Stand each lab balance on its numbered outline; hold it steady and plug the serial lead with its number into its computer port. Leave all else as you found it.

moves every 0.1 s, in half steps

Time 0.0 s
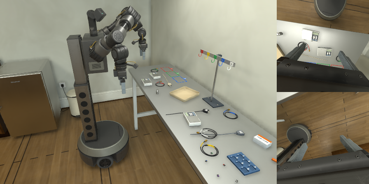C527 R474619494500600500520500402110e488524551 L506619656500600500480500598110e473530707

hold
Re485486499
Re462466497
Re445452494
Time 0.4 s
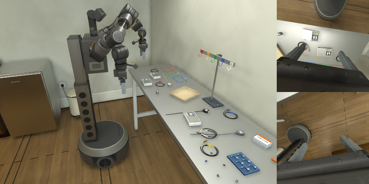C527 R474620494500600500520500402110e484521551 L506619655500600500480500598110e473531707

Re438452492
Re436456488
Re433460485
R500498502500498500500e437468484 L500500500500500500460
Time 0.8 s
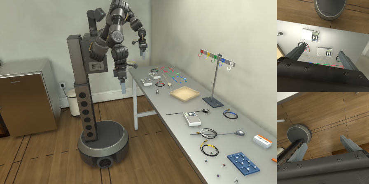C527 R474619494500600500520500402110e471511548 L506619656500600500480500598110e473531707

R504498509500486500500e473484500 L502502500498496500460
R510498516498470500500e517502521 L502506500496490499460
R524496531498442500500 L508514500493482497460
R538494547498418500500 L513522501491474498461
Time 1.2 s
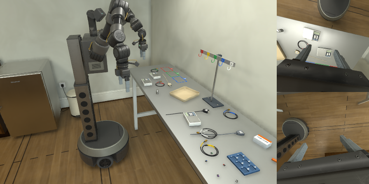C527 R477619499500600500548500412110e470510551 L507621655501600497471503596070e474532709

R542494554498402500500 L513524501489470498500
R542494558499394502500e529502563 L510524500487466499500
R542492558499392502500e523502562 L510524498485466499500
R542492558499390502500e521502563 L512526497485466499500
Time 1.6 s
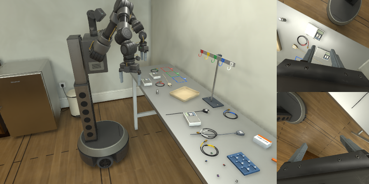C527 R486617510500600498595500469110e476511564 L509626655503599488450512586050e478538716

R542494558499390502500e519504563 L512526499486466501500
R544494557499390502500e517506562 L512526499486466501500
R542494558499392502500e514506560 L512524497486468503500
R542494558499392502500e512506561 L512524497486468503500
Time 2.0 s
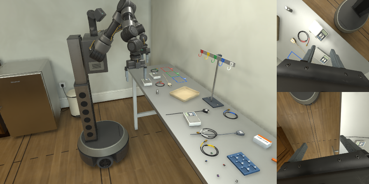C527 R495616523500600496589502546110e480512577 L512632654506598480430518569050e481545722

R542494556499392504500e510508559 L512524497486468503500
R544494557499392504500e507510558 L512526497486468503500
R544492557499392504500e504510559 L514524499485468506500
R542492558499390504500e503512557 L512524499485468506500
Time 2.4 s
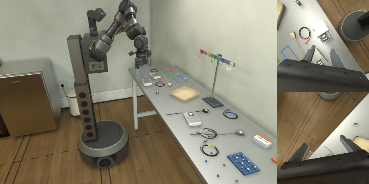C527 R504615534500600495530505595110e482514590 L515637654508595471416522549050e483553727

R542494558499392506500e502514553 L512524499485468506500
R542492556497392507500e496506546 L512524497485468508500
R542494556499392506500e494506543 L512524497483468508500
R544494555499390506500e498510542 L512524497483468508500
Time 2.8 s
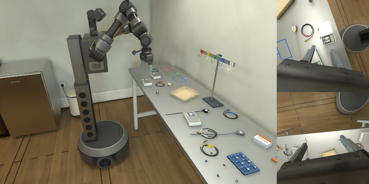C527 R512614545500600493462506592110e481516600 L517641654510593464407521529050e484561733

R544494557499392506500e500516543 L512526497484470510500
R544492557497392507500e502516545 L512524497484470510500
R542500556498396509500e505520540 L512524497484470510500
R539510550498404509483e510524535 L512524499484470512500
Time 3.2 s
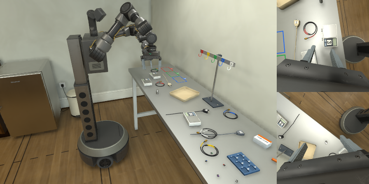C527 R522613558500600491405503531110e482519609 L520647653513589455401516502050e485570738

R528540539499426506500 L512524497484470512500
R518570524501452504500 L512524499484470512500
R509600512500474502500 L512524497482472512500
R505612503 L512522497484474512500
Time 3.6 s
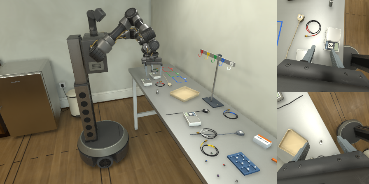C527 R525626563500600491400500501093e489529614 L522652653515585449402507483050e484579742

R500594500e542552496 L510516500488480509500
R498564499 L506510499491486506500
R498528500 L500504498495494503500
R498510500
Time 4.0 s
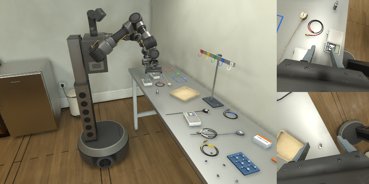C527 R525641563500600491400500501093e495537614 L523654652516582445404500472050e484584745

L500500500500500500500
hold
L500500500
B507500496
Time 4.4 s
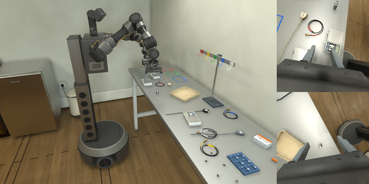C527 R525641563500600491400500501093e495538614 L523654652516582445404500472050e484584745

B520500488
B536499478
R510506498 B548499470
L512506497 B557498466
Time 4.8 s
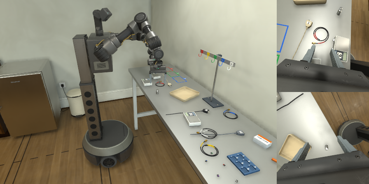C527 R535640557500600491400500507093e506537610 L539654647513582444402500478050e502584742

B559498465
B557498466
L496498499 B548499472
B537499478
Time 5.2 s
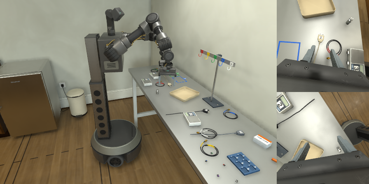C527 R549641547498600491401500517093e526537603 L562655636507582443401500488050e534584734

B522500486
R494496501 L495496503
hold
hold
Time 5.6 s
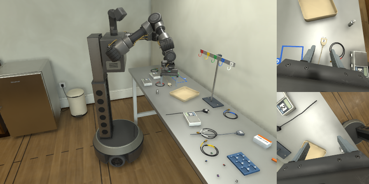C527 R551640545498600491402500518093e531537601 L564654634506582443401500489050e542584732

hold
hold
hold
hold
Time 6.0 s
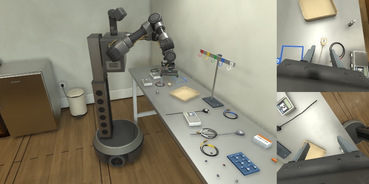C527 R551641545498600491402500518093e531537601 L565654634506582443401500489050e542584732

hold
hold
hold
L501516487
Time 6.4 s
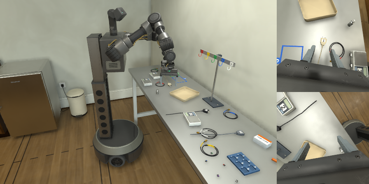C527 R551641545498600491402500518093e530537601 L565654634506582443401500489050e542584732

L498534474
L497554460
L499566451500502500500
L501568451
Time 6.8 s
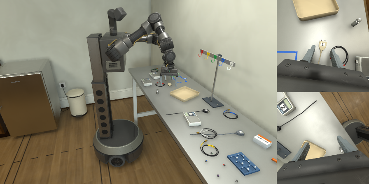C527 R551640545498600491402500518093e530537601 L564664627506582443401500490050e543591724

L502558458
L502540473
L501524485
L501508494
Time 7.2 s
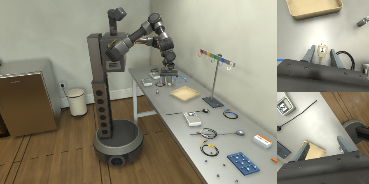C527 R551641545498600491402500518093e530537601 L565674620505582443400500490050e544597717

L500502498
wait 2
L500500500500500500460
L500500500500500500460
L500500500500500500460
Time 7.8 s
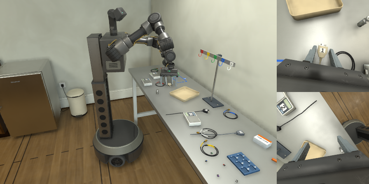C527 R551641545498600491402500518093e531537601 L565674620506582443400500490035e544598716

L500500500500500500465
hold
hold
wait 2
R478484476501514512500 L500482500
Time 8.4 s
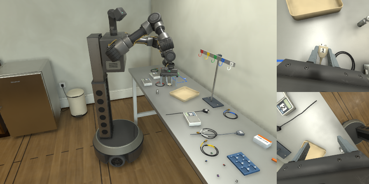C527 R550640545498600491402499519093e531537601 L565674620505582443400500490030e544598716

R453466449498528525500 L500460500
R420440422488544544500 L500426498
R394420410477556559500 L498400499
R382400411461564569500e511512479 L498380500
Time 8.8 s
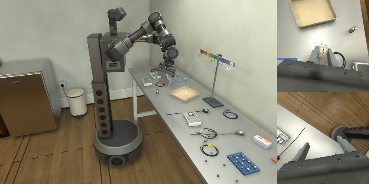C527 R533627529461591487419473552093e531536594 L565657620506582443401500490030e544589718

R380386417450566574500 L499376502
R390380434441564573500 L500382508500498502500
R399376446435564573500 L502388518503492503500
R411376463428562570500 L500408545508482506500
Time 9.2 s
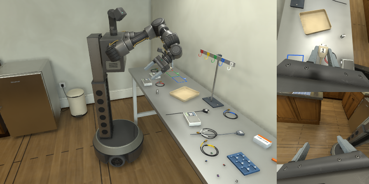C527 R511602515416553485468476592093e537545592 L565633623507583444401499486030e543572720

R424376483421560568500 L501432574513470511500e480430544
R441380512415554565500 L502454602515456513500
R460384538408548561500 L502466621518448514500
R477392567400538554500 L500472631517444512500
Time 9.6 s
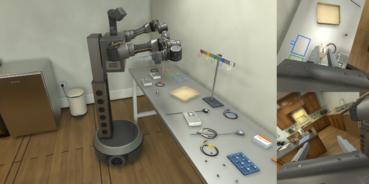C527 R499578518400509503505532595093e546576593 L565623644515589457411493455030e538560731

R491402591396528547500 L500474631517444510500
R501418609393518544500 L502472631516442507500e460452565
R507430617392514540500 L501472627514442505500e452440557
R514444622389510536500 L500472623513444503500e447436554
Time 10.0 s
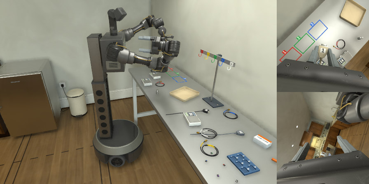C527 R499561541402490518499589545093e543615589 L565617671526593474437496423030e530550745

R520456621387506533500 L500476613511448502500e447442545
R527468621387504533500 L500480588508458498500e454452533
R529482625387504533500 L500488560504472499500e465462518
R531500624387506535500 L501494529502486500500
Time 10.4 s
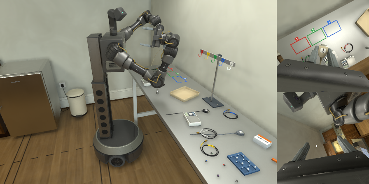C527 R504555563404489527482595476093e532634559 L565614687531594485458499409030e520540753

R530518618387506535500 L500498508
R529534614389508536500
R525546613389510536500
R515558607393514534500e466354383 L500500502
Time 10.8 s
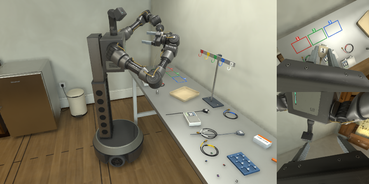C527 R510562590408494538462534414093e524618524 L565614688531594486460500408030e519540753

R507566599396518529500e479350421
R503578592398522522500e489350455
R504588587399526516500e503358487
R506604585399532505500e513366513
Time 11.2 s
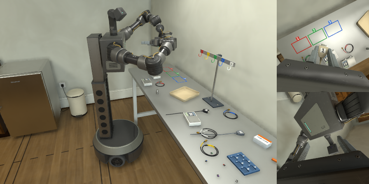C527 R510579609414512549450464421093e522590515 L565614688531594486460500408030e519540753

R509624580393534492500e529372545
R514642569390536479500e537376571
R523654552389534467500e546384598
R530656532391530458500e550398626
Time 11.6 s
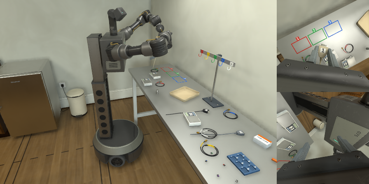C527 R514608622431561540429433479093e530566528 L565614688531594486460500408030e519540753

R539656516394526451500e551412654
R546654505398524442500e547430682
R551652496402520433500e540456713
R546634493415514436500e522474717
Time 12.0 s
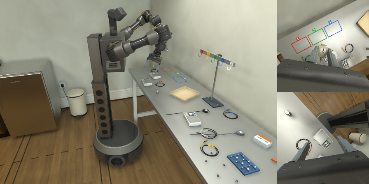C527 R523640622467594490409471529093e540552565 L565614688531594486460500409030e519540753

R537600493436508445500e498478694
R525564492460504462500e489488636
R511530495483502479500
R501508498
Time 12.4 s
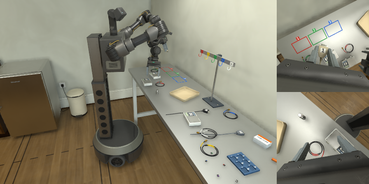C527 R527651621488594468407500536093e539550593 L565614688531594486460500409030e519540753

hold
hold
hold
hold
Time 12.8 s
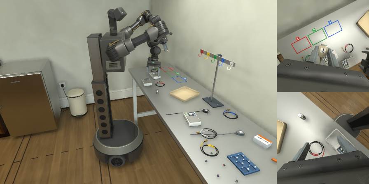C527 R527651621488594468407500536093e539550593 L565614688531594486460500409030e519540753

hold
hold
B500500502
B501500509
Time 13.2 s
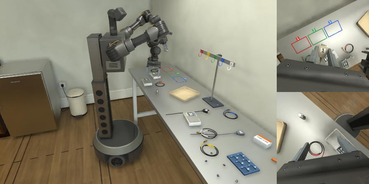C527 R527651621488594468407500536093e539550593 L565614688531594486460500408030e519540753

B502500521
L499500504 B504500534
R501500504 B505500546
L499500504 B506500556
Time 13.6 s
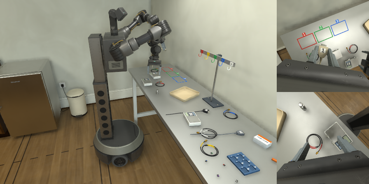C527 R530651630491594467404500527093e544550602 L562614700532594489468500405030e510540761

B506500566
R499498502 B507501571
R499498502500498500500 L498498500 B508501576
B508501579
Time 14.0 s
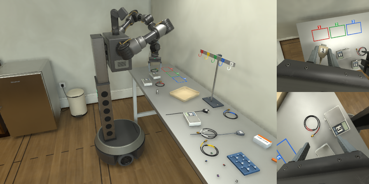C527 R534651653499594466400500504093e553550627 L549614729534594497491500400030e488540774

L499500502 B507501579
B507501579
R498500499 B507501573
B507501569
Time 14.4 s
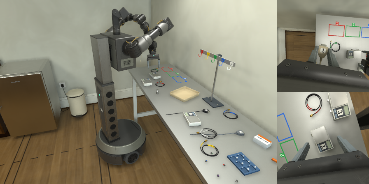C527 R533651673506594466401500484093e557550654 L532614750534594503510500401030e460540784

B506501560
L501500498 B505501551
B504500540
L501498498 B502500527
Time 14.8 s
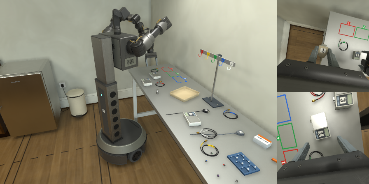C527 R530651688511594468405500469093e557550673 L518614764533594508525500403030e441540786

R501500496 L503498497 B501500514
R503500495500502500500 L505498495
hold
hold
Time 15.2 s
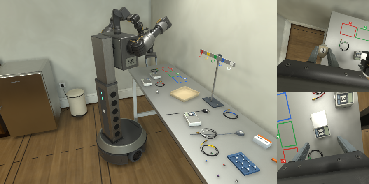C527 R530652690511594468405500468093e556550676 L516614766533594509528500404030e439540786

hold
hold
hold
hold
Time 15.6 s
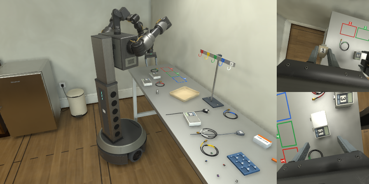C527 R529651690511594468405500468093e556550676 L515614766533594509528500404030e438540786

hold
hold
hold
hold
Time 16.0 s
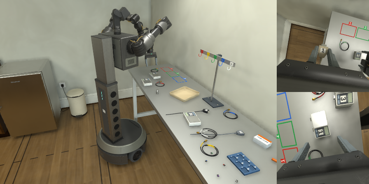C527 R529651690511594468405500468093e556550676 L515614766533594509528500404030e438540786

hold
R503518493
R505540486
R509562479
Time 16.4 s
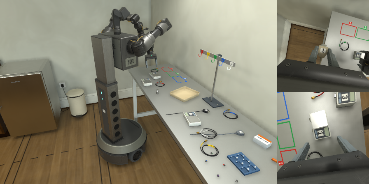C527 R530657688511594468405500468093e558553677 L515614766533594509528500404030e438540786

R511576475500498500500
R508576473
R507564478
R507544484
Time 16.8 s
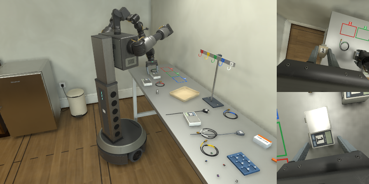C527 R532672684511594467406500467093e561565678 L516614766533594509528500404030e438540786

R504526491
R501512496
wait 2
R500498500500500500460
R500498500500500500460
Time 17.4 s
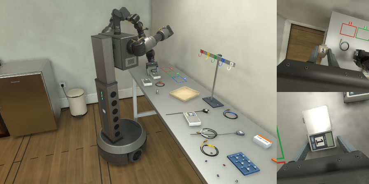C527 R532674683511594468406500467093e562569678 L515614766533594509528500404030e438540786

R500500500500500500460
hold
R500500498500500500460
R500500498500500500490
R500500498500500500490
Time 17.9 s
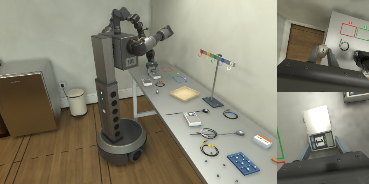C527 R532674683511594468406500467075e562568678 L515614766533594509528500404030e438540786

R500500500500500500490
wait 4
R500486500 L501500496
R500470500 L502500489
R500446498e497448486 L501500479
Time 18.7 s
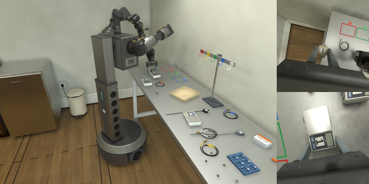C527 R532670683511594468406500467075e562566678 L516614764533594509528500404030e439539786

R500428498500504500500 L501498471
R503428503500516500500 L502498467500500502500
R508442506500532500500 L504498466
R513468513500552500500 L507500468
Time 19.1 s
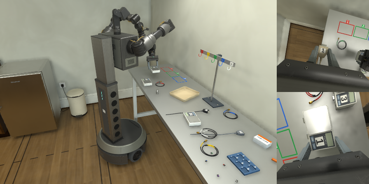C527 R533657684506594468402500482075e564555672 L516614758532594510528500404030e443538783

R519486520500570500500 L507500468
R520496522498578500500 L504500466499500502500
R520498522500582500500 L502500467
R520498524500582500500e537520458 L502500467
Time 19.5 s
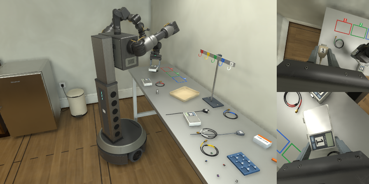C527 R537656688489594468405500532075e572559664 L517614752531595509528500404030e447536780

R520498524500582500500 L504500466
R521496526500582500500 L504500466
R521496526500580500500 L504500466500500502500
R521498526498580500500 L504500466
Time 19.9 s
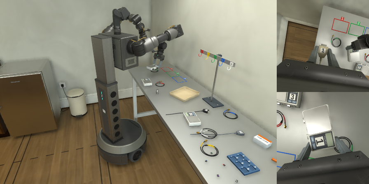C527 R542655694472594482445500584075e580564654 L519614744531595509528500404030e452535777

R521498526498584500500 L504500464
R523498527500582500500e527522450 L504500466498500500500
R523496527500582500500 L504498466
R523496527500582500500 L502498467499500502500
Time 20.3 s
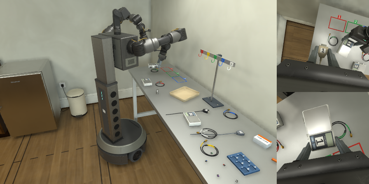C527 R546655700467594501502500600075e586569644 L520614737530595509528500404030e456534773

R525496527500582502500 L502500467
R529498526500582502500 L504500466e521486475
R529498528500582500500 L504500466
R527496528500582500500 L502500467500500502500
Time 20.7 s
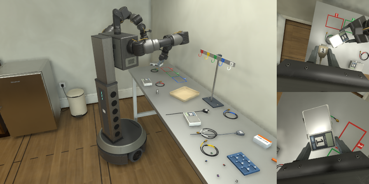C527 R552655706473594519558500581075e589574636 L521614730529595509528500404030e461531768

R529496528500582500500e505508485 L502500467
R531496526502580501500e503502487 L503498469
R528496522502574501500 L503498470
R523496517502556501500 L503500477
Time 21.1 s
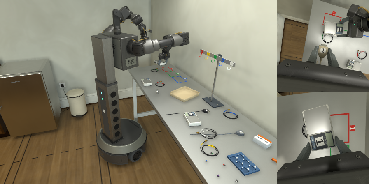C527 R559655711487594531592500538075e590575634 L521614724528595509528501404030e465530764

R513498511500536502500 L503500485
R506498507500518500500 L501500494
hold
R500498500502500500500
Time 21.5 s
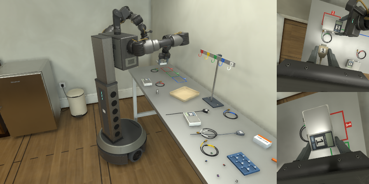C527 R560655712491594532596500527075e590576635 L522614722528595509528500404030e466530762

hold
hold
hold
hold
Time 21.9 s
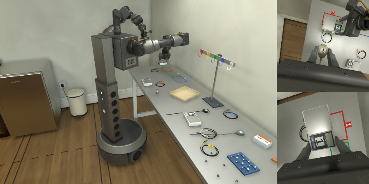C527 R560655712491594533596500527075e590576635 L522614722528595509528500404030e466530762

hold
hold
hold
hold
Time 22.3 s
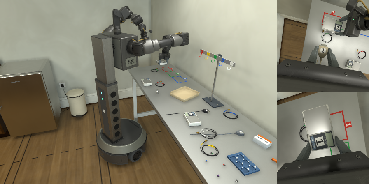C527 R560655712491594533596500527075e590576635 L522614722528595509528500404030e466530762

hold
hold
R509504502 L511518502501500498500
R520514506 L524540505503500493500
R537528510 L544572510503500487500
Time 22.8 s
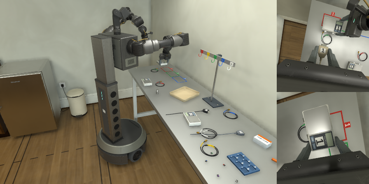C527 R562656713491594533596500527075e590577635 L524618723530595510528501404030e468533762

R551538515 L559596515504500483500
R555544516 L568610517506500480500
R553542514 L568610517505500478500e556590503
R541540509 L568612517505500478500e550596503
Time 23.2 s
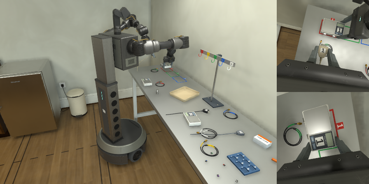C527 R574666716490594533596500528075e590583635 L539642727543589513529500404030e480549764

R529536508 L566610517505500478500e544602502
R513534503 L559604517506500480500
R504528501 L553596514504500483500
R500518500 L542582511504500489500
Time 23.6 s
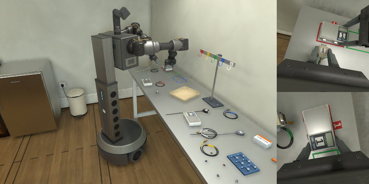C527 R576673717491594533596500527075e590588636 L551663730554583516529500404030e488570764

R498508500 L529566508
R498502499 L517544504
L511528502
L504514501500500498500
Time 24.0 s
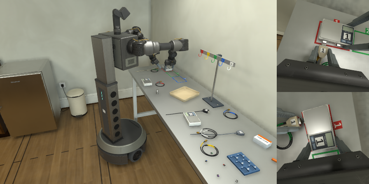C527 R576674717491594533596500527075e590589636 L555672731555582517529500404030e489580764

hold
L498502500
hold
hold
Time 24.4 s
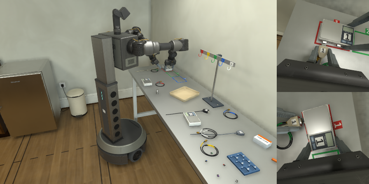C527 R576674717491594533596500527075e590589636 L555672731555582517529500404030e489581764

hold
hold
hold
hold
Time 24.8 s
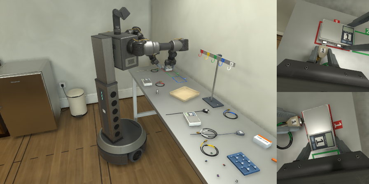C527 R576674717491594533596500527075e590589636 L555672731555582517529500404030e489581764

hold
L500504500500502500500
L502506501
L504506501
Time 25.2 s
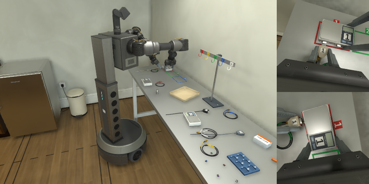C527 R576674717491594533596500527075e590589636 L555672731555582516528500404030e489581764

L507506503
L507506503
R498500500500498500500 L507504504
R494500501500496502500 L507504504
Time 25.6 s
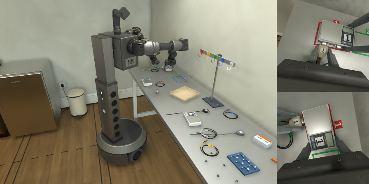C527 R576674717491594533596500527075e590589636 L556672731555582516528500404030e489581764

R492502500500492502500 L509502504
R488502501501488504500 L512502505501500498500
R484502500499486504500 L514504505
R480502501499484506500 L516504507501500496500
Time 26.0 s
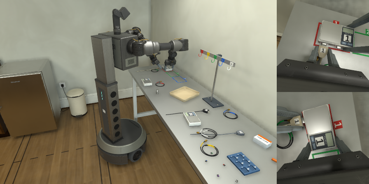C527 R576674717491594533596500528075e590589636 L557672731556581516527501404030e489581764

R475502500499480506500 L518504506
R473502500498480509500 L518504506501500496500
R473504500
R474504502
hold
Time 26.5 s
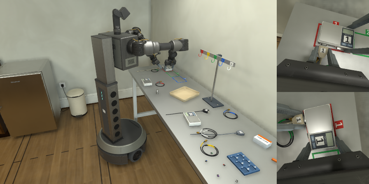C527 R576674716489594533595500530075e590589636 L557673732556581517527501404030e489582764

R478504503499486506500 L511502504
R482502504499490504500 L509502502500498498500
R488502503501496504500 L504502501498498499500
R493502504500500502500 L500502500498498500500
R499500504502504500500 L498502499
R501500504 L495502497499500502500e505494495
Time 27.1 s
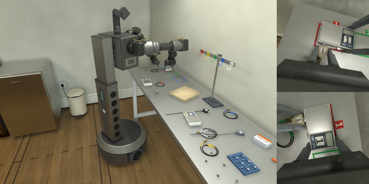C527 R576674716490594533596500529075e590589636 L557673732556581517528501404030e489582764

R503500503502504500500e499494504 L493502497e500494498
hold
L493502497
hold
hold
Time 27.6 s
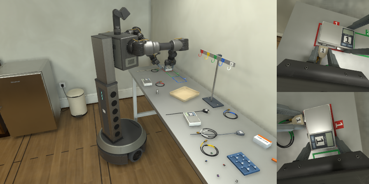C527 R576674716490594533596500529075e590588636 L557673732556581517528500404030e490581764

R505500503500500500500 L498502499500498502500
R504502501500496500518 L502500500500496500520
L502500500500496500500
hold
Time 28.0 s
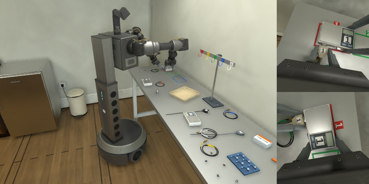C527 R576674716489594533595500531075e590588636 L557672732556581518530500404032e490581763

hold
hold
hold
L500500500
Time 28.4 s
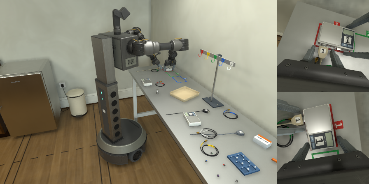C527 R576674716489594533595500531093e590588636 L557673732556581518530501405050e490581763

hold
hold
hold
R500486498 L496486499
R501470496 L491470496
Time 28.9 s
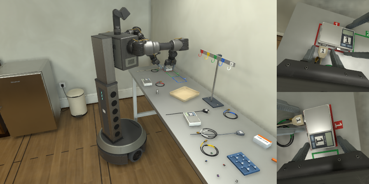C527 R576672716489594533595500531093e590588636 L557671732556581518530501405050e490581763

R502448491 L483448490500502500500
R501430487500496500460 L477432483501508504500
R500422484499486494460 L476436458502526510500
R495428479493468489460 L478452433502546516500
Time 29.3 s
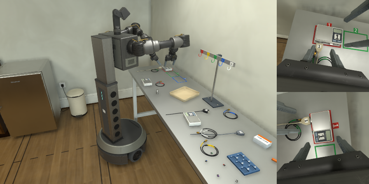C527 R577658713489594532593498537081e591580632 L553659725554583512518502402050e488571763

R486442475490444484462 L483474403500568518500e498468492
R481450472487422478500 L487486384498586519500
R478456468484410477500e478430530 L487492374497598513500
R474458467483404481500e473430535 L486492372493602504500
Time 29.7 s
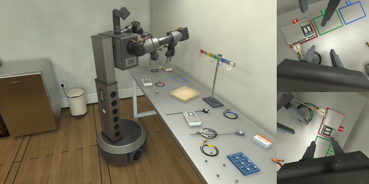C527 R573648707490598517558492581050e588566635 L550656702542589481457501410050e489567761

R474462467484406485500e471434534 L487492376488596495500
R479464470485410489500e472444531 L487490384485588489500
R484470477486430495500 L489492410487568487500
R490480484491454498500 L494494440489546488500
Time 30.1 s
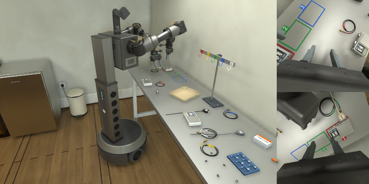C527 R569642702491600503508498600050e583555641 L548654682531584455418500443050e492571759

R494492493496478499500 L499498469492522494500
hold
L500500498
L498500500500500500500
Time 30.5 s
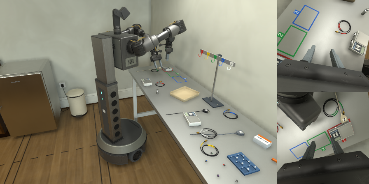C527 R568641701491600500498500600050e582553642 L547654678528582450413500451050e492573759

hold
B499500504
B498500512
L500500500 B496500522
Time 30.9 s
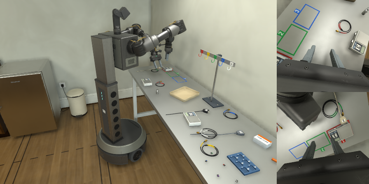C527 R567641703491600500496500600050e582553644 L546654680529582451414500449050e490572759

L499500502 B494500532
R497498503 B492500540
B491500548
B489499555
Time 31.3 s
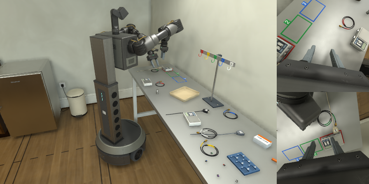C527 R557640715491600499484500599050e579553657 L539654690535582455421500439050e476573761

L498500500 B488499562
R498500500 B486499568
R496500501500498500500 B485499574
L498498500 B485499577
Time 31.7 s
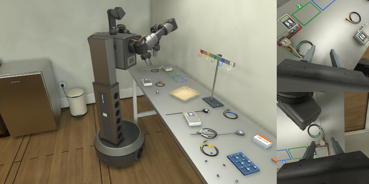C527 R536641733492600497464500593050e571553679 L525654704543582462434500424050e449573762

B484499582
R500498500 B484499584
B483499585
B483499585
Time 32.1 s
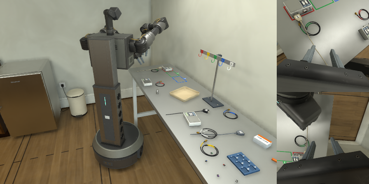C527 R508640748493600495442500582050e555553704 L504654717551582474455500411050e417573755

B483499585
B484499585
R500500500 B484499583
B485499578
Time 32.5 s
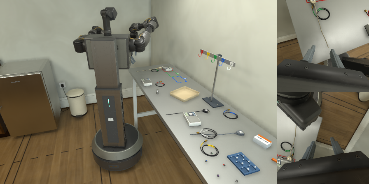C527 R478640756494600493425500566050e533553724 L481654725556582487477500403050e387573741

B485499574
B486499568
B488499562
R502500500 B489499555
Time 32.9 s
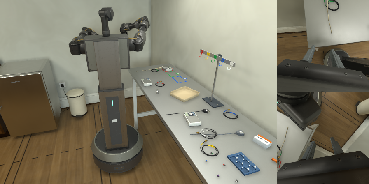C527 R455640756495600493414500552050e512553736 L463654726557582497494500400050e366573723

B491499548
R502500500 B492499539
R504500499 L502500500 B494499531
B496499521
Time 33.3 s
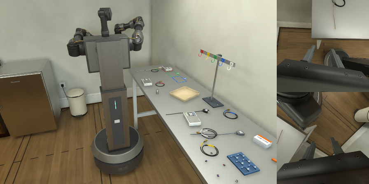C527 R439640754496600492408500540050e499553741 L450654726557582504507500400050e355573711

R502500500500502500500 L504500499 B498500512
R502500501 B498500504
B494500501
B488500500
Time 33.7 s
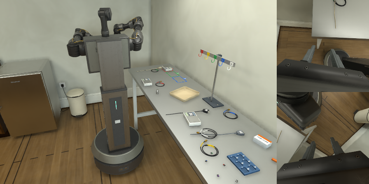C527 R437641754496600492408500540050e497553741 L450654725557582505509500400050e354573708

R501498496 B481500499
B473500499
B466500498
B459500498
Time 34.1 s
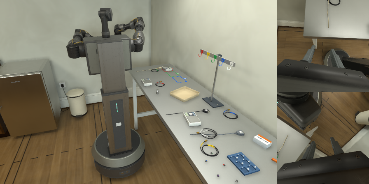C527 R441641742496600492408500540050e500553732 L453654713557582505509500400050e357573698

B454500498
B447500499
B442500500
B437500500
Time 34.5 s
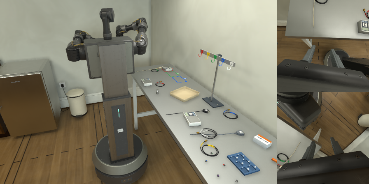C527 R448641720496600492408500540050e506554711 L460654692557582505509500400050e363573678

B434500500
B430500499
B428500499
B425500499
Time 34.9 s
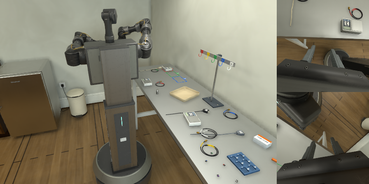C527 R457641692496600492408500540050e514553684 L469654664557582505508500400050e371573651

B424500500
B424500500
B425500500
B425500499
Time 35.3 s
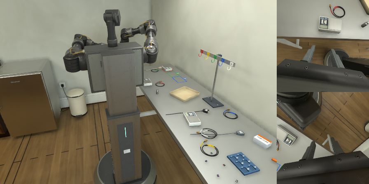C527 R466641662496600492408500540050e524553653 L478654633557582505508500400050e380573620

B427500499
B430500500
B433500500
B437500500
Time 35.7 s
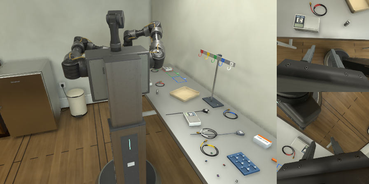C527 R474640634496600492408500540050e532553625 L486654605557582505508500400050e389573592

B442500499
B446500500
B452500500
B457500500
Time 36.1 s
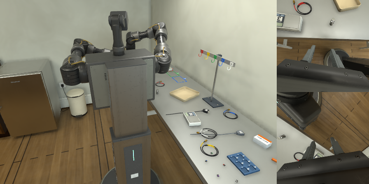C527 R480640613496600492408500540050e539553603 L492654584557582505508500400050e395573570

B464500500
B472500500
B479500500
B486500500
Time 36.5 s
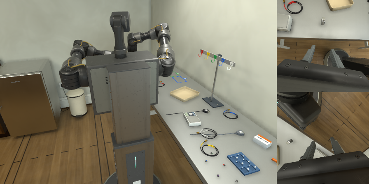C527 R484640602496600492409500540050e542553591 L496654574557582505508500400050e399573558

B493500500
B497500497
B499500490
B497500480
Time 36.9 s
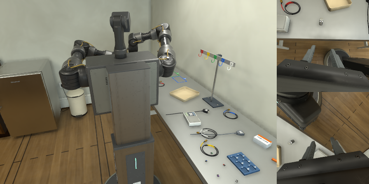C527 R486641601496600492409500542050e544553588 L497654572557582504506500400050e401573557

R504500499 L504500499 B495500471
B493500462
B491500453
B489500445
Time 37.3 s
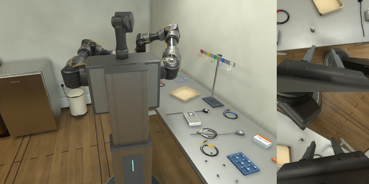C527 R503641596495600493415500552050e557554578 L511654566557582497495500400050e411573562

B488500438
R501498498 B488501432
B486501426
L501500498 B485501422
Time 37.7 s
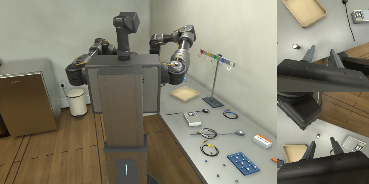C527 R530641584494600494427500568050e579553556 L532654553556582486475500403050e432573569

R501500498 B485501419
L500498498500502500500 B484501414
B483501413
R500498498 B483501412
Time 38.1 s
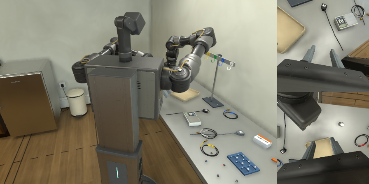C527 R558641562493600495445500584050e599554524 L552654531550582472451500413050e459573570

B484501413
B484501415
B484501418
B485501421
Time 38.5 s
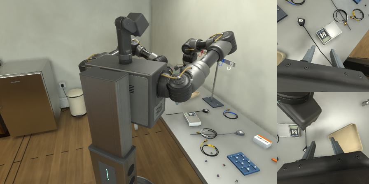C527 R580640534492600497467500594050e610553487 L567654506542582461432500427050e486573566

B486501425
B487501431
B488501438
R499500502 B490501446
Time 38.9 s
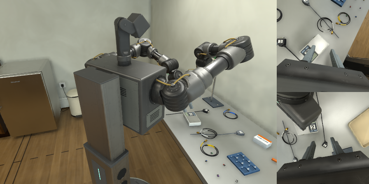C527 R591640510491600499484500599050e613553455 L574654485535582454420500440050e508573557

B491501454
L499500502 B492500462
R499500502 L499500502 B494500471
B496500480
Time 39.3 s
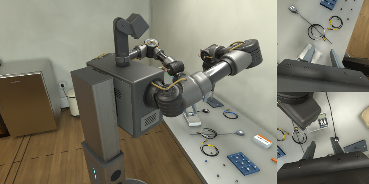C527 R597640493491600500496500600050e612554436 L576654470529582451413500450050e519573550

L499500504500498500500 B498500489
R499500504
hold
hold
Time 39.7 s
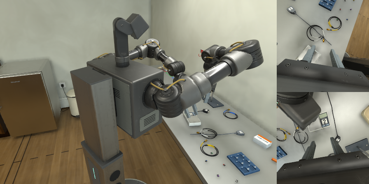C527 R597640492491600500497500600050e611553434 L576654469529582450413500450050e520572549

hold
R500500498
hold
hold
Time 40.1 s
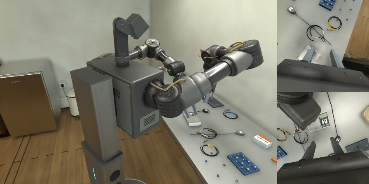C527 R597640492491600500497500600050e611554434 L576654469529582450413500450050e520572549

hold
R498500500504486501500
R499500502511468502500
R499498502519444502500
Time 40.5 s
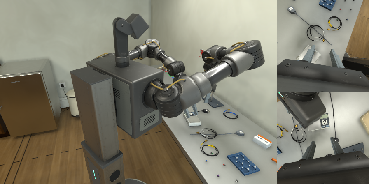C527 R597641493490599503482495598050e612554432 L576654469529582450413500450050e520573549

R499498502525422502500
R499498504531410501500
R499500504534406496500e514502454
R497500505535404492500
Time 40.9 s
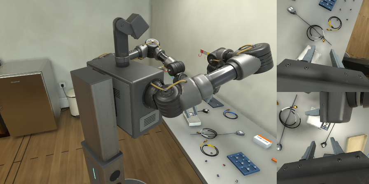C527 R596641493485597517427477564050e615555424 L576654469529582450413500450050e520572549

R497498507538402489500
R497496505540404486500
R499498504541406482500
R499498504542410478500e510510455
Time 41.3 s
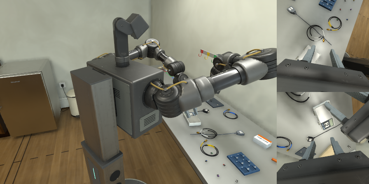C527 R596640495478592532402479495050e618557414 L576654469529582450413500450050e520572549

R502498501540418478500
R516500488525448486500
R535506473507486496500
R557512456486532510500
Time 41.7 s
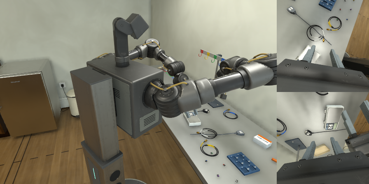C527 R599640492475589538407490464050e619559406 L576654469529582450413500450050e520572549

R574516439468568520500
R582516431458586522500e498496484
R584516431456594521500e498494492
R583516433459596516500e500496498
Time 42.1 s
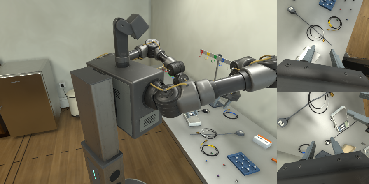C527 R616644479480594527406474523050e619559401 L576654469529582451413500450050e520573549

R584516431460598514500
R584516429461598509500
R584518429462598505500
R583516433463596500500
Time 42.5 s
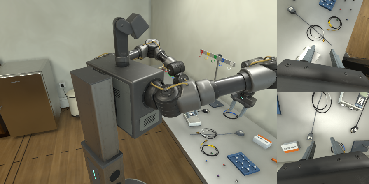C527 R635648463487599510454485588050e620561401 L576654469529582451413500450050e520572549

R574514439469588497500
R557510454477570497500
R538506468485546497500
R519502483491524496500
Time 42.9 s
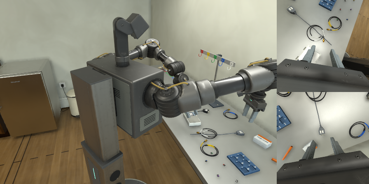C527 R646650454490600501497499600050e620563404 L576654469529582451413500450050e520572549

hold
hold
hold
R498510500 L503508493500500500469
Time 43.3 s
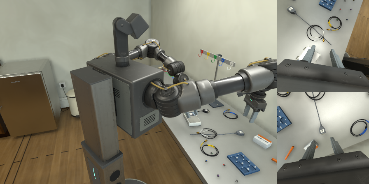C527 R646650454492600500498500600050e620563405 L576654469529582450413500450050e520572549

R498524500e501506504 L507520484
R496546499 L512538473
R494562499 L516552463
R491572498 L519560459
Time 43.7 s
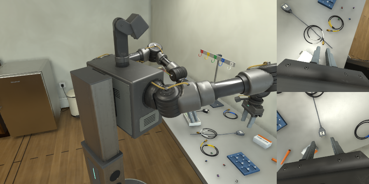C527 R646658454492600500498500600050e621567405 L578661464529582450413500450019e524578544

R492572500 L519560457
R494560499 L516552465
R496548499 L512540474
R496530501 L509524486
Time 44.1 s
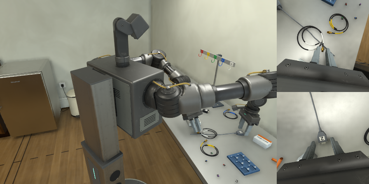C527 R644671454491600500498500600050e623575406 L582672457528582450413500450019e528587537

R498516500500500500500 L504514491
L501506498
hold
hold
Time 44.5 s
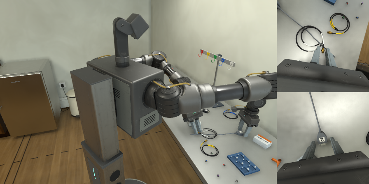C527 R644673454491600500498500600050e623576406 L583674456529582451413500450019e529589535

hold
hold
R498500500500500500460 L500500500500500500490
R498500500500500500460
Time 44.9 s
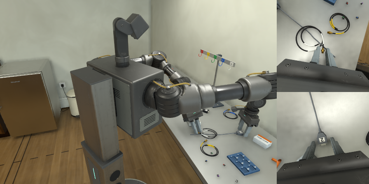C527 R644673454491600500498500600046e623576406 L583674456529582451413500450019e529589535

R500500500500500500460
R500498500500500500461
hold
hold
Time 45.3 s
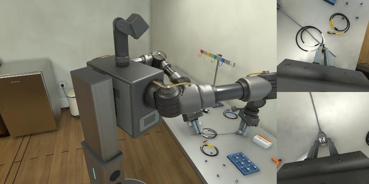C527 R644673454491600500498500600030e623576406 L583674456529582450413500450010e529589535

R500500500 L498500499500500500497
hold
L500500500
hold
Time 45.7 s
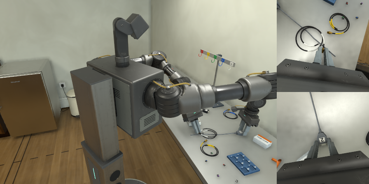C527 R644673454491600500498500600030e623576406 L583674456529582450413500450009e529589535

hold
R506496501500500498500
R515492503501500494500
R530486505501500485500
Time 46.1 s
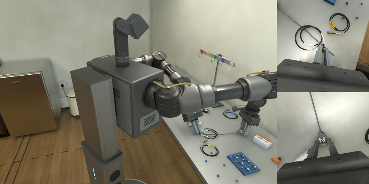C527 R646672454494600500498500600030e623576407 L583674456529582450413500450009e529589535

R543478506501500477500
R556470509500500467500
R564462510501500461500
R573456512500500455500
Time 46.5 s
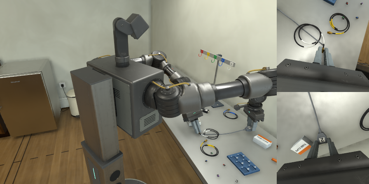C527 R658666456518598501498500600030e622572406 L583674456529582450413500450009e529589535

R575448511501500451500e500494490
R566436511503500452500e499488486
R551424506507500459500e497476478
R532406505509502469500
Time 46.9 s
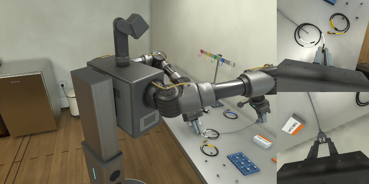C527 R671652458547588503498497600030e622568403 L583674456529582450413500450009e529589535

R513392501513502476500
R498384499516502482500
R487384497519502483500
R471384492523502486500e476448434
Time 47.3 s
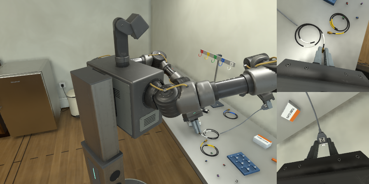C527 R670628458559580513498485599030e619559393 L583674456529582450413500450009e529589535

R456388488529504491500e472452424
R443392485534504494500e470464417
R441402483532502497500 L498500500500500500510
R454426486524502498500
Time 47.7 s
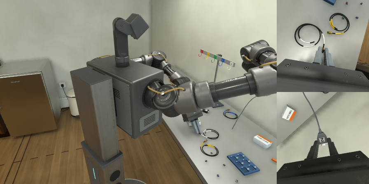C527 R659606455563572530499463593030e613552376 L583674456529582450413500450009e529589535

R470454493516502500500 L500500500
R485480499508500500500
R494494501
hold
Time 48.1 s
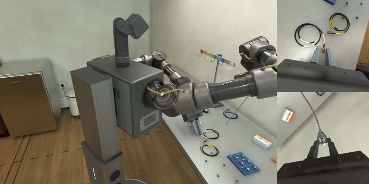C527 R656602454563570533499458591030e612551371 L583674456529582450413500450019e529589535

hold
hold
hold
hold
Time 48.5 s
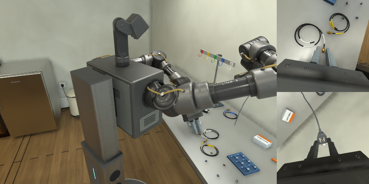C527 R656602454563570533499458591030e612551371 L583674456529582450413500450019e529589535

hold
hold
R500498500
hold
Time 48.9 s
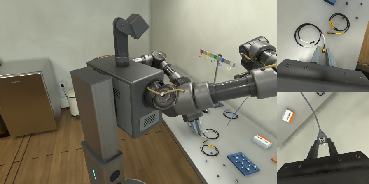C527 R656602454563570533499458591030e612551371 L583674456529582450413500450019e529589535

hold
hold
hold
hold
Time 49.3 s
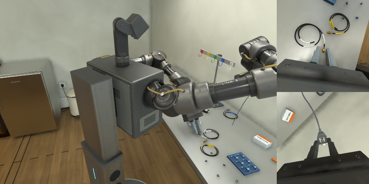C527 R656602454563570533499458591030e612551371 L583674456529582450413500450019e529589535

hold
hold
hold
hold
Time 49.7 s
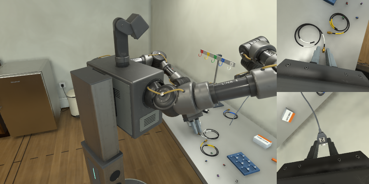C527 R656602454563570533499458591030e612551371 L583674456529582450413500450019e529589535

hold
hold
hold
R489502507501492504500 L499492502500500500531
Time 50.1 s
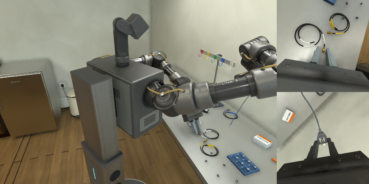C527 R656602454563570533499458591030e612551371 L583674456529582450413500450019e529589535

R477504516502482510500 L497480505
R459508526506464515500 L496462507
R443510536510450518500 L495450512
R433512540517442519500 L494440518495496497500
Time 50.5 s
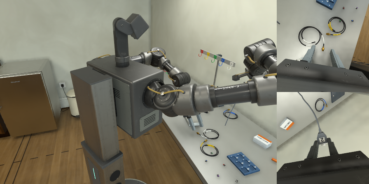C527 R647604460543574551479453586030e611556366 L582665458529582450414500450050e528584538

R428510544522438515500 L497434523489492496500
R427508546529438512500e490554451 L504430534478486493500
R425504549535438508500 L508426543469480489500
R427502546540440505500 L510424551460476487500e435522598
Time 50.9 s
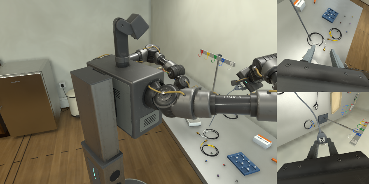C527 R632605469510563577451435559030e610567356 L583650465540570441420496440050e520581551

R428502542543444500500 L510422553456476486500e429534593
R429500539549448497500e494530483 L512422553454478486500e427546583
R429502537552454496500e500556492 L512424553452480489500e425554573
R431496537558460494500e509562502 L513420555448482490500e430556562
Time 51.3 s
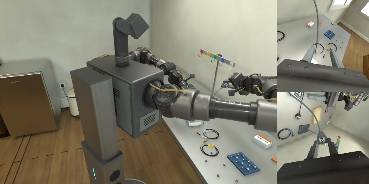C527 R617606478481534592436424514030e610576352 L585634476556544430429482432050e505589568

R432500535562464494500 L511420557448484490500
R433494536566470491500 L509418557448486490500
R434496534568476490500 L509420557448488490500
R437496531568484490500 L509422555446492490500
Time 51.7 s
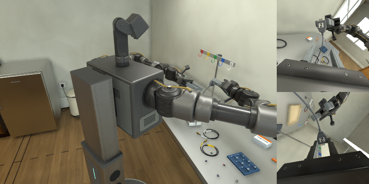C527 R603605485462493592433434467030e614587359 L587617488565513425434462436050e492600577

R444498525564490493500 L508428552451494491500
R457500518551494496500 L505446540463498492500
R472500511536498498500 L504464526474498494500
R485498506 L501482512
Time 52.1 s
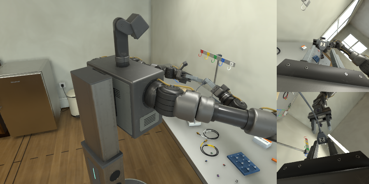C527 R596605488459466584432450446030e618599371 L588607495567492426433451445050e486609578

R492498502506500501500
hold
hold
L508498490
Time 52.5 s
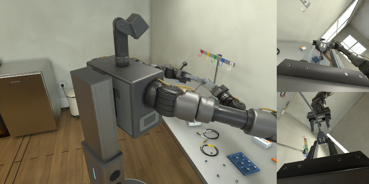C527 R595604488459464584433450446030e618600372 L588607495567492426433451445050e486610578

L518498481498500500500
L525496474
L527496473
L519496477
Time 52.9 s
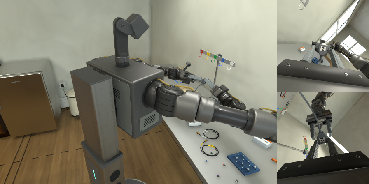C527 R595605488459465584433450446030e618600372 L593606490567491426433450445050e491611575

R500500500 L511498485e517492492
hold
hold
L500500500
L500500500500500500460
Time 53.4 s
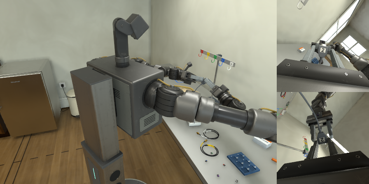C527 R595605488459465584433450446030e618600372 L594606489567491426433450445050e493610574

L500500500500502500460
L500500500500502500460
L500500500500500500460
L500500500500500500466
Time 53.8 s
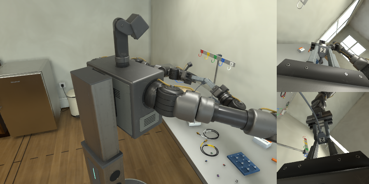C527 R595605488459465584433450446030e618600372 L594606489566491426432450446030e493609574

hold
R498500500500500500520
hold
hold
hold
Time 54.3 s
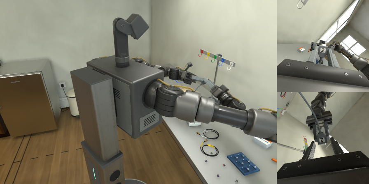C527 R595605488459465584433450446050e618600372 L594606489566491426432450446030e493610574

hold
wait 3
R505504488500500500540 L492500508
R511510477500500500540e496494484 L482502519500498502500
R519520459497500497540 L466506539506498509500
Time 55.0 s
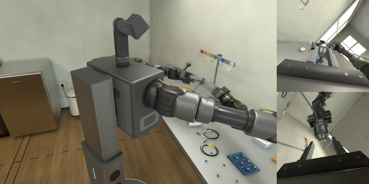C527 R597606485459465584433450446065e618600371 L592607491567492426433449445030e491609575

R522528454492500494535 L454508556513498520500
R510542473474498484500 L445510571522494534500
R490552502453498474500 L440512576529490545500
R474562531432496463500 L439512582534488549500
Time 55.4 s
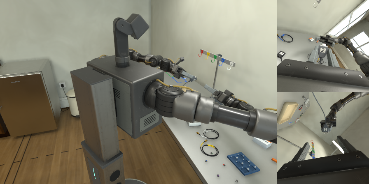C527 R598616482455491589426448457093e615594363 L580609506569521431450444433030e478595585

R464572548417494454500e517408535 L438514587537486551500e445370521
R461576552410492449500e529388588 L438514587537482551500e454372507
R462578550406492448500e529372641 L437512591536478549500e462378495
R466576547406490448500e516368691 L435512591538474549500
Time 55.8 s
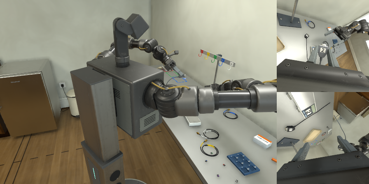C527 R590631492459559569411458483093e620573379 L567612524563560451480451415030e468570587

R471570542406488450500e498394725 L434510594540472546500
R472562539409488456500e469420744 L437508589539472542500
R469554536414488459500e436436749 L441508582538474538500
R471550534419488462500e398446748 L444506577537474534500
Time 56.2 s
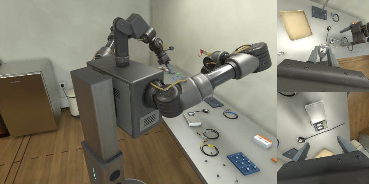C527 R584644500481597517402482493093e614555426 L554613542549585481509473404030e464551583

R472544531422488467500 L444502575536474531500
R474538529427490470500 L449500570533474527500
R476528522443492476500 L460502555527480520500
R481520515459494485500 L474502537520486514500
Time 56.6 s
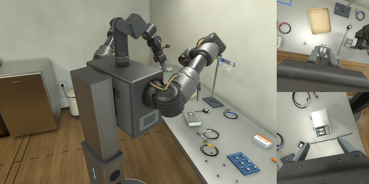C527 R580650505500597474400498492093e587552467 L545614554536593504526494404030e465541577

R489512507480498492500 L489500515512492507500
hold
hold
hold
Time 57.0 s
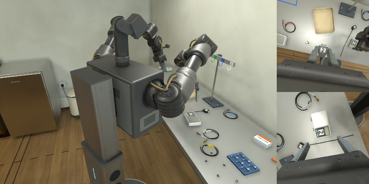C527 R579651506503594466400500491093e579555474 L543614556533594511529500404030e466539576

hold
L499500502
R499500502
hold
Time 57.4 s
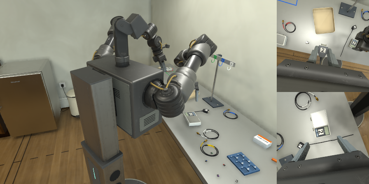C527 R579651506503594466400500491093e579555474 L543614556533594510529500404030e466539576

hold
hold
hold
hold
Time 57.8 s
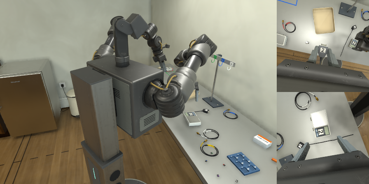C527 R579651506503594466400500491093e579555474 L543614556533594510529500404030e466539576

hold
hold
R500518492
R501540485
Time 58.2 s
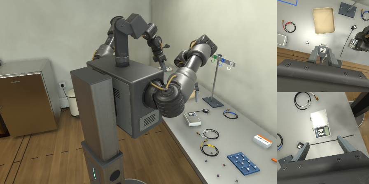C527 R579652506503594466400500491093e580556474 L543614556533594510529500404030e466539576

R502564475
R503576470
R503576470
R502566475
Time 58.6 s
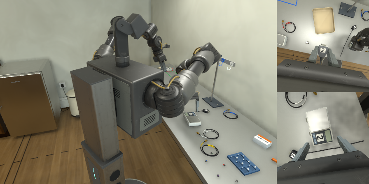C527 R580669500503594466400500491093e585565474 L543614556533594510529500404030e466539576

R500546484
R500526492
hold
R500502498
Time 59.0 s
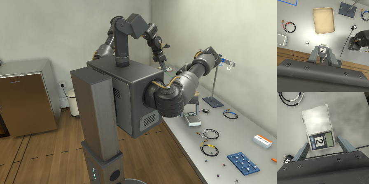C527 R580674498503594466400500491093e587570473 L543614556533594510529500404030e466539576

hold
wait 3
R502498500
R501498498
hold
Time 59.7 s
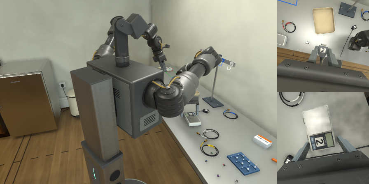C527 R580674498503594466400500491093e587569473 L543614556533594510529500404030e466539576

hold
hold
R500500500500500500460
R500500500500500500460
R500500500500500500460
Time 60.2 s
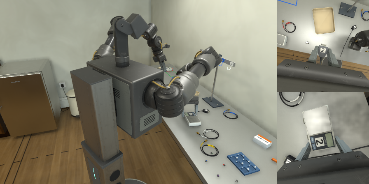C527 R580674498503594466400500491075e587569473 L543614556533594510529500404030e466539576

R500500500500500500460
R500500500500500500490
R500500500500500500490
R500500500500500500490
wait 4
R500486500
R500470500
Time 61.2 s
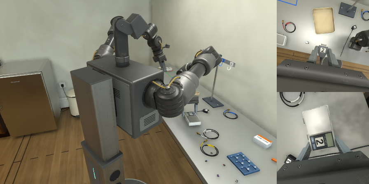C527 R580672498503594466400500491075e587569473 L543614557533594510529500404030e466539576

R500444500
R498426499498504500500
R498424500498516500500
R495436503500534500500e504460481
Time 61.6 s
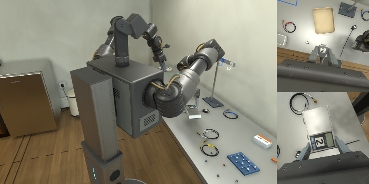C527 R580658498500594466400500499075e588560470 L543614556533594510529500404030e466539576

R491458506500554500500
R488474509500570500500
R486482510500580500500
R486482511500584500500
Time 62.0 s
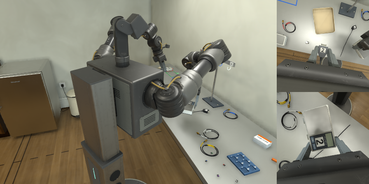C527 R577653500484594471413500549075e593559464 L543614557533594510529500404030e466539576

R486482511498584500500e538510462
R487484513498582500500e537506458
R487484513500582500500e542514453
R487484515500584500500e547524446
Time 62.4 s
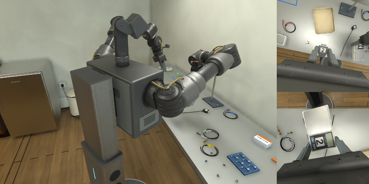C527 R575650503472594483449500586075e602562456 L543614556533594510529500404030e466539576

R489482515500586502500e543526447
R491484514499584502500
R492482516500584500500
R491482514500584500500
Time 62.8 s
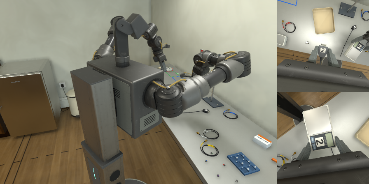C527 R573646507468595505516500599075e610568445 L543614556533594510529500404030e466539576

R493482516500584502500
R495482515499584502500
R495482514500584502500e508504482
R495482514500584500500e505498488
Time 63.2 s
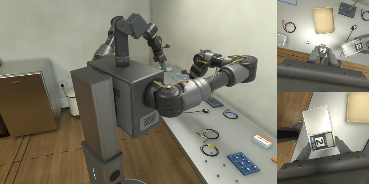C527 R572643510477594523570500572075e614571439 L543614556533594510529500404030e466539576

R497482513500582502500e500494498
R497484513500574502500e496490507
R498488509502556501500e492488510
R497490505502538501500
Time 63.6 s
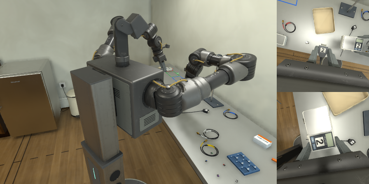C527 R571641512489594532595500532075e613569440 L543614556533594510529500404030e466539576

hold
R500496500500506502500
hold
hold
R500498500502500500500
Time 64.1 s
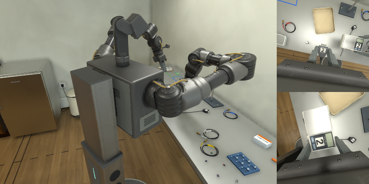C527 R571640512490594533596501527075e613568440 L543614556533594510529500404030e466539576

B500500504
B499500513
B498500523
L496500501 B497500533
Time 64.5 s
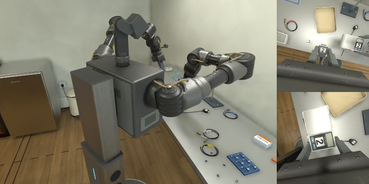C527 R569640515489594533595501530075e612569445 L540614558532594511532500405030e462539575

R494496501 B496500541
B495500550
L496498501 B495500557
R500498500 B494500564
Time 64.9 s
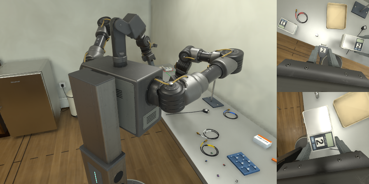C527 R556640526485594531590500543075e609568463 L520614565531594516545500411030e441539571

B493500570
R496498501 B493500575
B493500579
L498500499 B492499583
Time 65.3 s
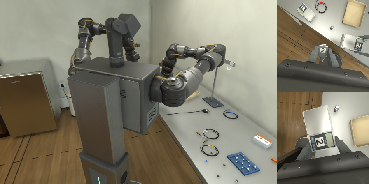C527 R533640540479594527579500561075e598568489 L490614571527594522563500422030e411539560

B492499584
B492499586
B492499585
B492499584
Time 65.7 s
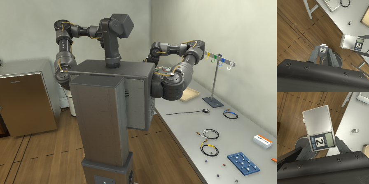C527 R503640549473594521562500579075e579568516 L455614568521594528580500440030e381539538

B493499581
B493499579
B493499575
B493500568
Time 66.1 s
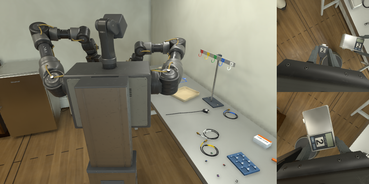C527 R478640551469594515545500589075e557568536 L427614560515594531590500457030e358539513

B494500562
B495500555
R504498501 L504498499 B496500547
B497500538
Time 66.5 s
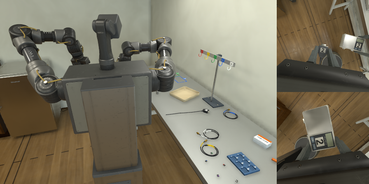C527 R455640548467594509527500596075e538568547 L403614547509594534597500475030e346539492

B497500529
L502500501 B498500520
B499500511
R504498499 L504500501 B502500503
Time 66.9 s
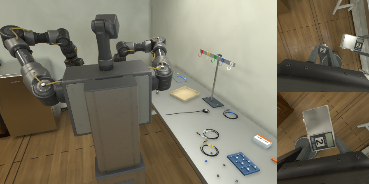C527 R448640547467594507521500598075e531568550 L395614542506594534598500481030e342539483

B506500499
B512500497
B518500497
B525500496
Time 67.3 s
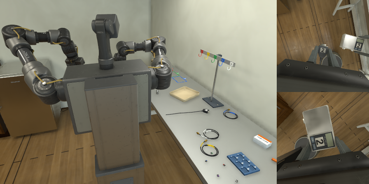C527 R448640551466594507521500598075e530568554 L395614547506594534598500481030e342539488

B531500495
B537500494
B542500494
B547499493
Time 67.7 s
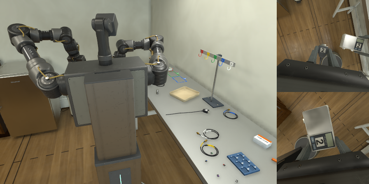C527 R446640565467594508523500597075e529568567 L394614562507594534598500480030e339539504

B552499492
B557499493
B561500494
B565500492
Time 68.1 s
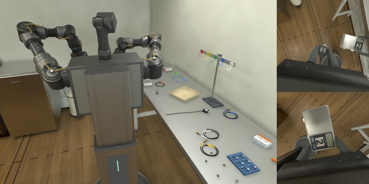C527 R444640588467594508525500597075e527568588 L391614586508594534597500477030e336539530

B568499491
B570499489
B573499490
B575499491
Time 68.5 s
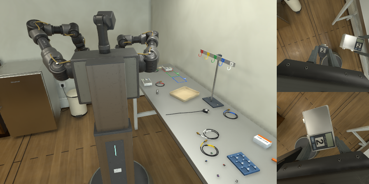C527 R442640617467594509528500596075e525568615 L389614617509594533597500475030e332539562

B576499490
B576499490
B577499490
B577499490
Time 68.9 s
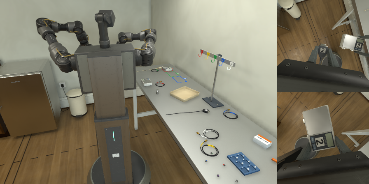C527 R440640649467594510531500595075e523568644 L388614650510594533596500472030e329539597

B576499490
R500498500 B575499490
B573500491
B570500491
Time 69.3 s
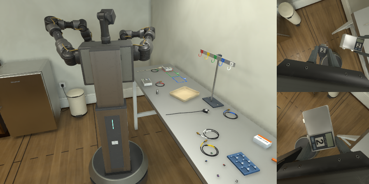C527 R440640681468594511533500594075e523568673 L388614683511594533595500469030e327539632

B567500490
B564499490
B561499491
B556500493
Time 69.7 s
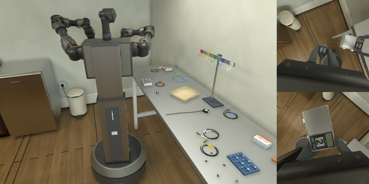C527 R441640708468594512536500593075e523568698 L389614712512594532594500466030e327539662

B552500494
B547500493
B542500493
B536500495
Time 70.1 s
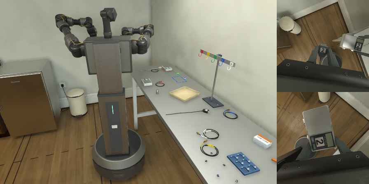C527 R441640728468594513538500593075e523568716 L389614732512594532594500465030e326539683

B530500495
B524500496
B518500497
B512500498
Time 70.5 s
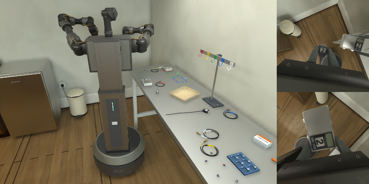C527 R442640738468594513539501592075e524568726 L390614743512594532593500464030e327539695

hold
B501500496
B497500487
B494500476
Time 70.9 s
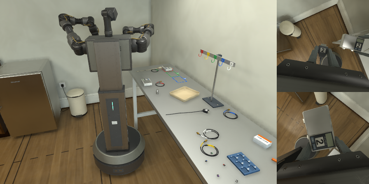C527 R443640739469594513540500592075e525568726 L391614745513594532593500462030e328539698

R504498499 L504498499 B491500465
B490500454
L504498499 B488501444
L504498499 B486501437
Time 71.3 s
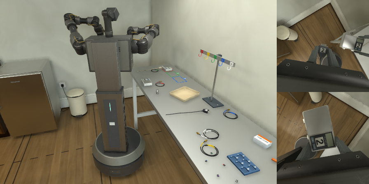C527 R459640734470594517551500586075e539568710 L408614746517594530587500451030e339539707

R501498498 L502498500500502500500 B483501431
L501498498 B482501426
R501496498 B481501420
R501496498 B481501418
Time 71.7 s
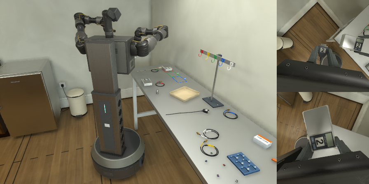C527 R483640719475594523568500573075e556569680 L436614743523594526574500433030e360539719

R502498500500502500500 B481501416
B481502415
B481502417
B482501421
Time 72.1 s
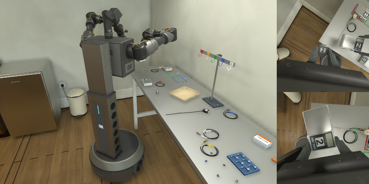C527 R504640701480594528582500557075e568568642 L463614733528594520559500419030e387539727

R498496499 B483501427
B484501433
B486501440
B488501448
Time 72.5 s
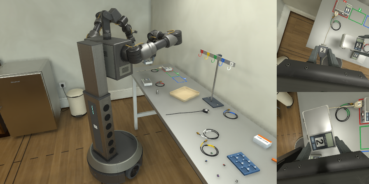C527 R521640676487594532593500537075e570568610 L488614717532594514539500408030e410539728

L496500501 B490501457
R499498502 B492501468
R497498503 B495500480
B498500491
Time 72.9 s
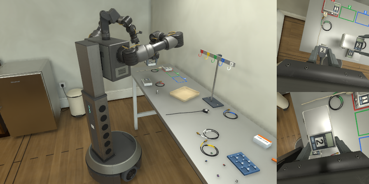C527 R527640664490594533596500527075e569568593 L498614708533594510529500404030e421539727

L497500505500498500500
R499500502
R500500500502498500500
R500498498
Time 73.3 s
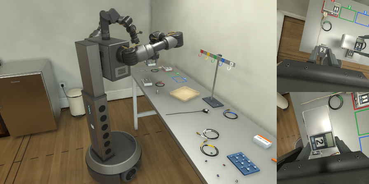C527 R527640664491594533596500527075e569568593 L498614709533594510530500405030e421539727

hold
hold
hold
R515504505 L512500491
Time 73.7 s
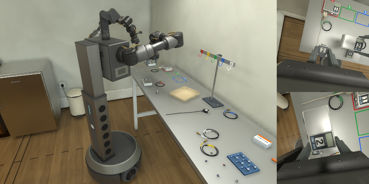C527 R527640664491594533596500528075e569569593 L498614708533594511530500405030e421539727

R537510510 L528500479
R570522516 L555500462499502502500
R596532525 L576500449499502504500
R614538529 L589502442499502504500
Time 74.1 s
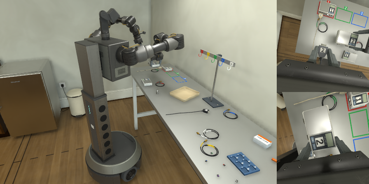C527 R539644668490594533596500528075e571573590 L508614702531595510529500404030e433538722

R620538531 L591500440499502504500
R616536530502502500500e499518506 L587500440499502502500e588496436
R606532530e492512520 L579500444499502502500
R579524522 L560500459
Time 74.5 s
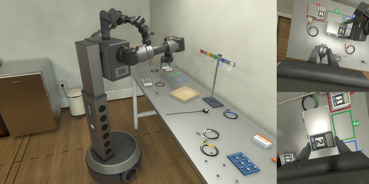C527 R561652674490594532596501527075e571577591 L525614691529595508528500404030e452538709

R553516516 L541498472500502500500
R525506509 L517498486
L503498495
R498496500
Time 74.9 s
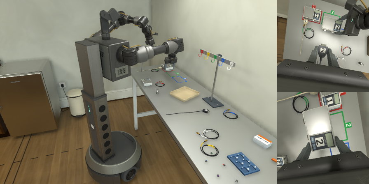C527 R571655677490594533596500527075e570579593 L532614686528596508527500404030e457538705

hold
hold
hold
hold
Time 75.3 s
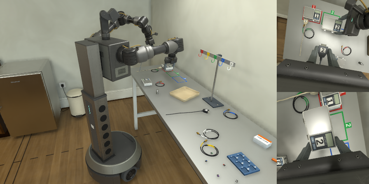C527 R570655677491594533596500527075e570579594 L532614686528596508527500404030e457538705

hold
hold
hold
hold
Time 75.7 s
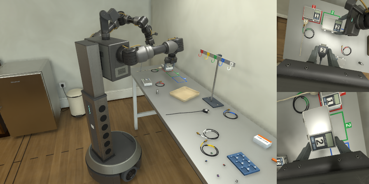C527 R570655677491594533596500527075e570579594 L532614686528596508527500404030e457538705

hold
hold
hold
hold
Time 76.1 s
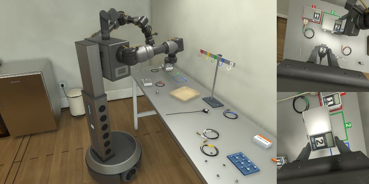C527 R570655677491594533596500527075e570579594 L532614686528596508527500404030e457538705

hold
hold
hold
hold
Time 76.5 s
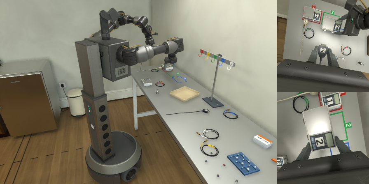C527 R570655677491594533596500527075e570579594 L532614686528596508527500404030e457538705

hold
hold
hold
hold
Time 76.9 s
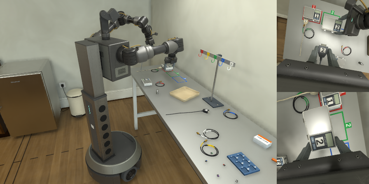C527 R570655677491594533596500527075e570579594 L532614686528596508527500404030e457538705

R509504502 L509518502500500498500
R520514506 L522540507501500494500
R535528510 L542572513503500487500
R547538516 L558594517506500482500
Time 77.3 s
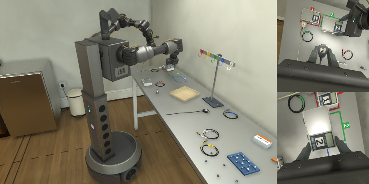C527 R575659678490594533596500527075e569581595 L538625688534594509527500404030e460544706

R553542516 L564610518506500480500
R551542515 L564610518505500478500
R540540511 L564612518507500476500
R527536508 L562608518507498478500e531590499
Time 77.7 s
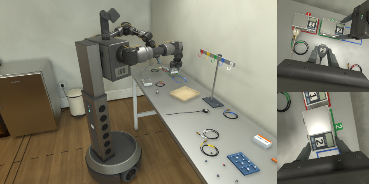C527 R584667681490594533596501527075e565587603 L550645691545588512527500404030e467562708

R513532503 L558604517506498480500e527586494
R504526501 L551594515504500483500
R500518500 L540580511
R498510500 L529564508
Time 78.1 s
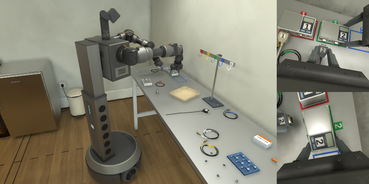C527 R586673682491594533596500527075e563591605 L562666695554583515527500404030e472579706

L515544505501500498500
L509530502
L504514501
hold
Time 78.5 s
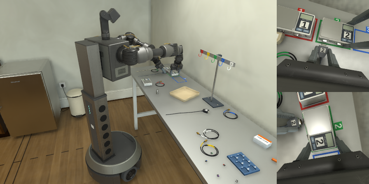C527 R586674682491594533596500527075e563591606 L564672695555582516527500404030e474585704

hold
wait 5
L504500501
L506500501
L508500500
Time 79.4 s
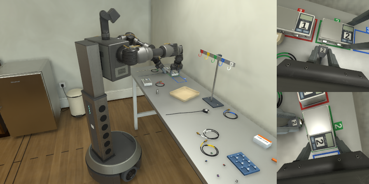C527 R586674681491594533596500527075e563591606 L564672695555582515527500404030e475586704

L509498502
L509498502
L507500503
R496502499500496500500 L507500503
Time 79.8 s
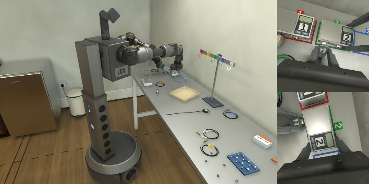C527 R586673681491594533596500526075e563591605 L566672696555582515527500404030e475586703

R494502499 L509500502501500498500
R492502500499492502500 L511500504
R487502499499488504500 L513500503501500496500
R481502498499484504500 L514500505
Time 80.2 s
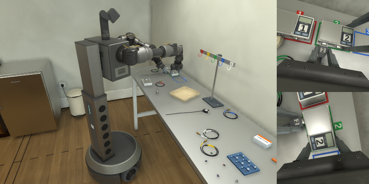C527 R586673681491594533596500527075e563591606 L566672696555582516527500404030e476586702

R477504499499482504500 L515500505
R473504498497482507500 L518500506501500494500
R471504499498480509500 L518502506
L515500505
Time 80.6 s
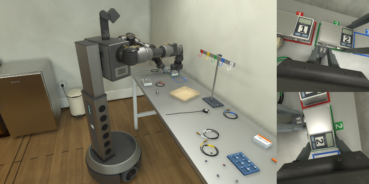C527 R586674681490594533595500530075e563591606 L567672696555582515527500404030e476587702

hold
R474504502499486506500 L515500503
R476504502499488506500 L513500503
R482504502499492504500 L511500502501498496500
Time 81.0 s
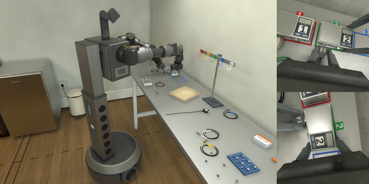C527 R586673681489594533595500531076e563591606 L567672696555582515527500404030e476587702

R486502503500496502500 L506500501
R493502504500502502500 L502500500500498498500
R499502502500504500500 L500500498498500500500
R501502504500504500500 L497500497
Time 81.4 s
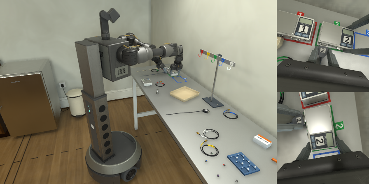C527 R586673681490594533596500529075e563591606 L567672697555582516527500404030e476587702

R503502503500504500500 L495500495
hold
L495500495
hold
R502502501
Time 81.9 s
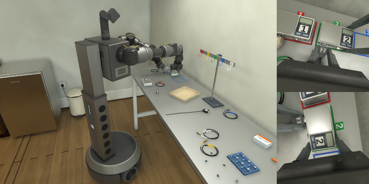C527 R586673681489594533596501529075e563591606 L567672696556581516528500404030e475587703

hold
hold
R502502501500500500500 L499500496500498500500
R502502501500496500518 L501500498500496500520
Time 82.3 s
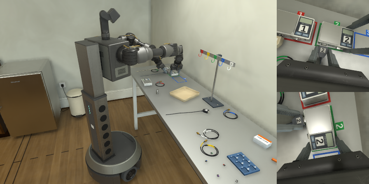C527 R586673681489594533596500530075e563591606 L567672696556581517528500404030e476587703

hold
hold
R500502500
hold
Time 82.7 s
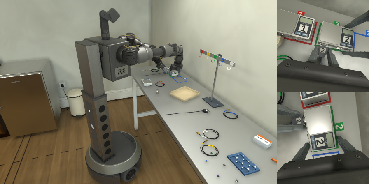C527 R586674682489594533595500531093e562591607 L567672696555582517529500404030e476587702

hold
hold
hold
hold
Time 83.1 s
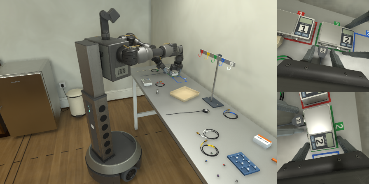C527 R586674681489594533595501531093e563591607 L567672696555581517529500404050e476587702

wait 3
R501486498 L496488499
R501470496 L491474498
R502442489 L485450495
R497424486500494498500 L478436493
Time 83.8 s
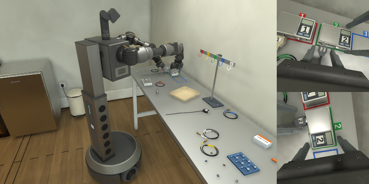C527 R586670681489594533595501531093e564588604 L566669696555582517529500404050e475583704

R485426481498478492500 L461432501500500502500e477438524
R462442478494458485500e508438480 L443442509499500504500
R438464473491432478500e500438490 L420456525497500507500
R417482472487410472500e490440502 L401470534496500509500
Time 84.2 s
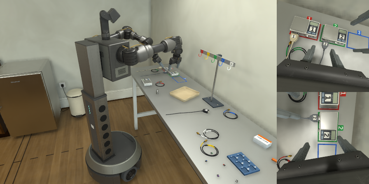C527 R580656676490596527582493556093e566575600 L554655697554583517529501404050e467571711

R405494471485396471500 L390480540496500509500
R402494470484394475500 L388480541496500509500
R404494467481394480500 L386480541496500511500
R404494467480392484500 L384482540496500511500
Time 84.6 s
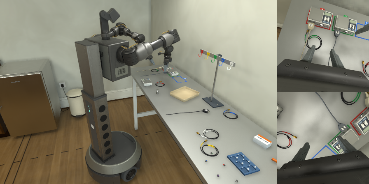C527 R562655670495599512528490595093e561564604 L534651704549586515529500404050e450564724

R404494469479392491500e449450545 L386482539496500511500e410470546
R404496469478392495500 L386482541496500511500e408468538
R402494468477390499500 L384480542496500511500
R402494468474390504500 L384480542496500511500
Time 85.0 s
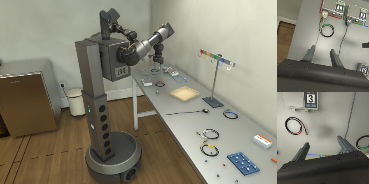C527 R540654662500600492443506582093e550555613 L508646713543590513529500404050e430558733

R404492469474392510500 L386482541496500511500
R404494469473394515500 L386482541496500511500
R406494469473398517500 L388482539496500511500
R413494471474406519500e432490543 L397482535498500511500e399490509
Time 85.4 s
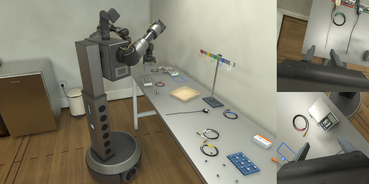C527 R520652656505597475402509518093e535549624 L485642722536592511529500404050e407556738

R435494478479430517500e452498530 L422488527e424492501
R459496485487454513500 L449492518499500506500
R482500492494478508500 L478496509
R495500497
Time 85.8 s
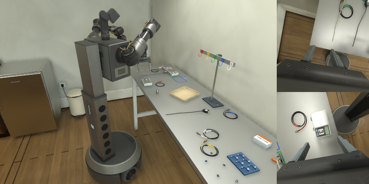C527 R510651652507594467402500480093e527549628 L472640726533594510529500404050e395555738

hold
R500500500500500500500
R500502498
R498518492500498500500
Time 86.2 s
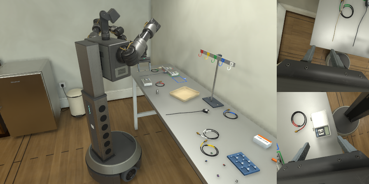C527 R510652652507594467402500479093e527549628 L473640726533594510529500404050e396555738

R501538485500496500500e520534506
R502562475500494500500e530556507
R503576470500494500500e530564507
R503576470e528564506
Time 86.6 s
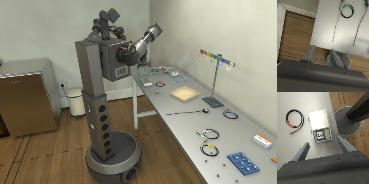C527 R510661649508594467403500476093e532559630 L473640726533594510529501404050e396555738

R503564477e531564501
R502544483e526552498
R504528489e512530499
R503512495
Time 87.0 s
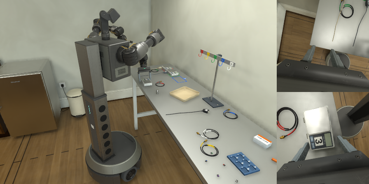C527 R511673644508594467403500475093e536569630 L473640726533594510529501404050e396555738

hold
hold
R498500500500500500460
R500500500500500500460
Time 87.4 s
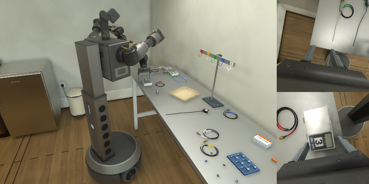C527 R511674644509594467403500475093e536569630 L473640726533594511529501404050e396555738

R500500500500500500460
R500498500500500500460
R498500499500500500490
R500500498500500500490
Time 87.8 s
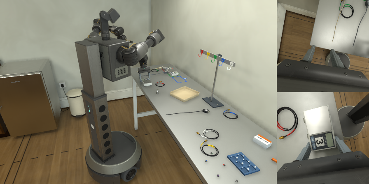C527 R511674644509594467403500475075e536569630 L473640726533594510529501404050e396555738

R500500498500500502490
L500500498
hold
R500500500500500500500
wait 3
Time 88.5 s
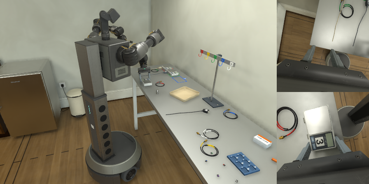C527 R511674644509594467403500475075e536569630 L472640726533594511529501404050e396555738

R500486500 L510502500500498498500
R500470500 L522504497
R502444500500502500500 L538506495501496498500
R502426500500506500500 L552508492503494495500
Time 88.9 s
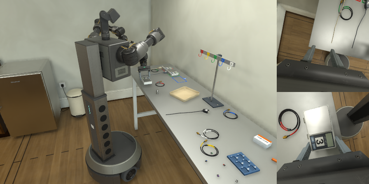C527 R511668644508594467403500475075e537565629 L477641725533594511531500405050e400555738

R503426503500518500500 L564510491503494495500
R502446508500536500500 L566512491503494495500
R504468516500558500500 L568512492504492493500
R505486521498574500500 L568512492504492493500
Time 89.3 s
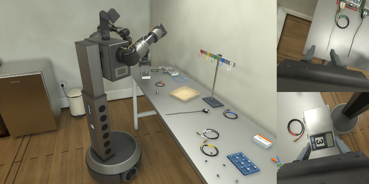C527 R511657645502594467400500494075e541559624 L488643724536592514535501406050e414556737

R506496523498582500500 L568512492503494493500
R507498523500586500500 L568512490503494493500e562506485
R506498523500588500500 L568512490504494493500e560504484
R506498523500586500500 L566510491504494493500
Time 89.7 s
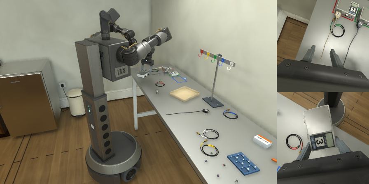C527 R513656650483594472414500552075e551565617 L503646723539590518540501408050e427558734

R508498525500584500500 L566510491503494493500
R509498529500586500500 L566512491503494493500
R509498529498586500500e538530460 L566512493503494493500
R508498527498586500500e534528461 L566512493504492493500
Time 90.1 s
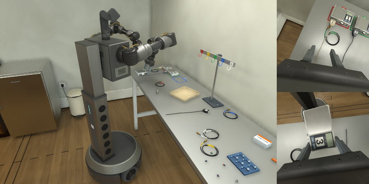C527 R514656656470594487460500592075e559573609 L516648721542588522544502410050e439561730

R509496529500586500500e534528459 L566510493504492491500
R511496528500586502500e528530463 L566510491503494493500
R513496528500586502500e521526468 L566510491503494493500
R515496527500586500500e520524473 L566510491503494493500
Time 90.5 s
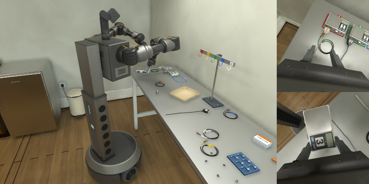C527 R517655662468594507522500598075e565578602 L530650720545586526548501412050e450565724

R515496527500584502500e512518481 L564512491502494491500
R514496525500578502500 L558510494502494491500
R510498518500558502500 L544508494503496495500
R507498513500538502500 L528504496503498495500
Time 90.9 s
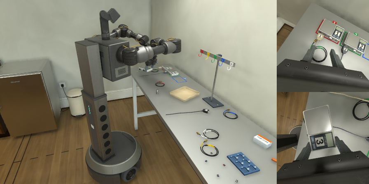C527 R520655668477594524572500570075e567581599 L543653718548583529552500415050e459569719

R501498506502520501500 L514502497
hold
L500498500500500500500
R500496500
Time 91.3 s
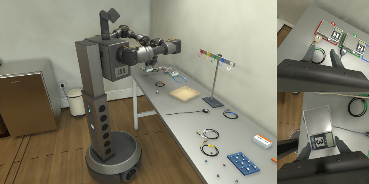C527 R520655669479594528580500560075e567582599 L546653718549582530552500415050e460570718

hold
hold
B500500496
B501500488
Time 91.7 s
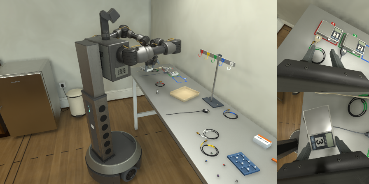C527 R521655669479594528580500560075e567582599 L546653717549582530552500415050e461570718

B501500479
R503500497 B502500470
B502500462
R501498498 L501498498 B503500454
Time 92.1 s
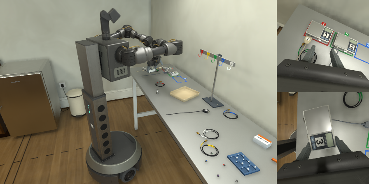C527 R526655663481594529584500555075e568582588 L555653710551582527546500411050e471570715

B503500448
L501498498 B504500440
R500498498 B504500434
L501500496 B504500429
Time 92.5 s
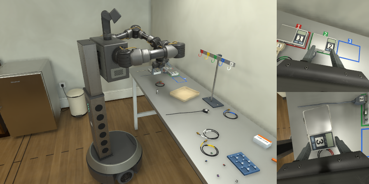C527 R539655645487594532592500539075e567582565 L576653686555582517530500404050e493570707

B504500424
B505500419
R500498498 L500498498 B505500416
R500498498 B505500414
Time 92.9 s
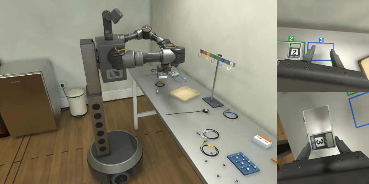C527 R551655619494594534599500517075e560582535 L596653650557582504507500400050e520570689

B505500414
B506500413
B506500414
B505500414
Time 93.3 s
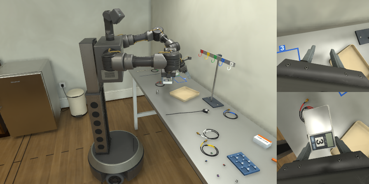C527 R556655592502594534600500495075e545582506 L607653613557582492485500401050e544570665

B505500417
B505500420
B505500426
B504500429
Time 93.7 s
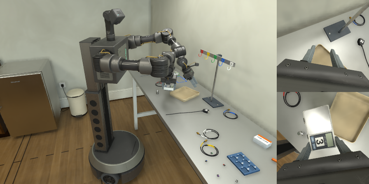C527 R554655560511594533595500469075e524582482 L609653567553582477460500408050e560570638

B504500436
L499498502 B504500442
B503500450
L501500504 B502500457
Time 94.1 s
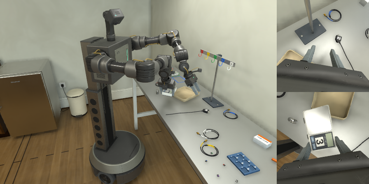C527 R549655540516594530589500453075e505582468 L604653538548582469445500416050e567570615

R501498504 B502500466
B502500474
R501498504 B502500483
L501500504 B501500492
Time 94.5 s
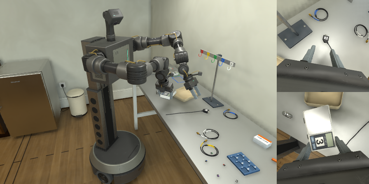C527 R545655531519594529584500446075e496582463 L600653524545582465439500421050e570570605

hold
hold
hold
hold
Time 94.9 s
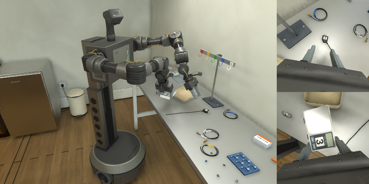C527 R545655531519594529584500446075e496582463 L600653524545582465438500421050e570570604

R500498500
hold
hold
hold
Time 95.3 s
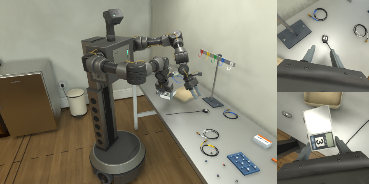C527 R545655531519594529584500446075e496582463 L600653524545582465438500421050e570570605

hold
hold
L509514488
L523530474
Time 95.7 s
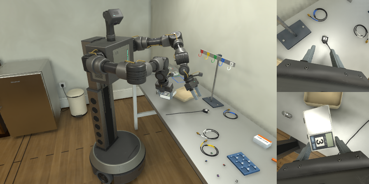C527 R545655531519594529584500446075e496582463 L601655523545582465438500421050e570571604

L535552459
L544566451
L543570455
L537564467
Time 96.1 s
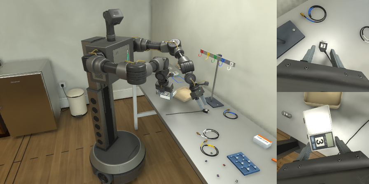C527 R545655531519594529584500446075e496582463 L610668514545582465438500421050e566583594

L524546480
L514526489
L505510495
L502504500
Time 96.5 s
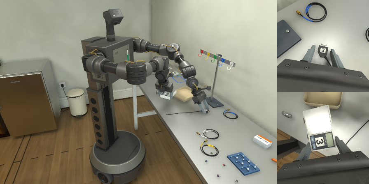C527 R545655531519594529584500446075e496582463 L613673511545582465438500421050e564590589

hold
hold
L498498500500502500460
L498498500500502500460
L500498500500500500460
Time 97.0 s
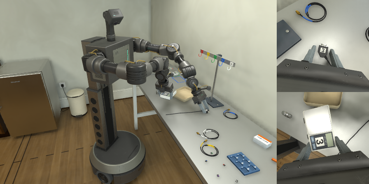C527 R545655531519594529584500446075e496582463 L613673511545582464438500422039e564590590

L500500500500500500461
hold
hold
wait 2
R496498493 L494488501
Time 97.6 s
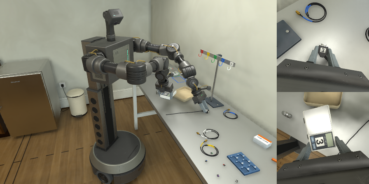C527 R545655531519594529584500446075e496582463 L612673511545582464438500422030e564590590

R494496483 L486472501
R488494468 L474444502
R484492459 L462422503502502501500
R482492449 L453402509506508507500
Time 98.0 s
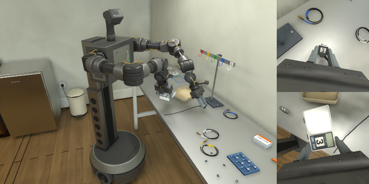C527 R543654524519594529584500446075e492582459 L607661512544582464437500423030e565581592

R481492447 L450390516511514510500e499404521
R482492449 L449382520513520511500
R483492453500502500500 L449380526513522513500
R487494464 L448390541513520513500
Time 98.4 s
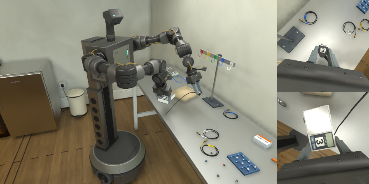C527 R539653513519594529584500446075e484581452 L596638516533588466427501432030e565562598

R493496477 L448402559511516512500
R497498488 L450422584511514510500
L451440604508510508500
R500498502 L449452615508508508500e508448603
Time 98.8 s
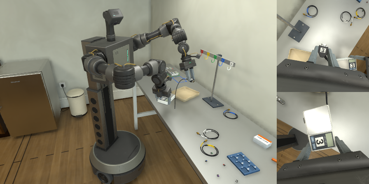C527 R539653511519594529584500445075e482581450 L585623534525592469421500439030e566548613

L446456618508504508500e501452600
L432462602508494508500e492456578
L416470581508482508500
L398478557508466508500
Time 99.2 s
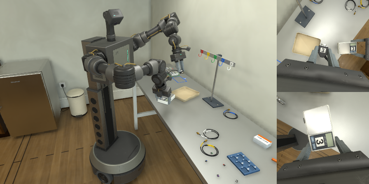C527 R539653512519594529584500445075e482581450 L571615554522594475426499433030e565539630

L393486534508458506500e456438471
L412494519507462504500e454440462
L439496512505474503500
L469500507502486501500
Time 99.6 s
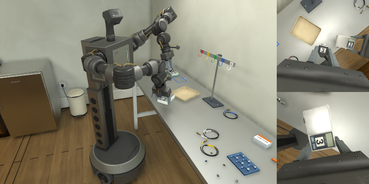C527 R538653511519594529584500445075e482581450 L554614557525595483443500418030e557529624

hold
hold
hold
L498498499
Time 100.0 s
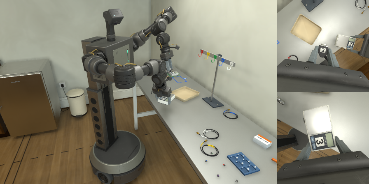C527 R539653511519594529584500445075e482581450 L554614557525596484444500417030e557529623

hold
L498498500
L498498500
hold
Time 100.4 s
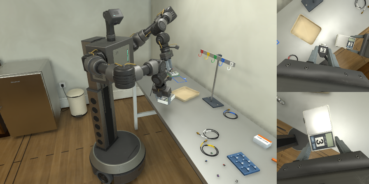C527 R539653511519594529584500445075e482581450 L554614557525596484444500417030e557528623

hold
hold
hold
hold
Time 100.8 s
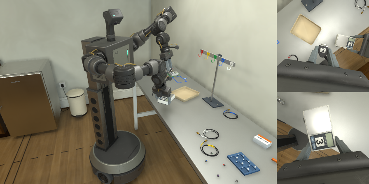C527 R539653511519594529584500445075e482581450 L554614557525596484444500417030e556528623

hold
hold
hold
hold
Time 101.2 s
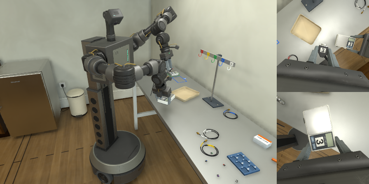C527 R539653511519594529584500445075e482581450 L554614557525596484444500417030e556528623

hold
hold
hold
hold
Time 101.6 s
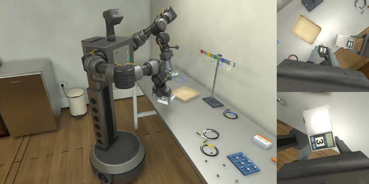C527 R539653511519594529584500445075e482581450 L554614557525596484444500417030e556528623

hold
hold
hold
hold
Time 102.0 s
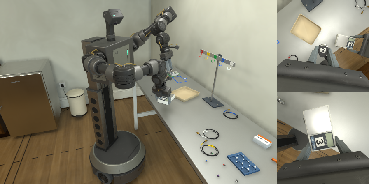C527 R539653511519594529584500445075e482581450 L554614557525596484444500417030e556528623

hold
hold
hold
hold
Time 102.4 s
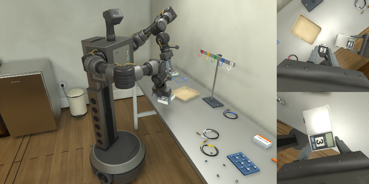C527 R539653511519594529584500445075e482581450 L554614557525596484444500417030e556528623

hold
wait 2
B500500501
B500500507
B499500516
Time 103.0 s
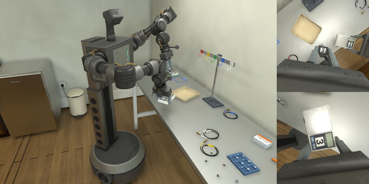C527 R540653512518594529584500446075e483581450 L554614558525596484445501416030e556528624

B499500528
B498500538
R501496504 B498500548
L499498504 B497500557
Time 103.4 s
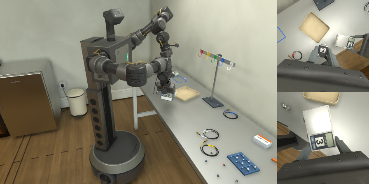C527 R547653525515594531590500457075e496581456 L556614572527596487455500411030e552528636

R501498504 B497500564
B497500571
R499498502500498500500 L499500504 B497500576
L500500502 B496500581
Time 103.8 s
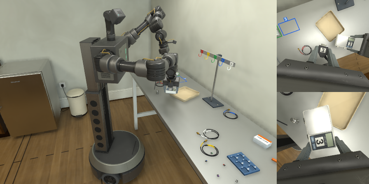C527 R557653550508594533597500477075e521581471 L556614598529596493475500403030e539528658

L500500502498498500500 B496500584
R499496502 B496500584
L496498501500500500500 B496500585
B496500581
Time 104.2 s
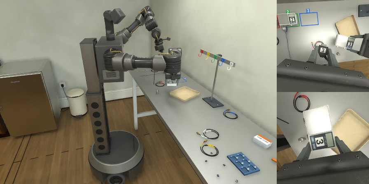C527 R562653581500594534600500501075e546581495 L549614627529596500499500400030e518528682

B496500580
L500500498 B496500575
B496500569
B497500562
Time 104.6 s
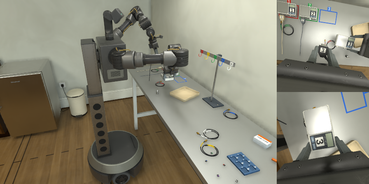C527 R560653604493594533598500520075e562581521 L539614648529596505518500402030e495528697

B498500555
R500498498 B498500545
L501498498 B498500534
R501498496 L501498496 B499500525
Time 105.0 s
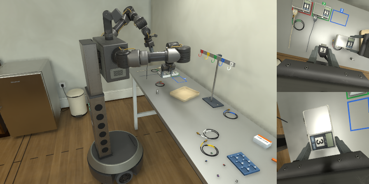C527 R556653622489594532594500534075e570581539 L529614662528596509532500405030e479528704

B499500514
R501498496502502501500 L501500498
L501500498
hold
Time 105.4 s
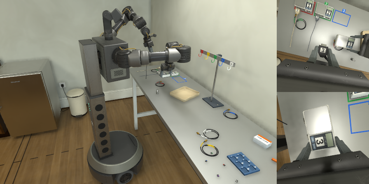C527 R555653624488594532594500535075e571581541 L528614663528596510534500406030e476528705

hold
hold
hold
hold
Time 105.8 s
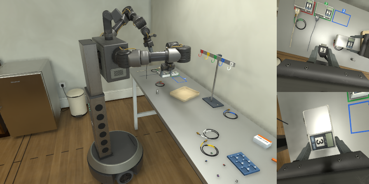C527 R555653624488594532594500534075e571581541 L528614663528596510533500406030e476528705

hold
hold
hold
hold
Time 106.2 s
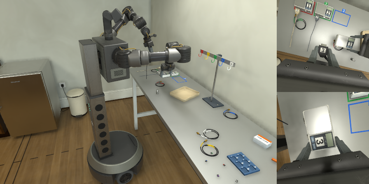C527 R555653624488594532594500534075e571581541 L528614663528596510533500406030e476528705

R512498509 L506500492
R531500519500502500500 L517500484500502500500
R556504536500504500500 L532500470500504500500
R577506550502504500500 L544500459500506500500
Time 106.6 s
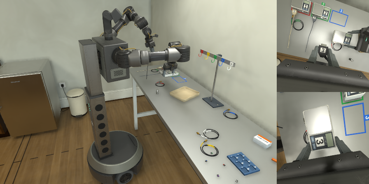C527 R561653628488594532594501533075e571581545 L531614660528596509532500405030e479529702

R588506557502506500500 L551500453500506500500
R587506555 L549500456500506500500
R566502544500504498500 L537500465
R544500529501504498500 L523500476500502498500
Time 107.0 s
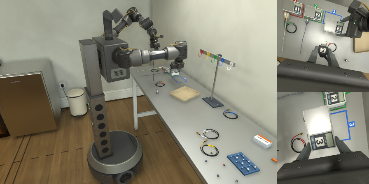C527 R579655639489594532595501530075e569581558 L542614651527596509529500404030e487530693

R520498514 L509498488
L503498495
hold
R500498500500500500500
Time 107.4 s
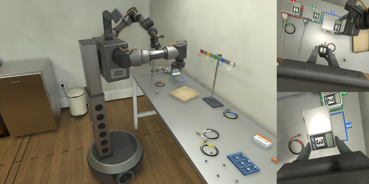C527 R581655640490594533596500529075e568582560 L543614650528596508528500404030e488531691

hold
hold
hold
hold
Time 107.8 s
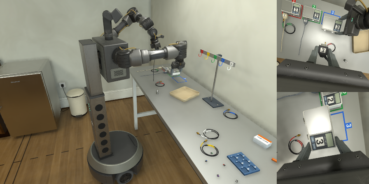C527 R581655640490594532596500529075e568581560 L542614650528596508528500404030e488531691

R498496500 L498500500
L499500502
hold
R498498500
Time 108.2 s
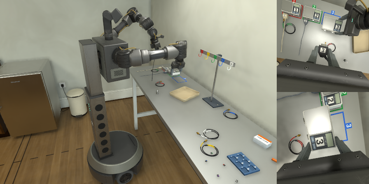C527 R581655641490594532596500529075e568581560 L542614650528596508528500404030e488531691

hold
hold
hold
R509506502 L509518504501500498500
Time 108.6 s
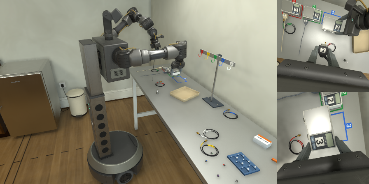C527 R581655641490594533596500529075e568581560 L542614650528596508528500404030e488531691

R520514506 L522540507503500493500
R535528510 L542572513503500487500e533544498
R548538513 L558596517504500483500e541560499
R553544516 L564610518506500480500
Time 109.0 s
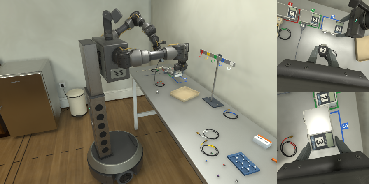C527 R589661643489594532596500530075e567584566 L552630653537592511528500404030e494539691

R553542516 L564612518505500478500
R540540513501502498500 L564612518505502476500
R527536508 L562610518505502478500
R513534503 L558604517506500480500e533586490
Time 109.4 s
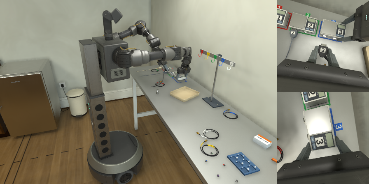C527 R596669645490594533596500529075e564589575 L564651656548587514528500404030e503558691

R506528499 L551596515504500483500
R500518498 L539580509504500489500
R498508500 L529564508
R498502500 L518544506
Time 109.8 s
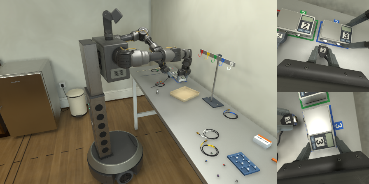C527 R597674645490594533596500529075e563592577 L573669659554582516528501404030e508573689

L509530504
L504514501
hold
L500500500
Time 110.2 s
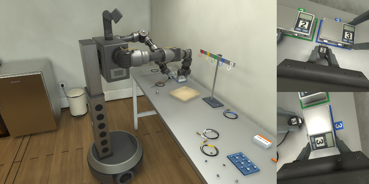C527 R597674645490594533596500529075e563592577 L574672659555582516528500404030e508577688

hold
hold
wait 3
L501498498
L503498497
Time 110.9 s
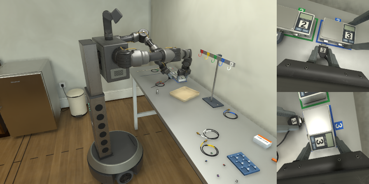C527 R597674645491594533596500529075e563592577 L574672659555582516528500404030e508577688

L505498497
L506500499
L506500501
L506500501
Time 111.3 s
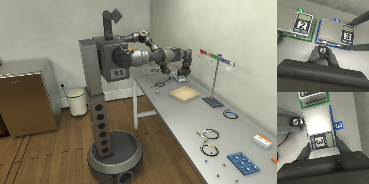C527 R597674645490594533596500529075e563592577 L575672659555582516528500404030e508577687

L506498501
L506500501
R496502501499496502500 L509500502500502498500
R492502502499494502500 L509500502
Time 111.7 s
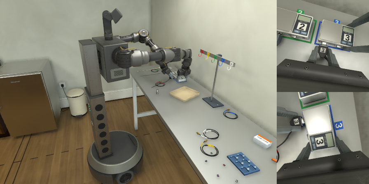C527 R597674645490594533596500528075e563592577 L576672659555582516528500404030e509577687

R488502501499490502500 L511500504499500496500
R484502500499488504500 L513500503501500496500
R480502501499486504500 L515500505
R475504500499482506500 L515500505501500496500
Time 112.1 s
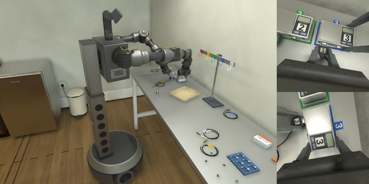C527 R597674645490594533596500529075e563592578 L577672659555582516528501404030e509577687

R473504500497480507500 L517500504
R471504501498480509500 L519502504501500494500
hold
hold
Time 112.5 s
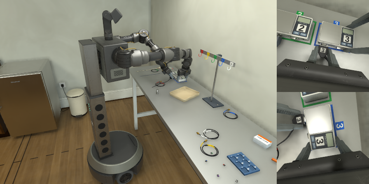C527 R596674645489594532595500532076e562592579 L577672660556581517528501404030e509578687

R474504502497488507500 L515500503
R478504503499490506500 L513500503499500496500
R482502504499494506500 L509500502
R489502505501498504500 L506500501500500498500
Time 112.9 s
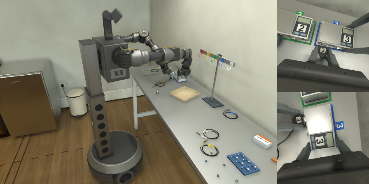C527 R596674644489594532595500532076e562592579 L577672660556581517528501404030e509578687

R493502504500500502500 L502500500498500499500
R499502504500504500500 L499500496498500500500
R501502504 L497500495
R503500503500504500500 L495500495498500500500
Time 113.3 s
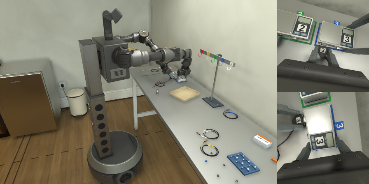C527 R596674645490594532595500530075e562592578 L577672660556581517528501404030e509578687

L495500495
hold
hold
R502502501500500500500 L498500499500500500500
R502502500500498500518 L500500500500498500520
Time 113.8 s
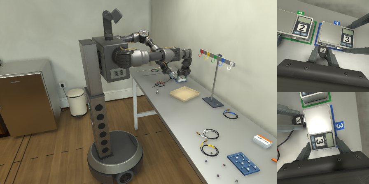C527 R596674645490594532595500531075e562592578 L577672660556581517528500404030e509578687

hold
hold
hold
R500496500 L500496500
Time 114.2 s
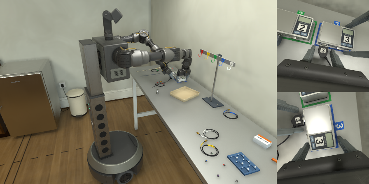C527 R596674645489594532595500531093e562592579 L577672660556581517529500404050e509578687

R500484498 L496486499
R501468496 L491470496
R502442489e509456479 L482446494e490450502
R501420485 L473426492
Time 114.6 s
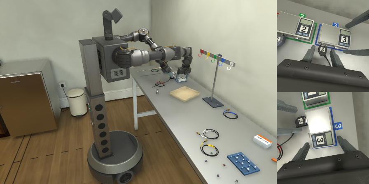C527 R597668644489594532595500531093e563588576 L575666659556581517529500404050e508573688

R488402484 L464412488
R472404484 L456410486
R457406483 L449412485
R451416483 L447420486
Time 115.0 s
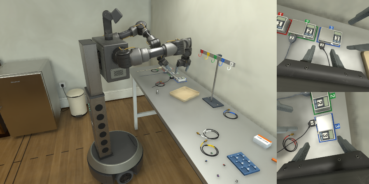C527 R593650641490594532595500531093e566576566 L568650657556581517529500404050e504558689

R458434487 L458440489
R470456493e499464480 L471460492
R485482497e498476490 L487482497
hold
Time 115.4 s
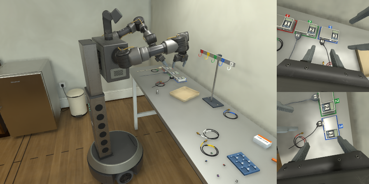C527 R585638639490594532595500531093e567569561 L560639655556581517529500404050e500550689

hold
hold
hold
hold
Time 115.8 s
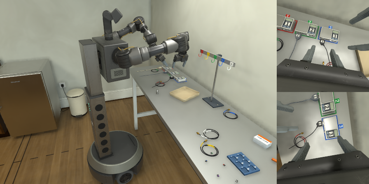C527 R585638639489594532595500531093e567569561 L560639655556581517529500404050e500550689

hold
hold
hold
hold
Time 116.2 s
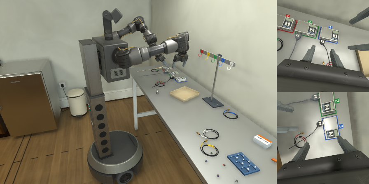C527 R585638639489594532595500531093e567569561 L560639655556581517529500404050e500550689

hold
hold
hold
hold
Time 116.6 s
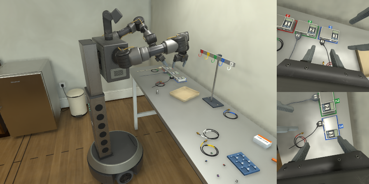C527 R585638639489594532595500531093e567569561 L560639655556581517529500404050e500550689

done
